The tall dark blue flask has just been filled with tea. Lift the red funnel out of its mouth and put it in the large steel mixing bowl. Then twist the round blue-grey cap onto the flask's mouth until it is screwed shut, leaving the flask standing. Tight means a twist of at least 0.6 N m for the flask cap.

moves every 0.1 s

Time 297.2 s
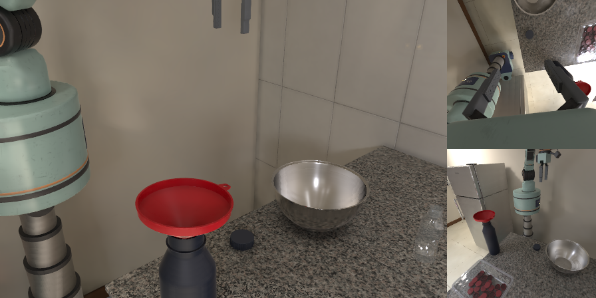C526 R503540472500600500564500423080e415456496

R500500500500500500460
R499503492500502500460
R497509481499504500460
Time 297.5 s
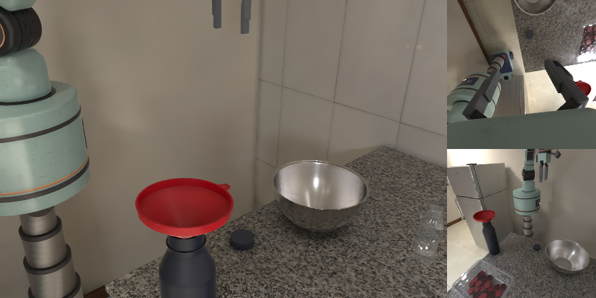C526 R503541472500600500564500423080e415456496

R496516465499508499500
R494523452498512499460
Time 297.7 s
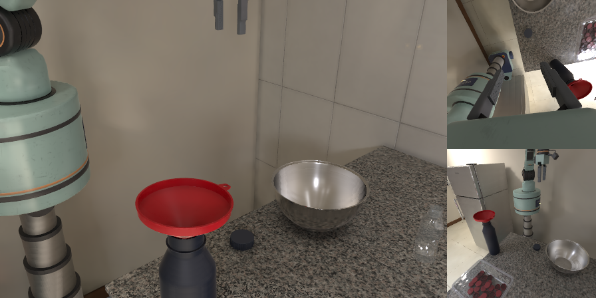C526 R503543468500600499561500421051e416457494

R493527443498517499475
R492531436497521499500
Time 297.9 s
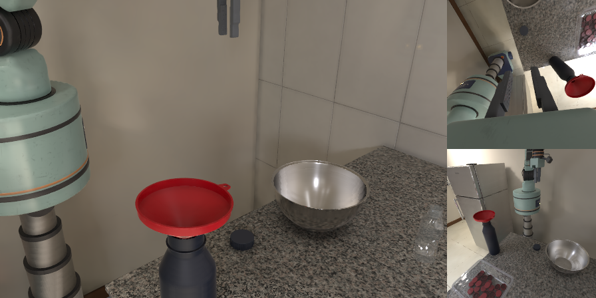C526 R502547460500600498555498416026e417458492

R492532433497525499500
R492533431496527499500
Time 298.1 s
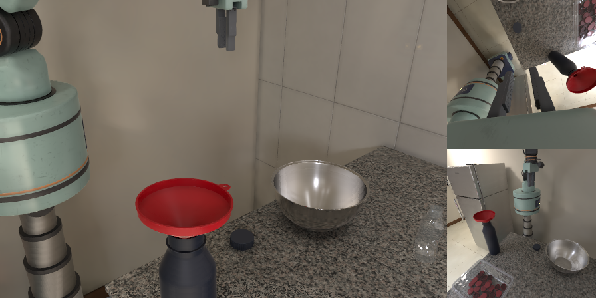C526 R501550452500600497547497412026e419460489

R491533431496528499500
R491533431496529500500
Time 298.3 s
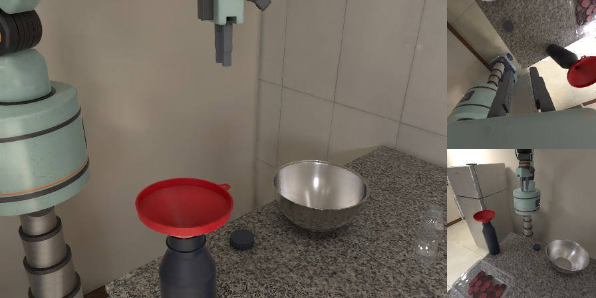C526 R499557439500600495530495405026e422463485

R491533431496529500500
R490533431496529500500
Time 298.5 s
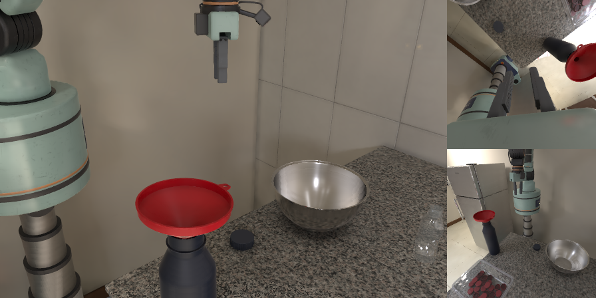C526 R498562429499600493515493401026e426466482

R491533431496528501500
R490532431496527501500
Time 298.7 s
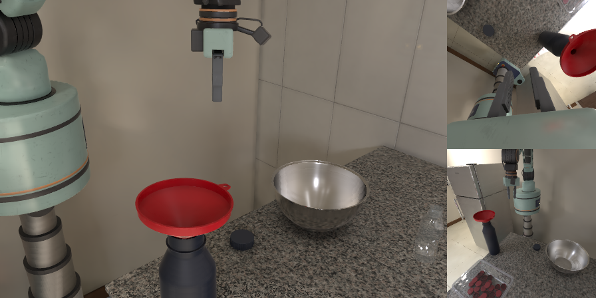C526 R496567418497600491500491400026e429471477

R490531432496524501500
R491530435496521501500
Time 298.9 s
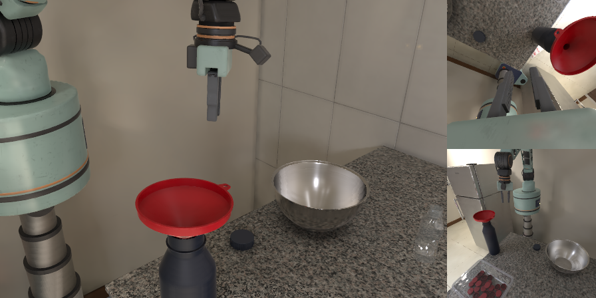C526 R495571410496599490489490401026e433477472

R491526441497516501500
R493522450498511500500
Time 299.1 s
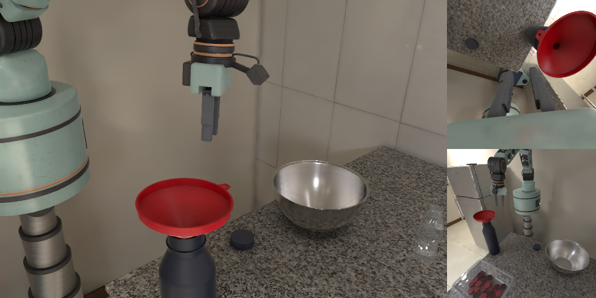C526 R494575400494599489478488403026e435482467

R495515464
R497509479
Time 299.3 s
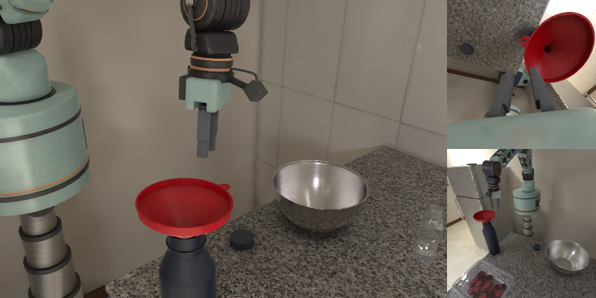C526 R492580391493599489472487405026e437487463

R498503491500501500500
hold
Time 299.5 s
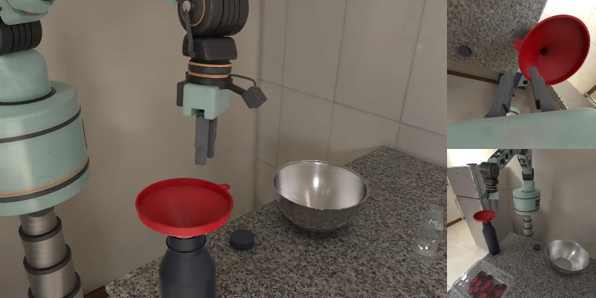C526 R492580389493599488471487405026e437488461

hold
hold
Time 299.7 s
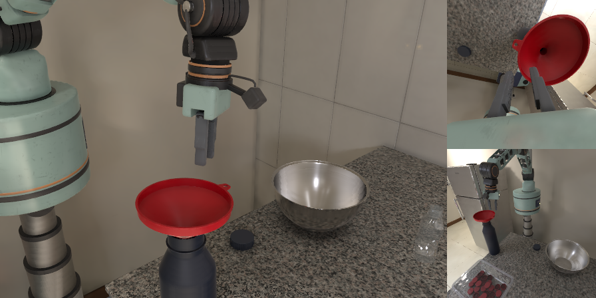C526 R492580388493599489471487405026e437488461

R499501500
R497508500
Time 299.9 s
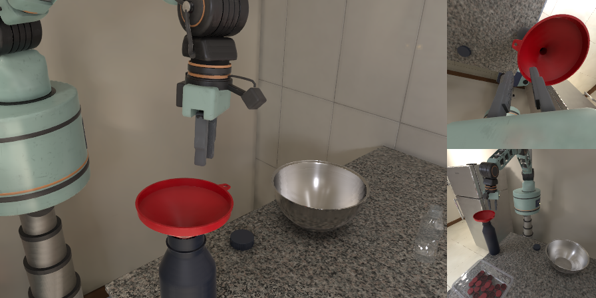C526 R492581388493599489471487405026e437488461

R495517500
R495526500
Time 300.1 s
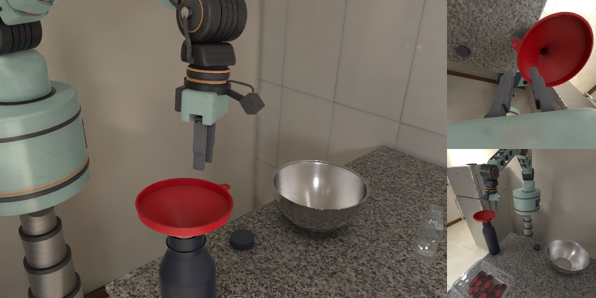C526 R491583388493599489471487405026e437489461

R496530500
R497528500
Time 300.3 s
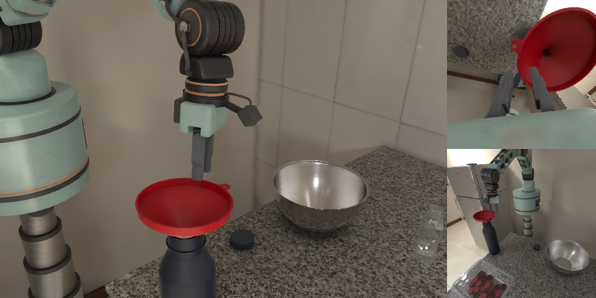C526 R490588388493599489471487405026e438490460

R498523500
R499515500
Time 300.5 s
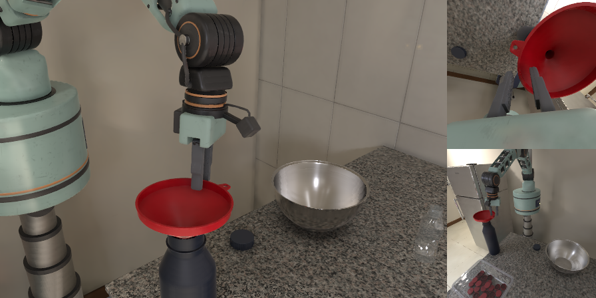C526 R490592388493599489471487405026e438492460

hold
hold
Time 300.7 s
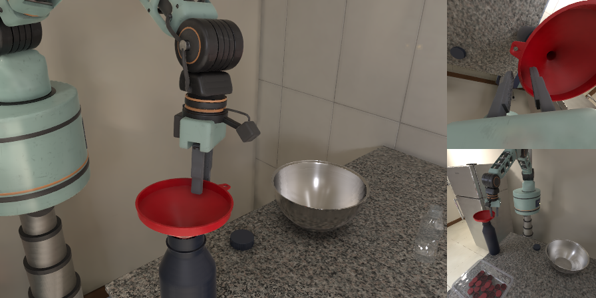C526 R490593388493599489471487405026e439492459

hold
hold
R500500500500500500474
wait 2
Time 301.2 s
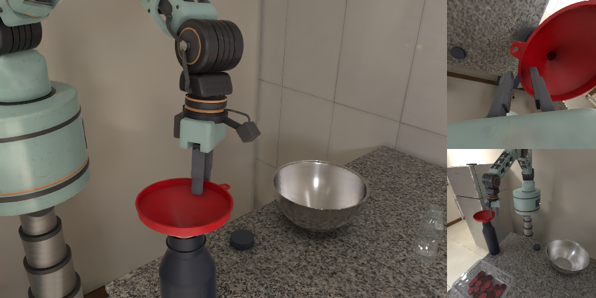C526 R490593388493599489471487405026e439492459

hold
hold
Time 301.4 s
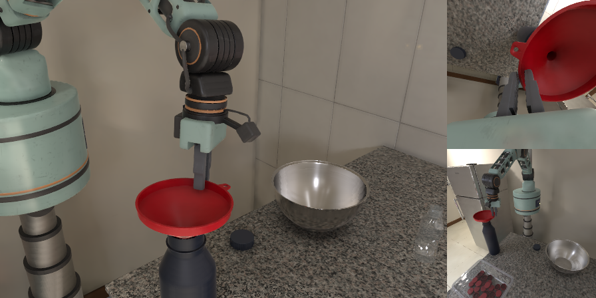C526 R490593388493599489471487405002e439493459

hold
hold
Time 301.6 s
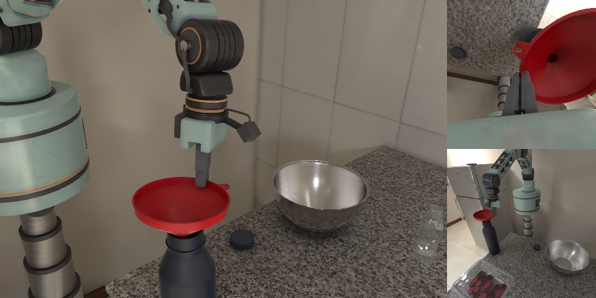C526 R490593388493599489471487405001e439492459

hold
R499494500
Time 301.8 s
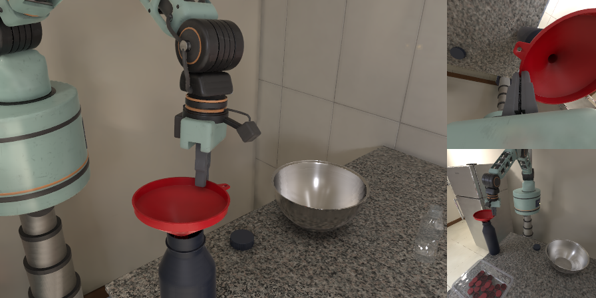C526 R490593388493599488471487405001e439492460

R499484500
R499470500
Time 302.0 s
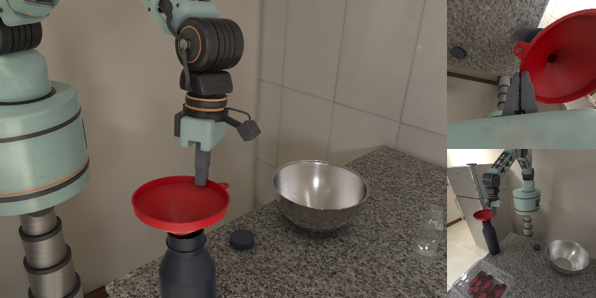C526 R490592388493599489471487405001e438492460

R500456501
R505449508501501500500
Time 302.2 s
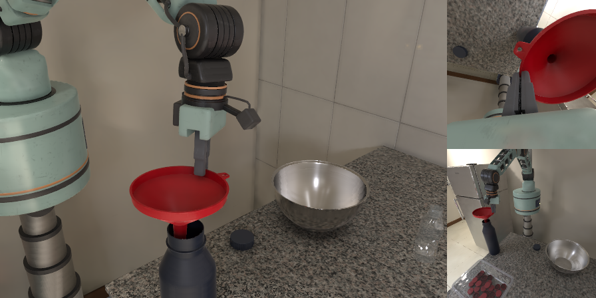C526 R490586388493599489471487405001e437489460

R514448520502503499500
R525462534504505499500
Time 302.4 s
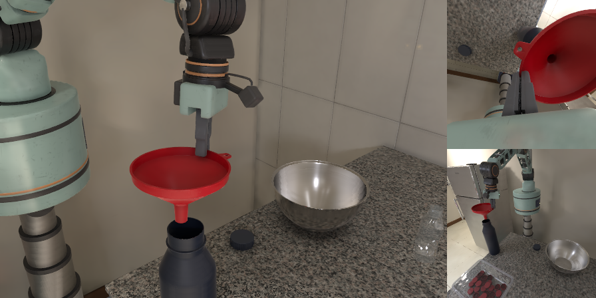C526 R491578390493599489470488405001e436486462

R535482547506506498500
R541504555507508497500
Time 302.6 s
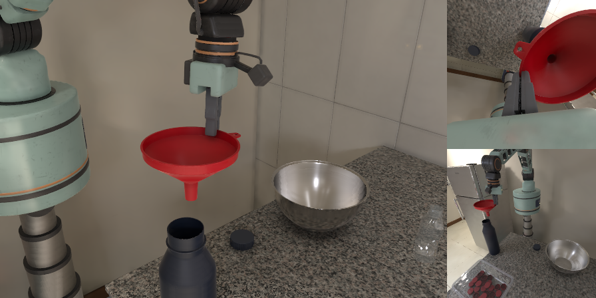C526 R496573396494599492467490406001e437485465

R544517559508509497500
R544522560508510496500
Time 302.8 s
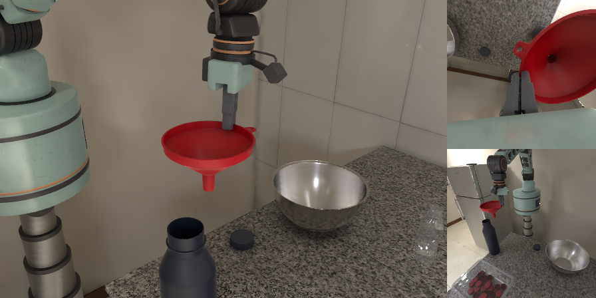C526 R503575405495600496462495408001e439487467

R545523560509510495500
R545523560509511494500
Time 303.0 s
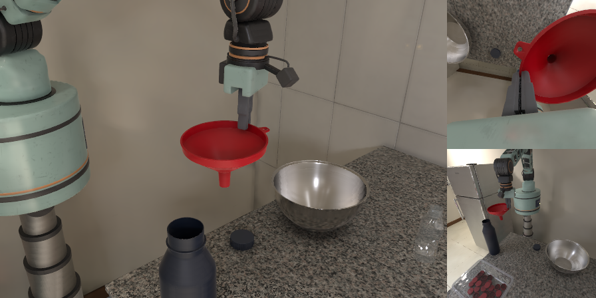C526 R510579414497600501457500410001e442489470

R546524560510512494500
R546523560510512494500
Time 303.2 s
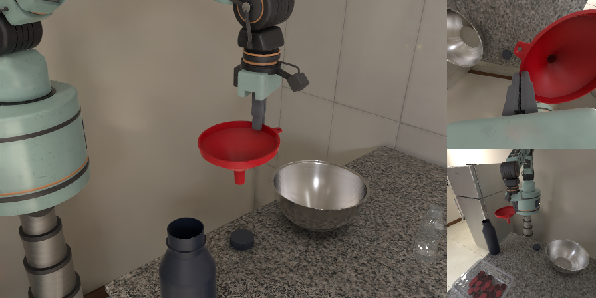C526 R517582423501600506452505413001e445491472

R546524561510512493500
R547523560510513493500
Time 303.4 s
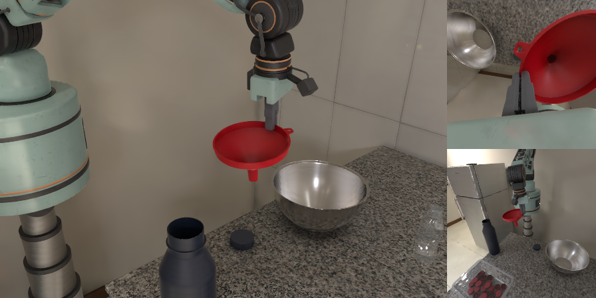C526 R525586433504599511447511416001e447494474

R546523560510513492500
R547522560509513492500
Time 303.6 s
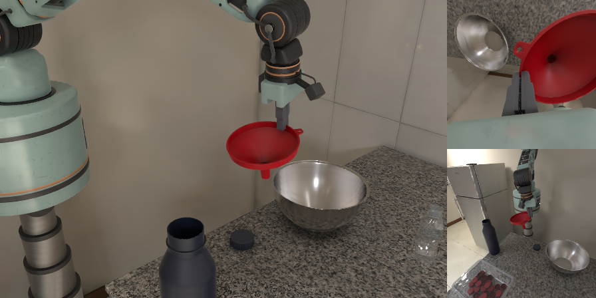C526 R532590442509598516441518421001e450497476

R547522559509513492500
R547522560508512492500
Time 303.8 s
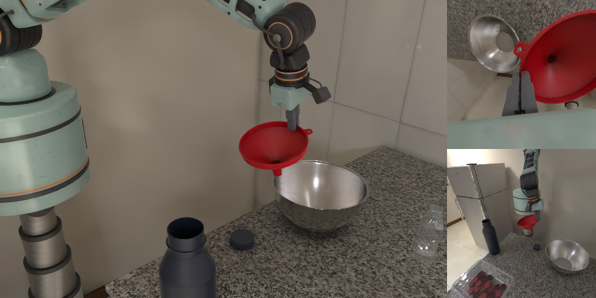C526 R538593449513597518438523425001e452500478

R546523558508512492500
R547524558508512491500
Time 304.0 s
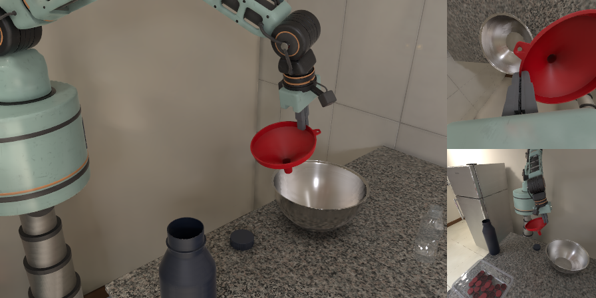C526 R547597460520596522434530431001e455504481

R546525557507512491500
R545528556506511492500
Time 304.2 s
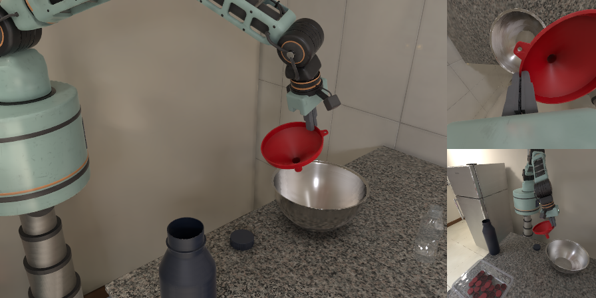C526 R554601469525594525431535437001e457508484

R544531554506510492500
R541537551505509493500
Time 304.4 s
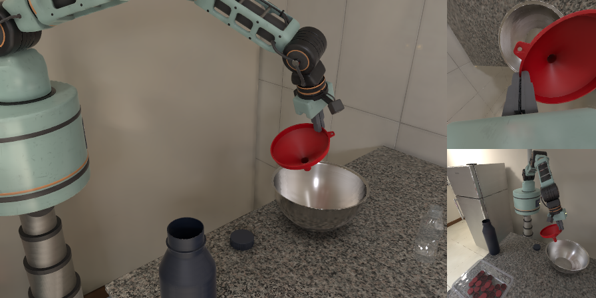C526 R561606477530592526429540442001e460513487

R537542545504508493500
R530545536503507494500
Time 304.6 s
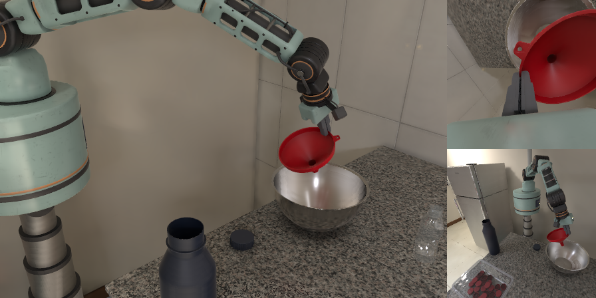C526 R568612485535590527428544447001e462520490

R521544526
R512536515502503497500
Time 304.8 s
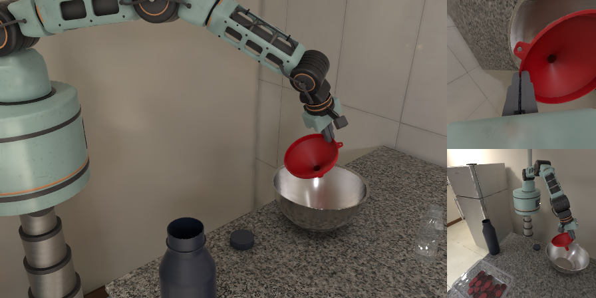C526 R572619490538589527427547450001e464528492

R506523506
hold
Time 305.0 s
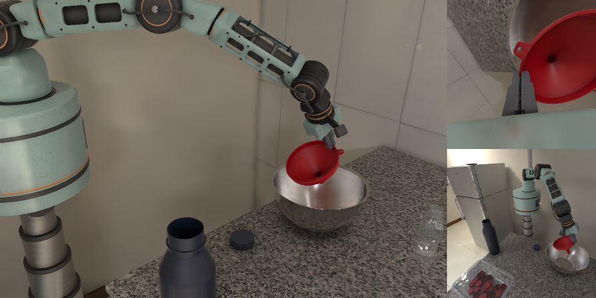C526 R573624491539588527427548451001e465532492

hold
hold
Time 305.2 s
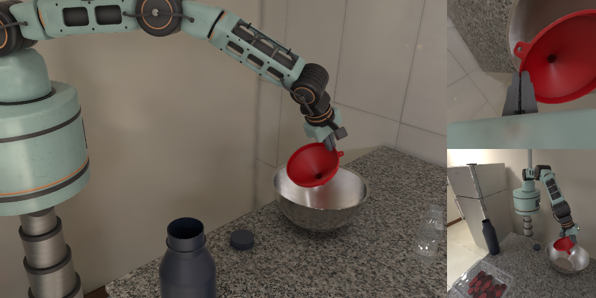C526 R574625492540588527427548451001e465533492

R499500500
hold
R499506500
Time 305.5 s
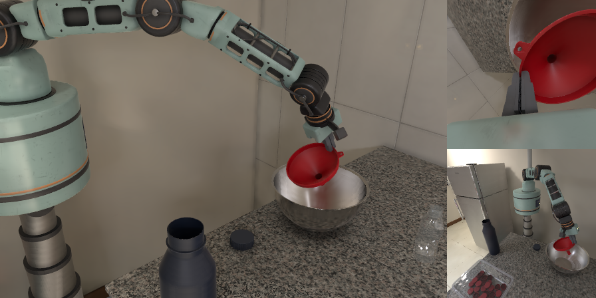C526 R574625492540588527427548451001e465533492

R500518499
R501532498
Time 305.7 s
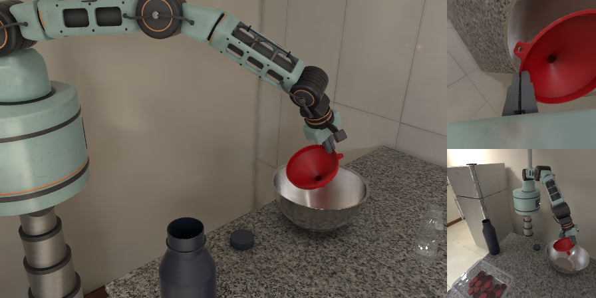C526 R573627492540588527427548451001e465534492

R502545497
R502549497
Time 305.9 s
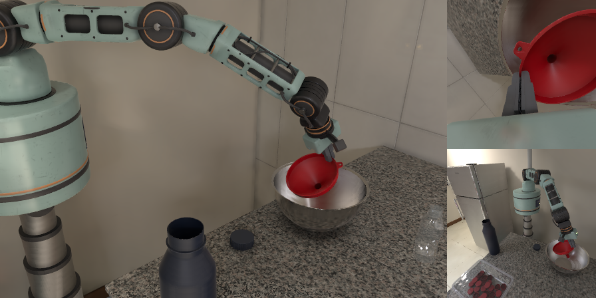C526 R574634491539588527427548451001e465540492

R502549497
R501542497
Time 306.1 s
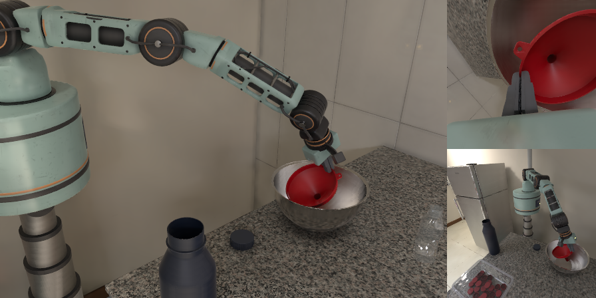C526 R574642491540588527427548451001e465550491

R501534498
R500523499
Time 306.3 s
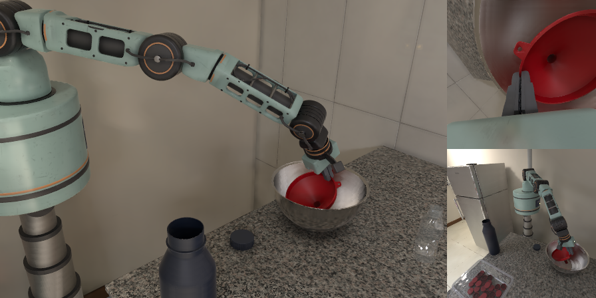C526 R574646490540588527427548451001e464558490

R500513500
hold
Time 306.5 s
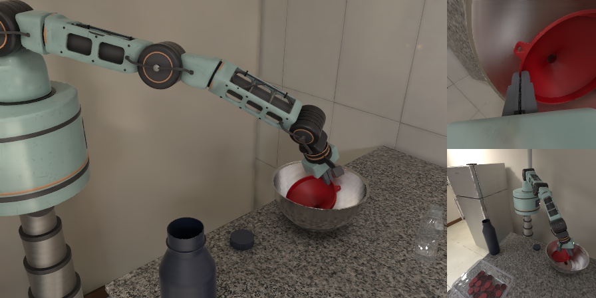C526 R574649490540588527427548451001e464563490

hold
hold
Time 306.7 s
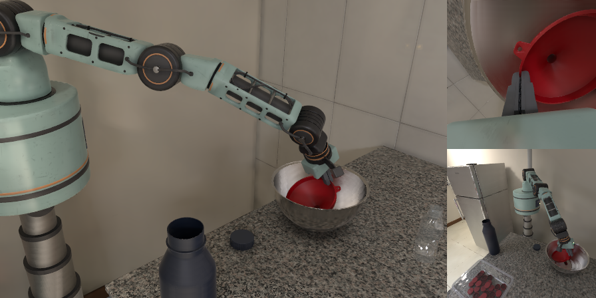C526 R574650490540588527427548451001e463564490

hold
R500500500500500500540
R500500500500500500540
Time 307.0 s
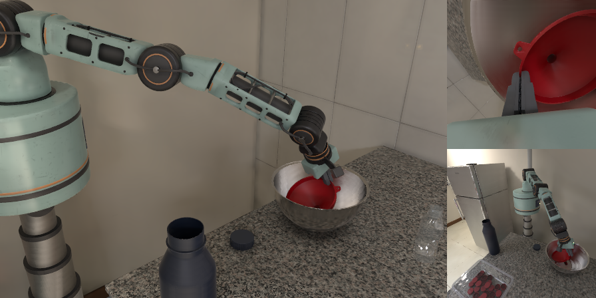C526 R575650490540588527427548451001e463564490

R499500500500500500540
R499499500500500500540
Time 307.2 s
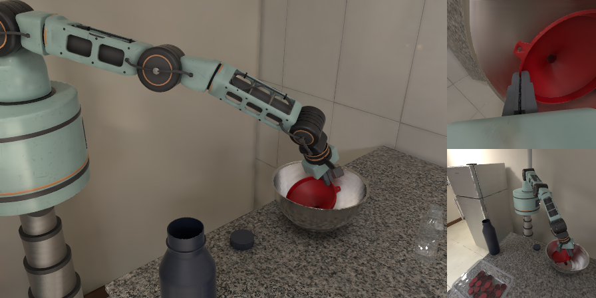C526 R574650490540588527427548451004e463565490

R499499500500500500540
R500499500500500500540
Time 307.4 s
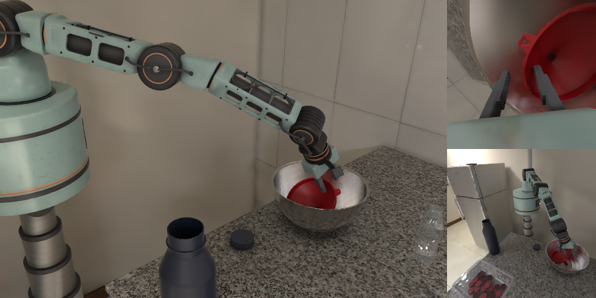C526 R574650490540588527427548451052e463564490

R500499500500500500540
hold
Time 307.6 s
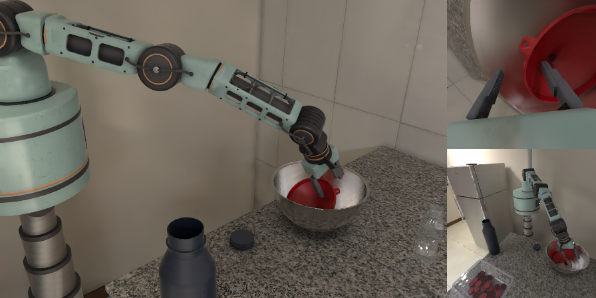C526 R574650490540588527427548451078e463564490

hold
hold
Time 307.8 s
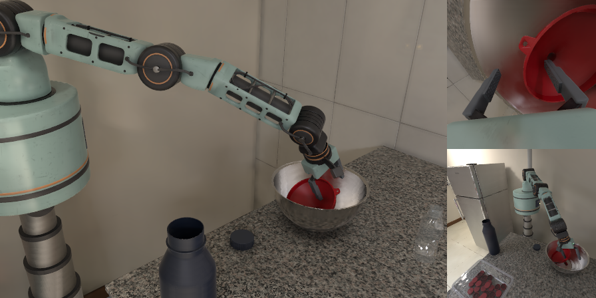C526 R574650490540588527427548451079e463564490

R499492499
R498480498
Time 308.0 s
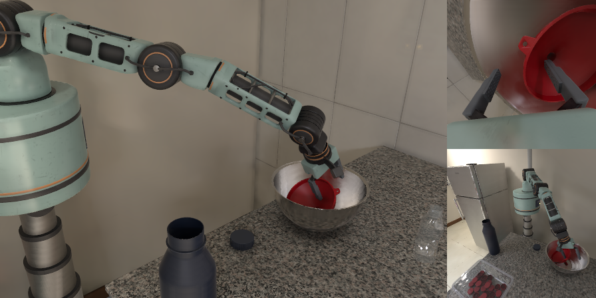C526 R574649490540588527427548451079e463563490

R493463496499495501500
R486450494497487503500
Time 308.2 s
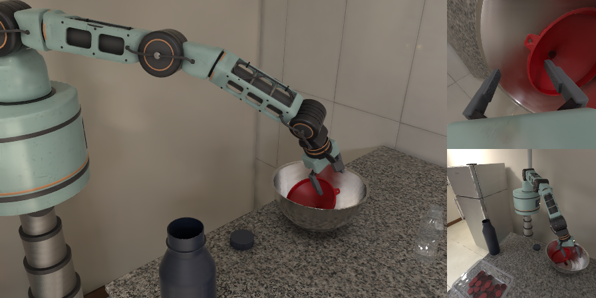C526 R574644490539588528428548449079e465556490

R475446490495478505500
R463451485494470506500
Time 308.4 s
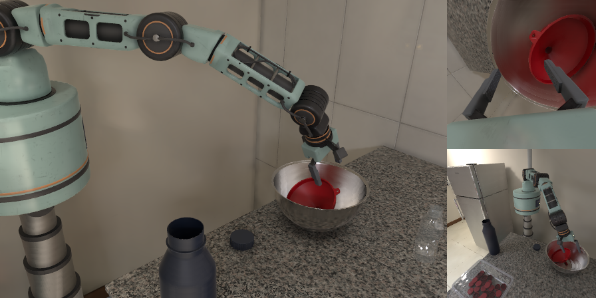C526 R571637489535589529432546443079e465546489

R454464481492465507500
R448479477491462507500
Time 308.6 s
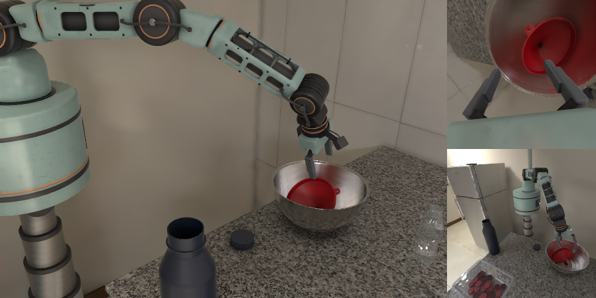C526 R565630486527591531441541430079e465537487

R446492476490461507500
R446502476489460506500
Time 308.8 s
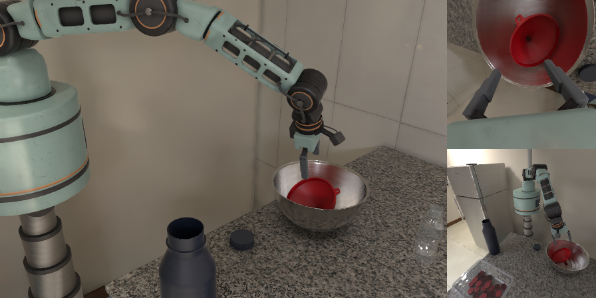C526 R555628482515594530460534415079e464531485

R447507476489460505500e496477498
R449509475489460503500
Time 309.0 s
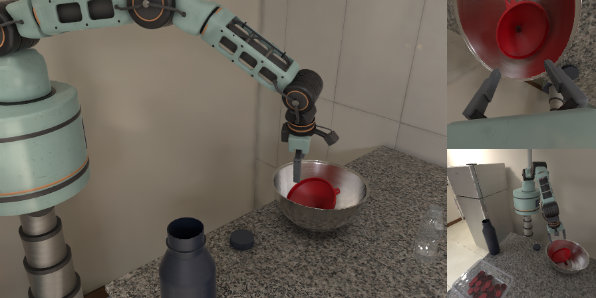C526 R547630478507596527478528406079e463527485

R451509475489460502500
R452510475488461501500
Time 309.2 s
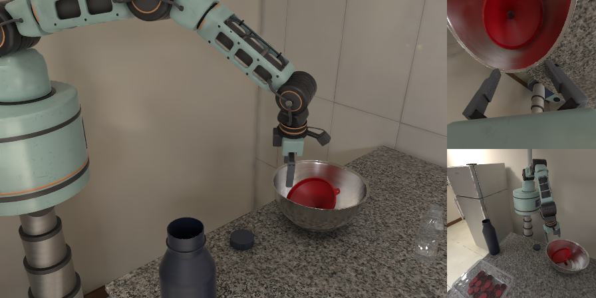C526 R539631475501597522499522403079e462523485

R452512474488461499500
R452516474488461498500
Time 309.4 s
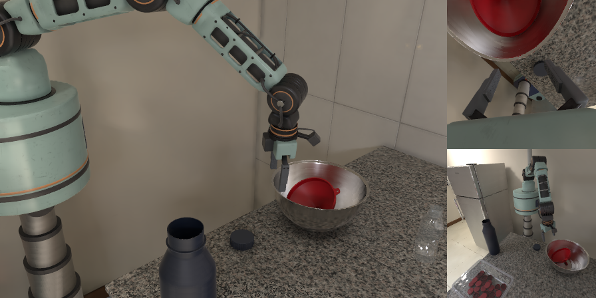C526 R532633471498599516519516403079e461519485

R452522474489461497500
R452530474489461496500
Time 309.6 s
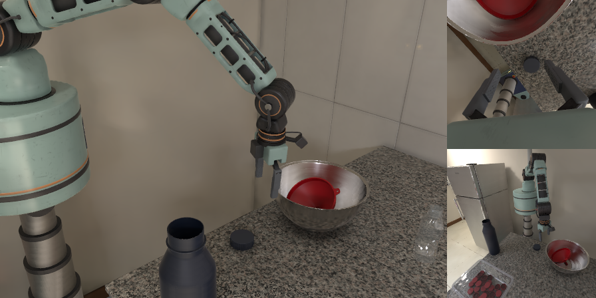C526 R525636467497600509539510408079e460515484

R456539476491464496500
R462548479492470496500
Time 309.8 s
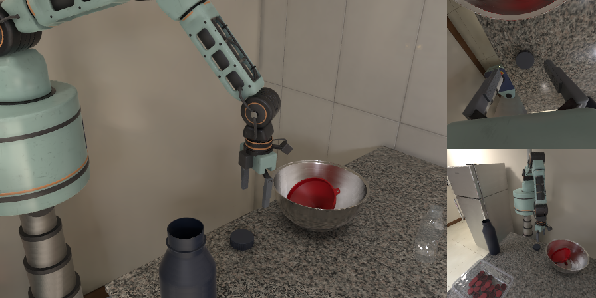C526 R519641464498600505553505415079e459513483

R472551484495479497500
R482550490
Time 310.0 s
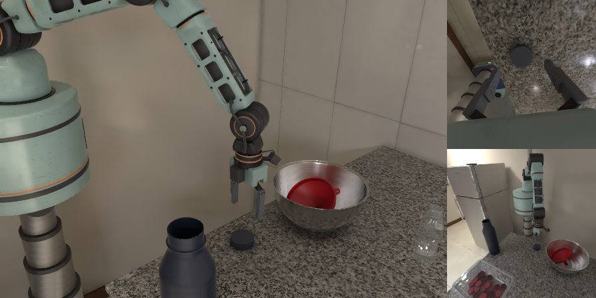C526 R513651461499600501566501424079e459515481

R490539495
R496524498
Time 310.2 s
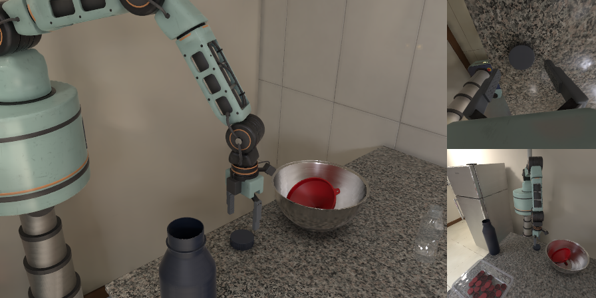C526 R512657460500600500567501426079e460519479

hold
hold
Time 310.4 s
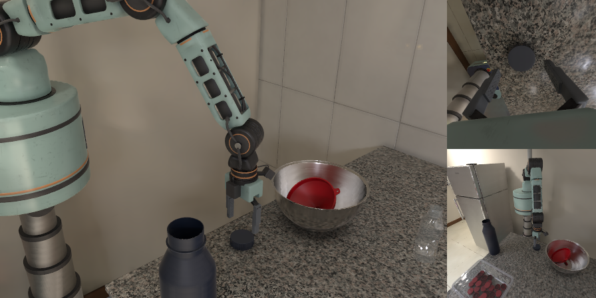C526 R512659460500600500567500426079e460521479

hold
hold
R500509500
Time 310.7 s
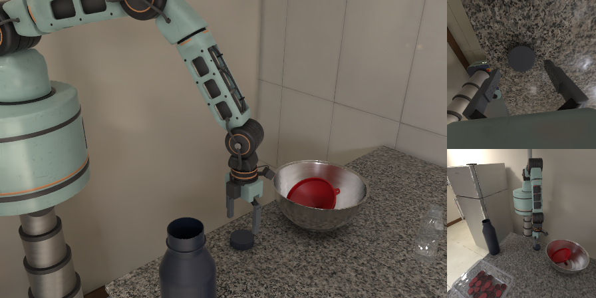C526 R512659460500600500567500426079e460522479

R500520500
R499530500
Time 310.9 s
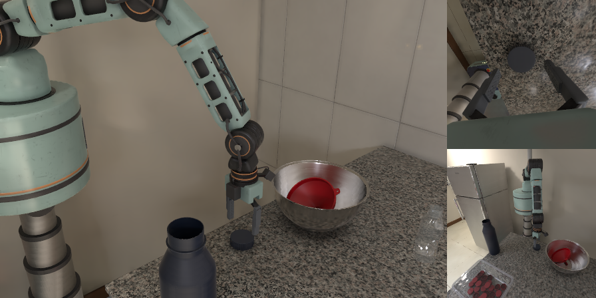C526 R512661460500600500567500426079e461523479

R500533500
R500530500
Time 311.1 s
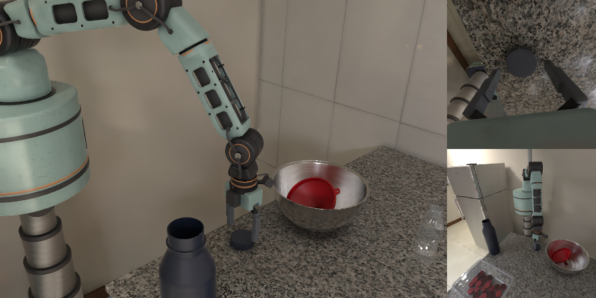C526 R512666460499600500567501426079e461528478

R500524500
R500516500
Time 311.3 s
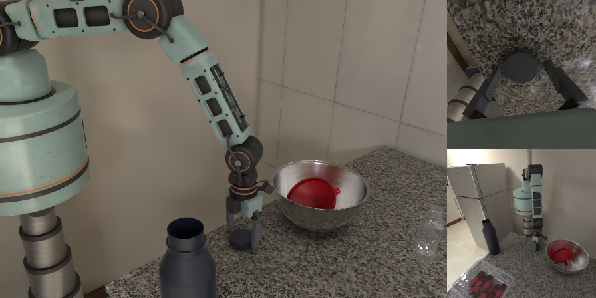C526 R512670460499600500567501426079e462532478

hold
hold
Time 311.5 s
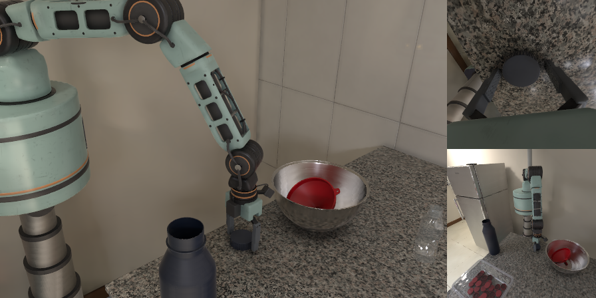C526 R512672460500600500567500426079e462534478

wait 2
R499500500500500500460
R499499500500500500460
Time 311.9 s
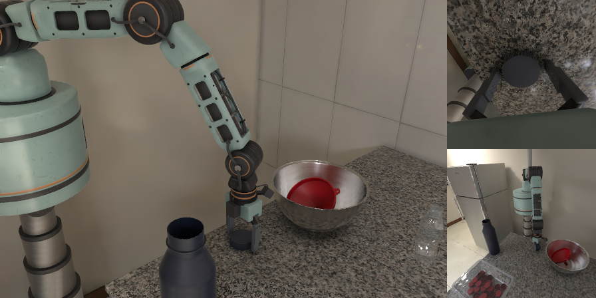C526 R512673460500600500567500426079e462534478

R499499500500500500460
R500499500
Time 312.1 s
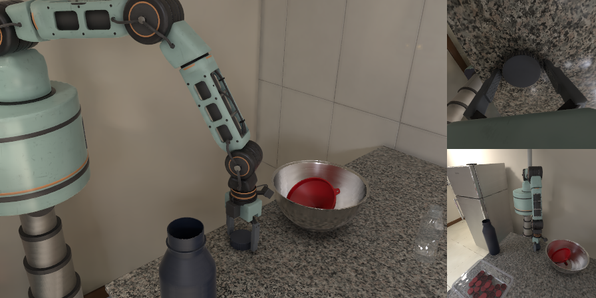C526 R512673460500600500567500426068e462534478

R500500500500500500460
R500500500500500500490
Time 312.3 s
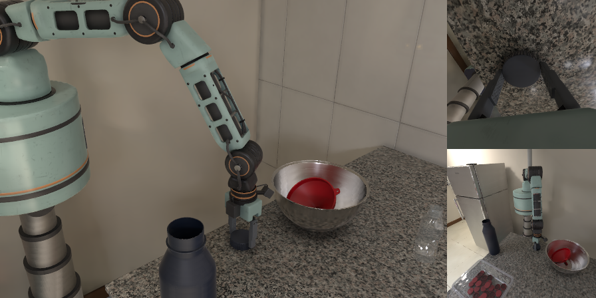C526 R512673460500600500567500426061e462534478

R500498500500500500490
R500488499500500500490
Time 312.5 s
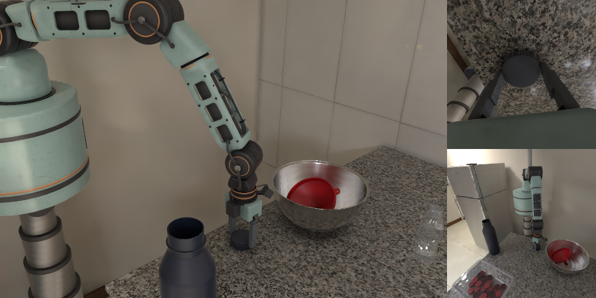C526 R512673460500600500567500426061e462534478

R499476498
R498460494500498500500
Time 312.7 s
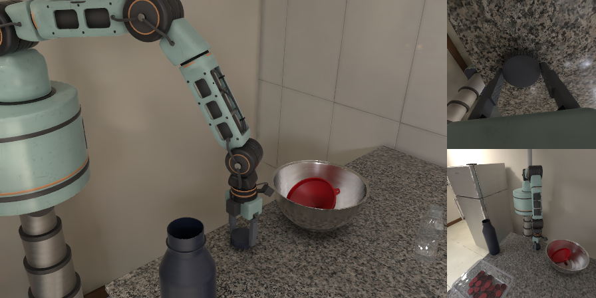C526 R512670460500600500567500426061e462532478

R496449489500497500500
R494441479500495500500
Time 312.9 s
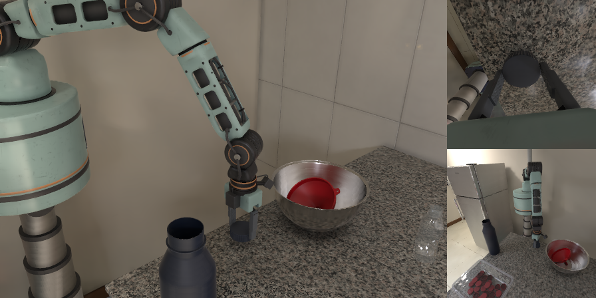C526 R511663459500600500568500427061e461525477

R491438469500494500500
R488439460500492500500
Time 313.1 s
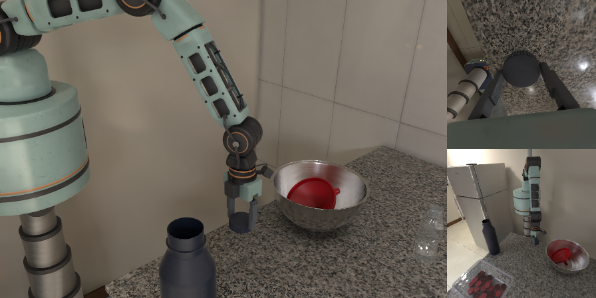C526 R510654455500600500570500429061e458517475

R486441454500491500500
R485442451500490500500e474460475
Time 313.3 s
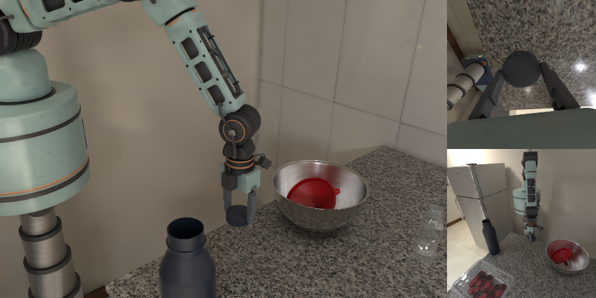C526 R509647450500600500573500431061e454510471

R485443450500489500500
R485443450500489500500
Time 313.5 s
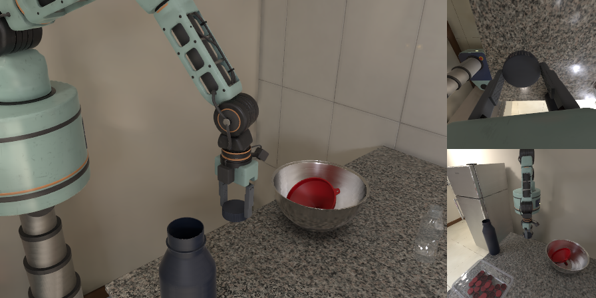C526 R506636440500600500577500436060e450504467

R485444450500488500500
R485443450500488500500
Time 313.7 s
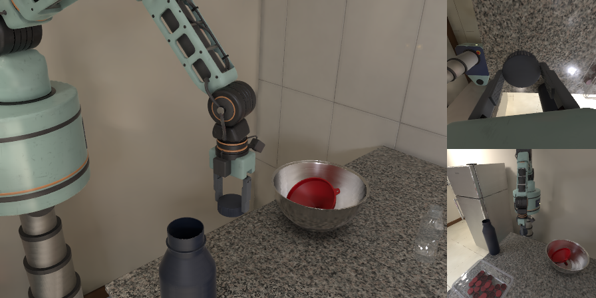C526 R504627433500600500581500441060e445499464

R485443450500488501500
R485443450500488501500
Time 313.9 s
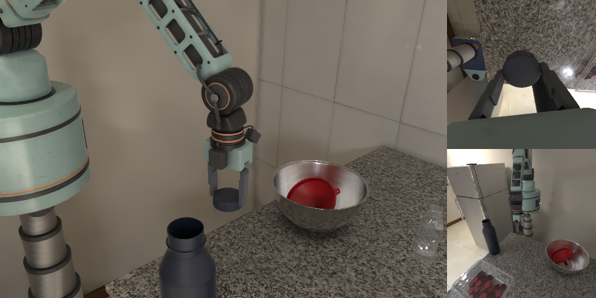C526 R501618425500600500585500447060e440494460

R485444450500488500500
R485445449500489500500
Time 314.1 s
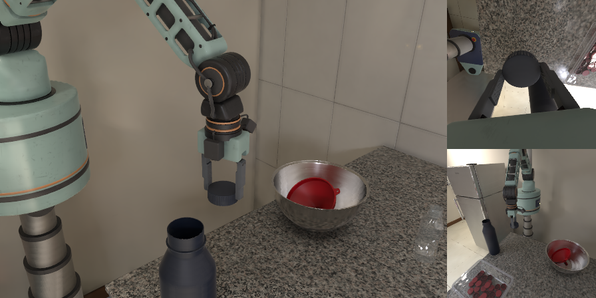C526 R500612419500600500587500451060e436491457

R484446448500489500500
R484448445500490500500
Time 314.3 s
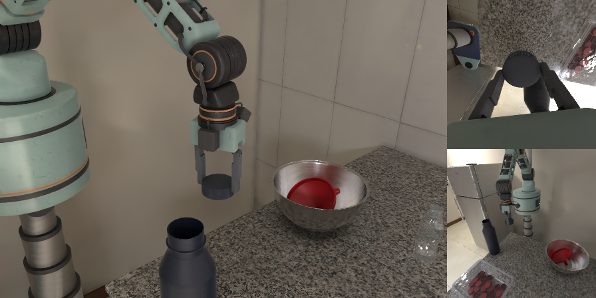C526 R497601409500600500591500458060e432488454

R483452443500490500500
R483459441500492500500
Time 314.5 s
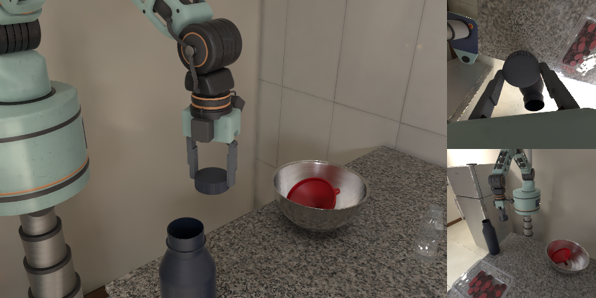C526 R494593401500600500593500463060e428487451

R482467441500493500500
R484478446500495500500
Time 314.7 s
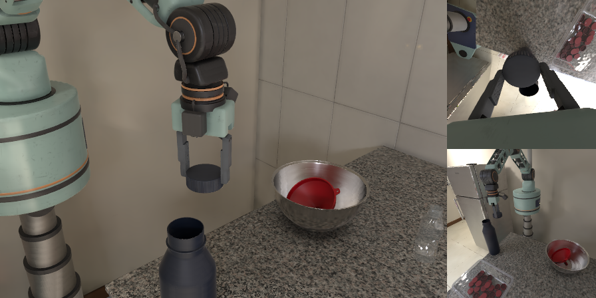C526 R491587392500600500594500466060e425488447

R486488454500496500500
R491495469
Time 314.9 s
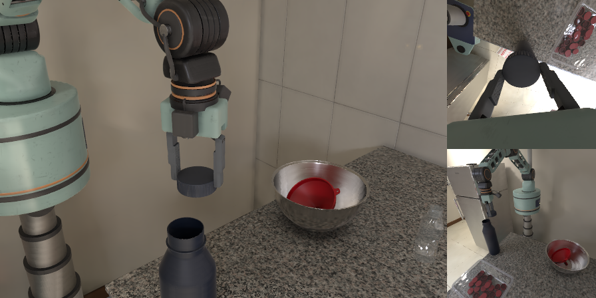C526 R489585384500600500595500469060e424491443

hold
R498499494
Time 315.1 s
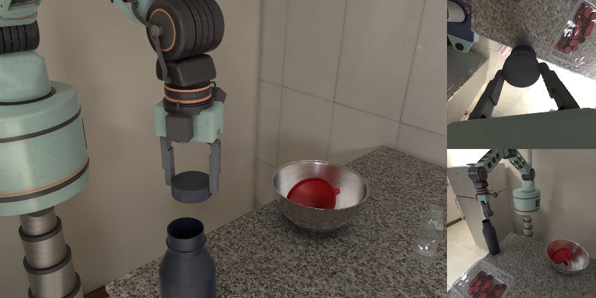C526 R488585380500600500595500470060e423493441

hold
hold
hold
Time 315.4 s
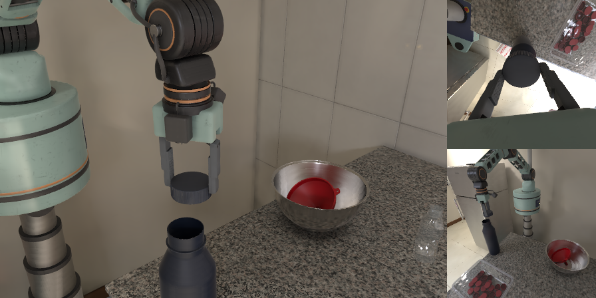C526 R488584380500600500595500470060e423493441

R498506496496500501500
R497513493493500502500
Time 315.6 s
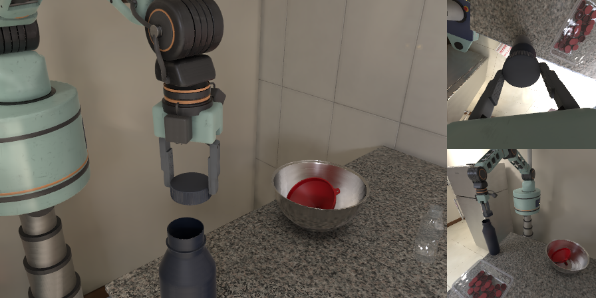C526 R487585379500600499595500470060e423493441

R497520490490500503500
R497522489488500504500
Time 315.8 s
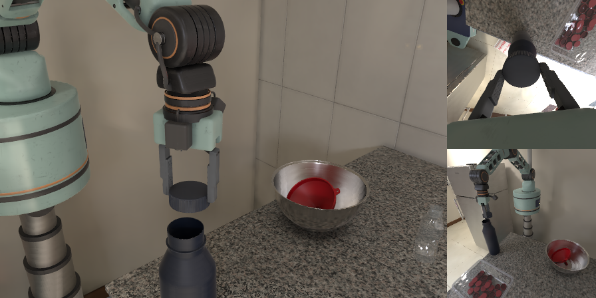C526 R487588377498600493595500470060e425493442

R497521489489500503500
R497518491490500503500
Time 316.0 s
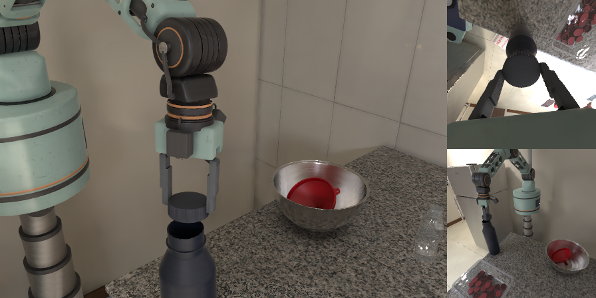C526 R487592376496599487595500470060e427494443

R497514493
R497510494
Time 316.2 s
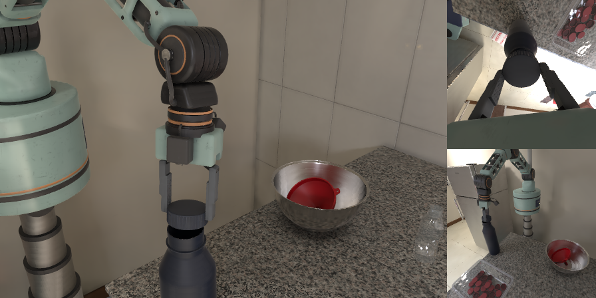C526 R486594375495599484595500470060e428494444

R498507495
R499504495
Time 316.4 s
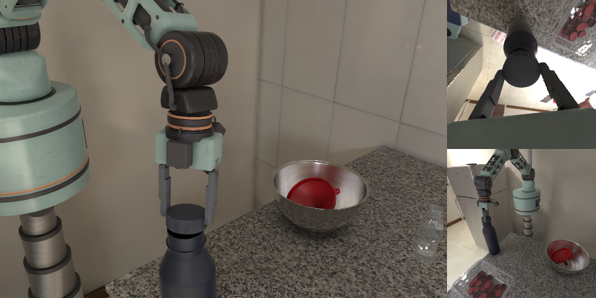C526 R486595374495598483595500470060e428495444

R499503495
R499502496502500499500
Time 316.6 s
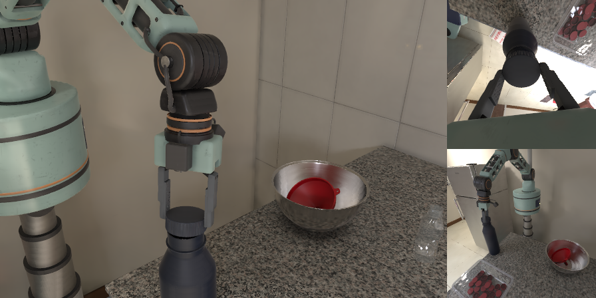C526 R486596373495598483595500470060e428496443

R499503497505500498500
R499505498508500497500
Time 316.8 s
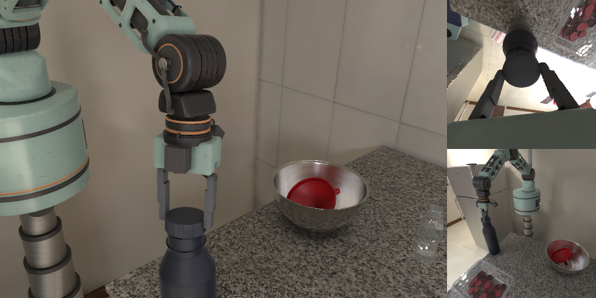C526 R485596373495599486595500470060e428496442

R499507499511500497500
R499508500512500496500
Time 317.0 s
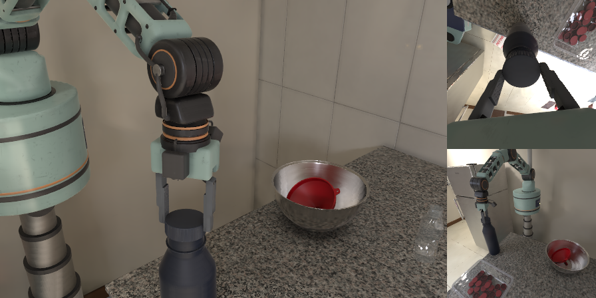C526 R485597373497600492595500470060e427498440

R500508500510500497500
R500509501507500497500
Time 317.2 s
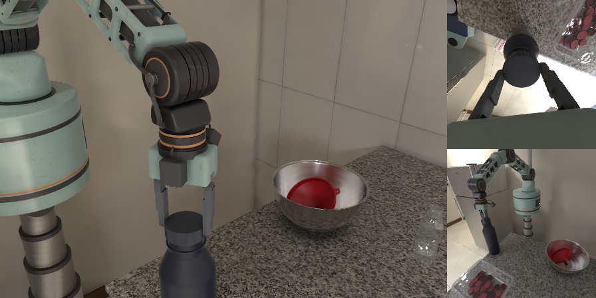C526 R485599373499600497595500470060e425501437

R500508501
R500507501502500499500
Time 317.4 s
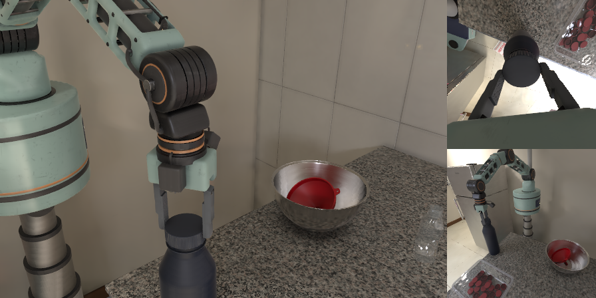C526 R485599373500600499595500470060e425502436

hold
hold
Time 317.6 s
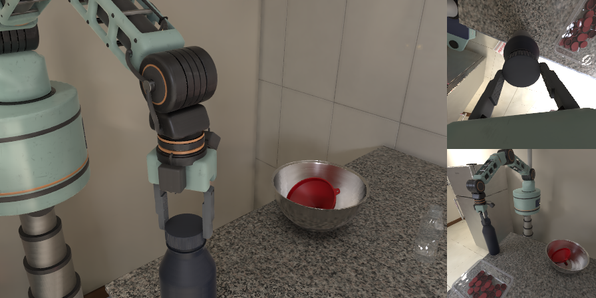C526 R485600373500600499595500470060e425503435

hold
R500505501501523500500
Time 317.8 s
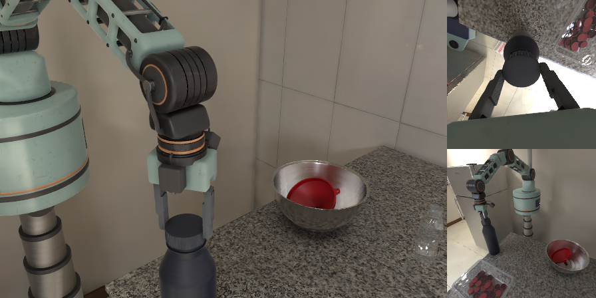C526 R485600373500600499595500469060e425503435

R500506501501546499500
R500507501501566499500
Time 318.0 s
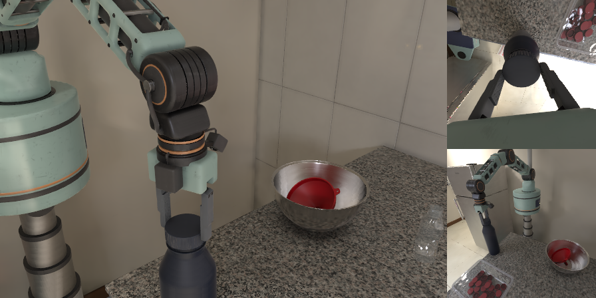C526 R485600373500600500585500447060e426503436

R500508501501574499500
R500509501500577499500
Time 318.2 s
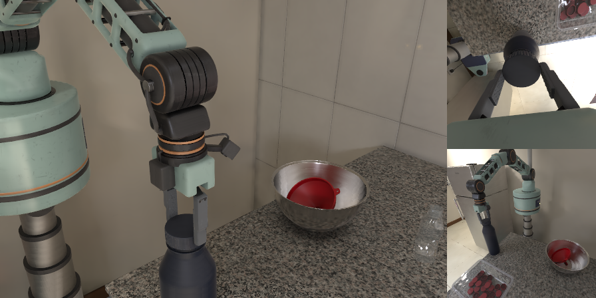C526 R485600373500600500558500418060e428503438

R500510501500579499500
R500510501500579499500
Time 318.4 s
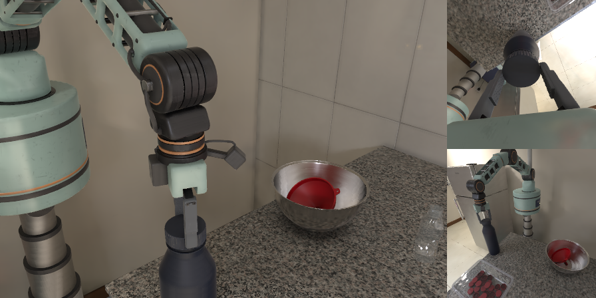C526 R485600373500600500530500405060e430504439

R500511500500579499500
R500512500500579500500
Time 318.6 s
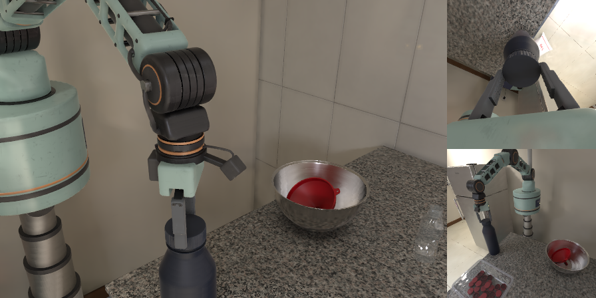C526 R485600373500600500479500402060e432504441

R500513500500579500500
R500513501500579500500
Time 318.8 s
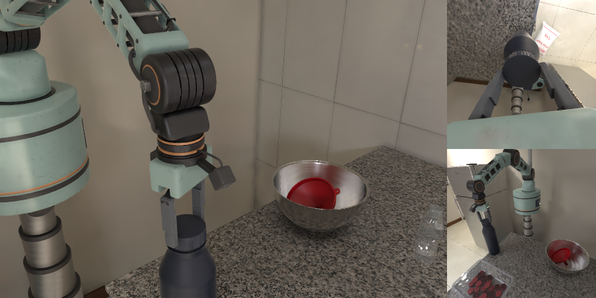C526 R485600373500600500441500419060e434505443

R500514501500579500500
R499515501500579500500
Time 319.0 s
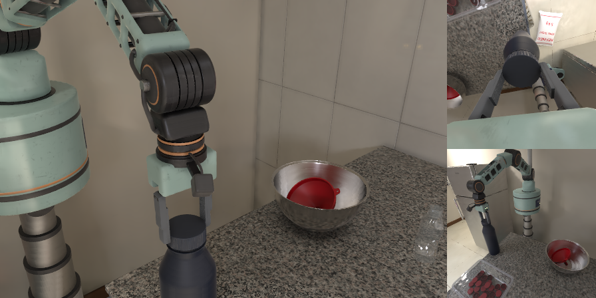C526 R485600373500600500414500450060e436505445

R499516501500579500500
R499517501500579500500
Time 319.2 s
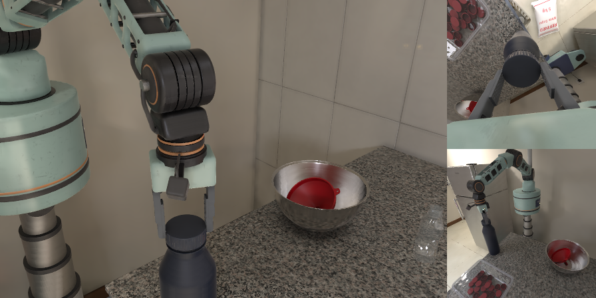C526 R485600373500600500401500489060e438506446

R499517501501579500500
R499518501501579500500
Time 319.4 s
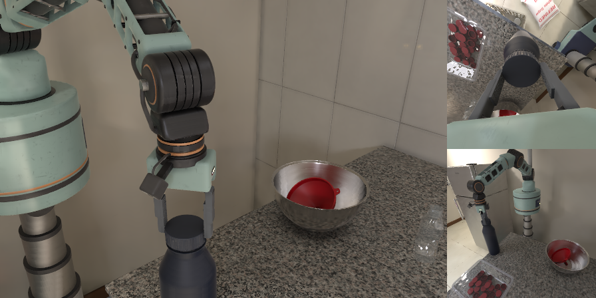C526 R485600373500600500402500520060e440507448

R499519501501579500500
R499520501500579500500
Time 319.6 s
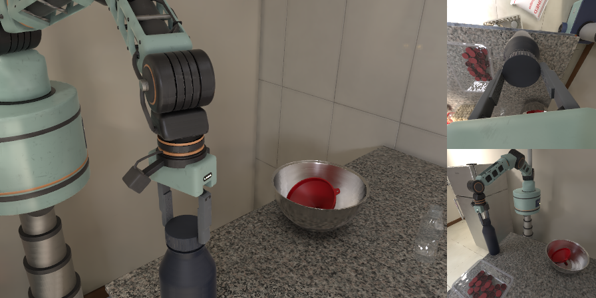C526 R485600373500600500424500566060e441509449

R499521502500577500500
R499522502500565500500
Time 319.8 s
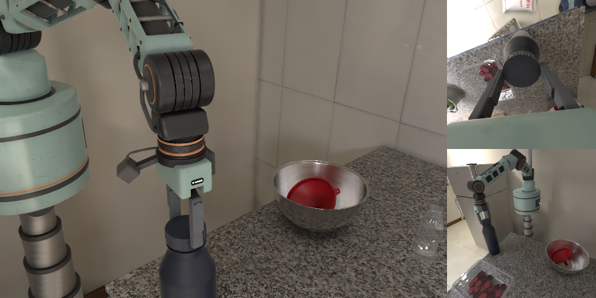C526 R485600373500600500456500590060e443510451

R499524502501550500500
R499524502501538500500
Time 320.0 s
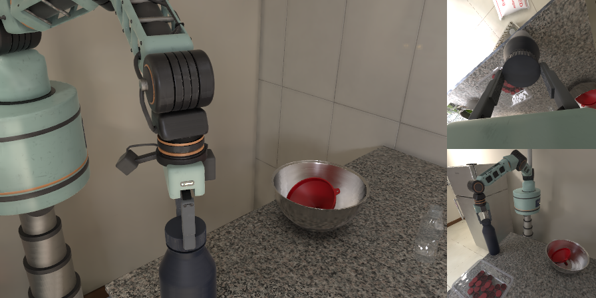C526 R485600373500600500481500598060e444511452

R499524502501532500500
R498524502500530500500
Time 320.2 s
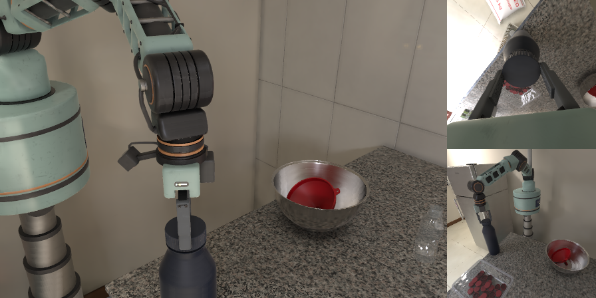C526 R485600373500600500496500600060e445512452

R498524502501530500500
R499524502501530500500
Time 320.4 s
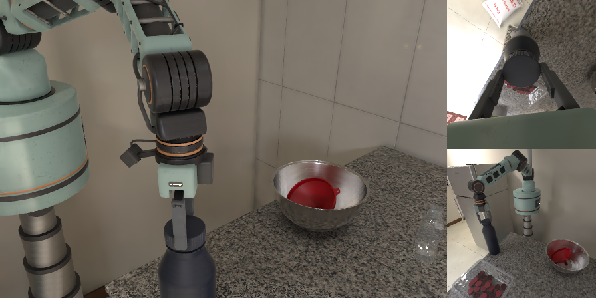C526 R485600373501600499511501599060e445512453

R499524502501529500500
R500523502501522501500
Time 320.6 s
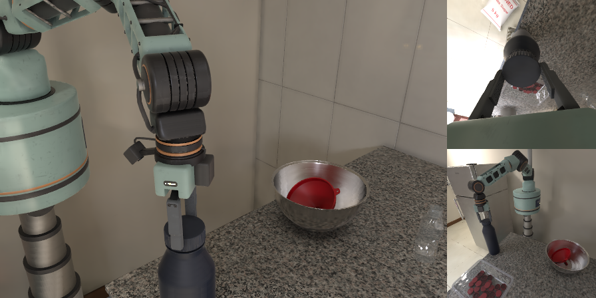C526 R485600373501600499524501597060e446512453

R500523502501515501500
hold
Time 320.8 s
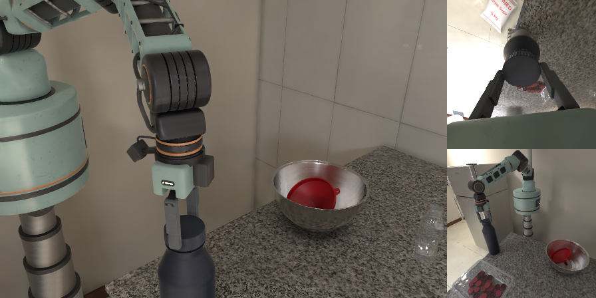C526 R485600373501600499530501595060e446512454

hold
hold
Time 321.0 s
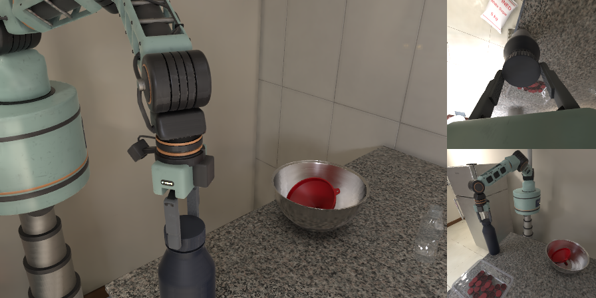C526 R485600373501600499531501595060e446513454

hold
R500523501501511501500e506514501
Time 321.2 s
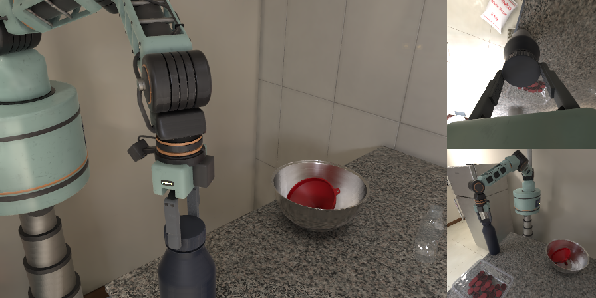C526 R485600373501600499532501595060e446513454

R499524501502518501500e506516502
R499524501502518501500
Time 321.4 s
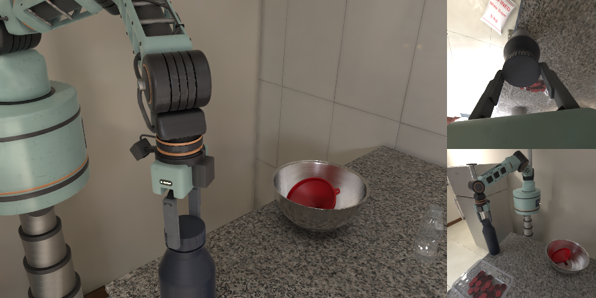C526 R485600373501600499539501592060e447513454

hold
hold
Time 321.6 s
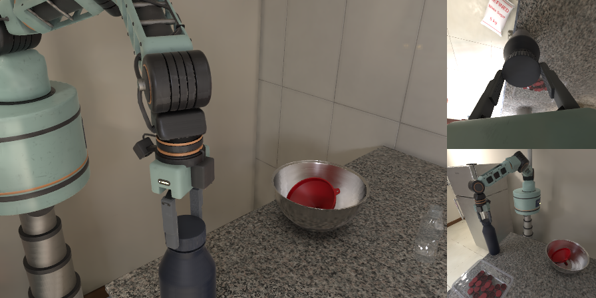C526 R485600373501600499544501590060e447514455

hold
hold
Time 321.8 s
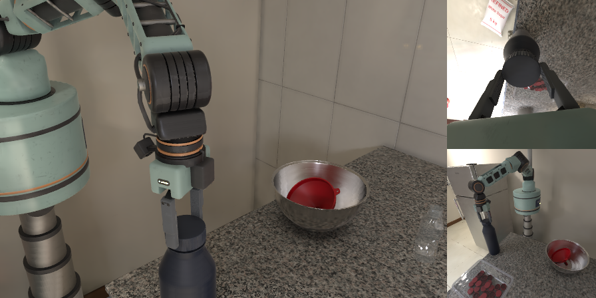C526 R485600373501600499545501589060e447514455

R499525501501509501500
R499526501501514501500
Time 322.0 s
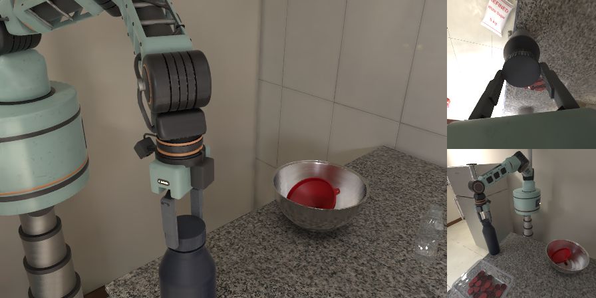C526 R485600373501600499547501588060e447514455

R499526501501515501500
hold
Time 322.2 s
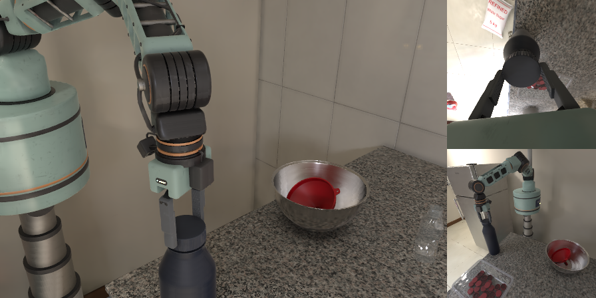C526 R485600373501600499553501585060e447514455

hold
hold
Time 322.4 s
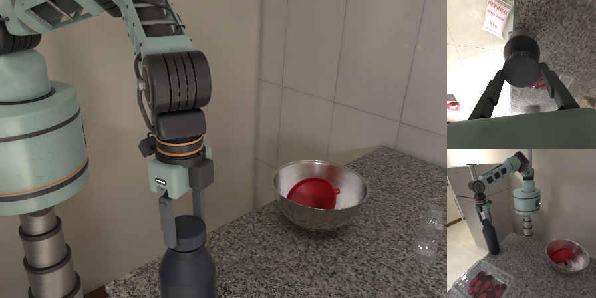C526 R485600373501600498554501584060e447514455

hold
R499518501502502501500
R499511501502501501500
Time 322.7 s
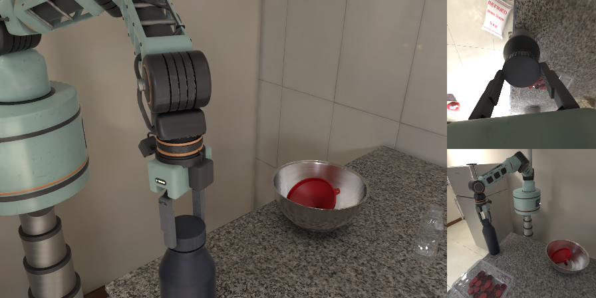C526 R485600373501600499554501584060e447514455

R499506501
R499501500
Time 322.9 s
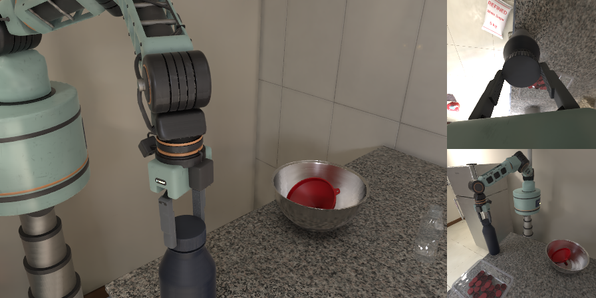C526 R485600373501600499554501584060e447514455

hold
hold
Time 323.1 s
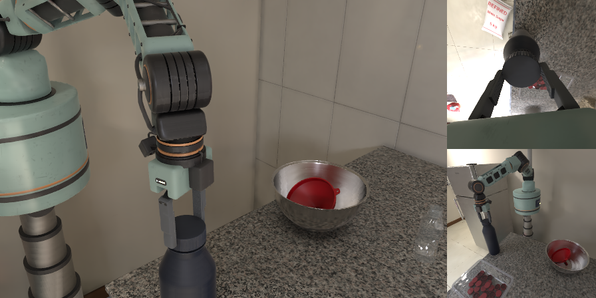C526 R485600373501600499555500584060e447514456

hold
R499500501
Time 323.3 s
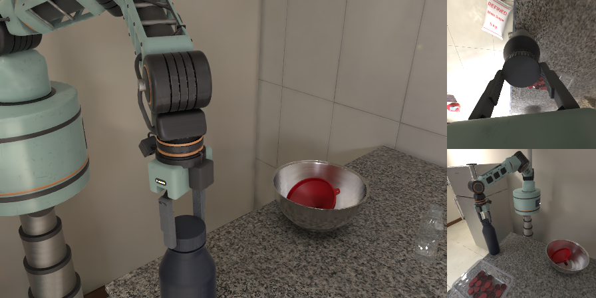C526 R485600373501600499555500584060e447514455

hold
hold
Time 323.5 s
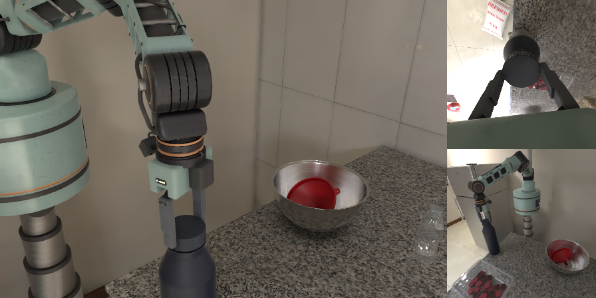C526 R485600373500600499555501584060e447514456

R499500501501500501520
hold
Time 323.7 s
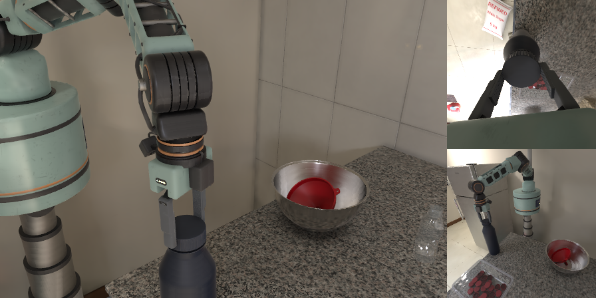C526 R485600373500600499555501584061e447514456

hold
R500500500
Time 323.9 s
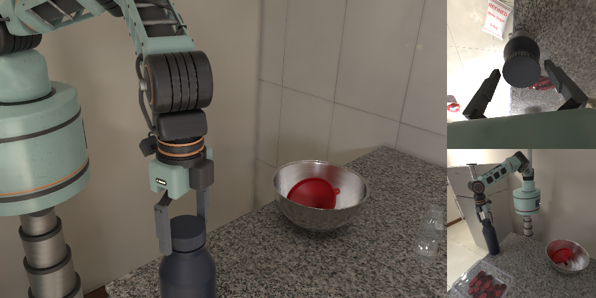C526 R485600373500600500555500584080e447514455

hold
hold
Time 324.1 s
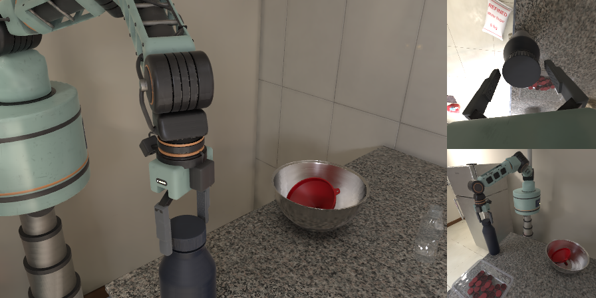C526 R485600373500600500555500584080e447514455

R500494500
R499481500
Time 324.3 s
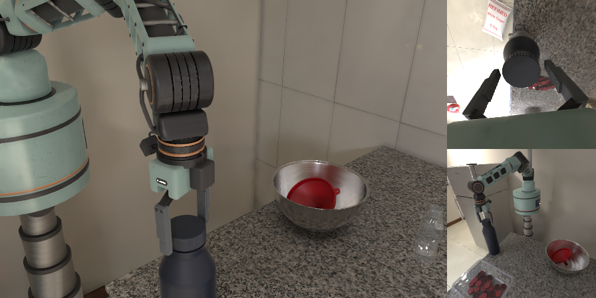C526 R485600373500600500555500584080e447514455

R499466500
R499452500
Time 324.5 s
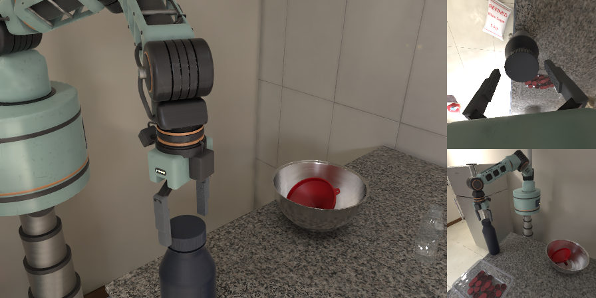C526 R485595373500600500555500584080e447512455

R500447500
R500449500
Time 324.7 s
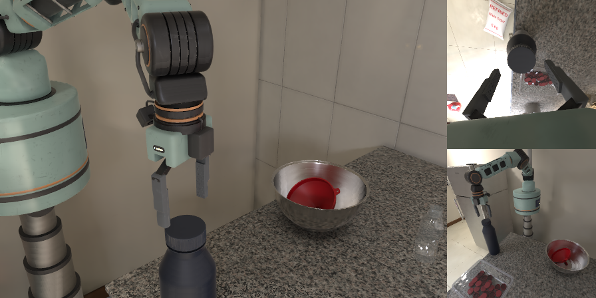C526 R485588373500600500555500584080e446508456

R500460500
R499475500
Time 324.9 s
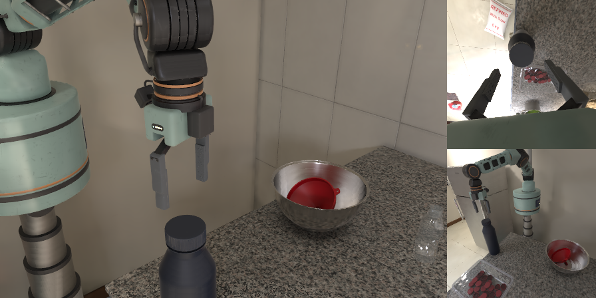C526 R485580373500600500555500584080e444505456

hold
hold
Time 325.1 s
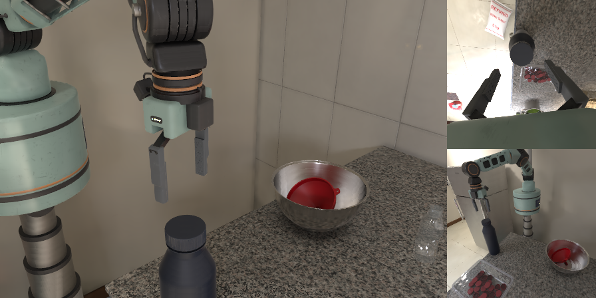C526 R485578373500600500555500584080e444504456

hold
hold
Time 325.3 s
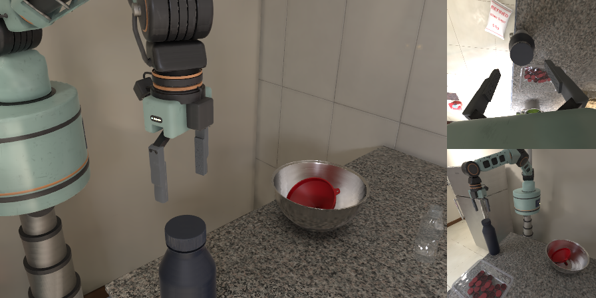C526 R485578373500600500555500584080e444504456

hold
hold
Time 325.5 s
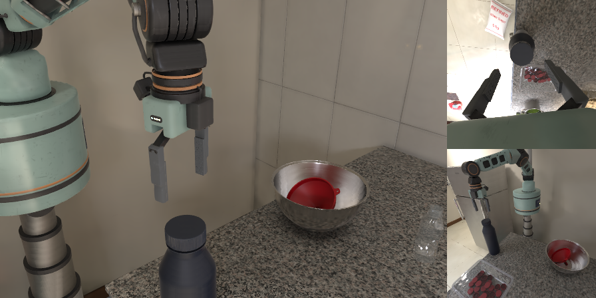C526 R485578373500600500555500584080e444504456

hold
hold
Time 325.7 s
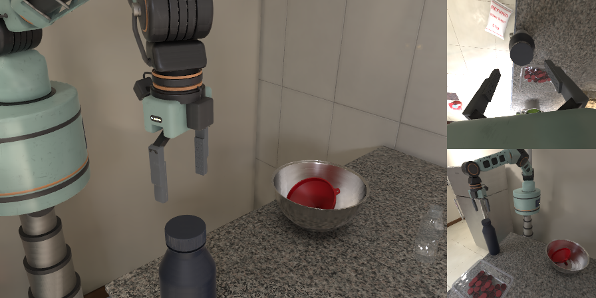C526 R485578373500600500555500584080e444504456

hold
hold
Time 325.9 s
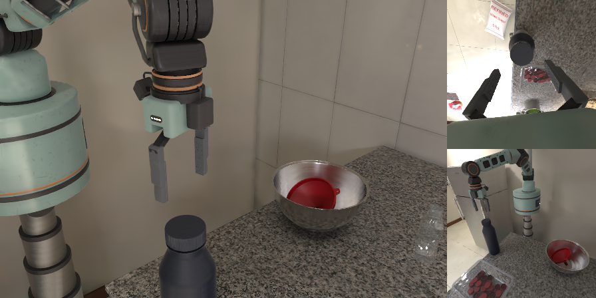C526 R485578373500600500555500584080e444504456

done
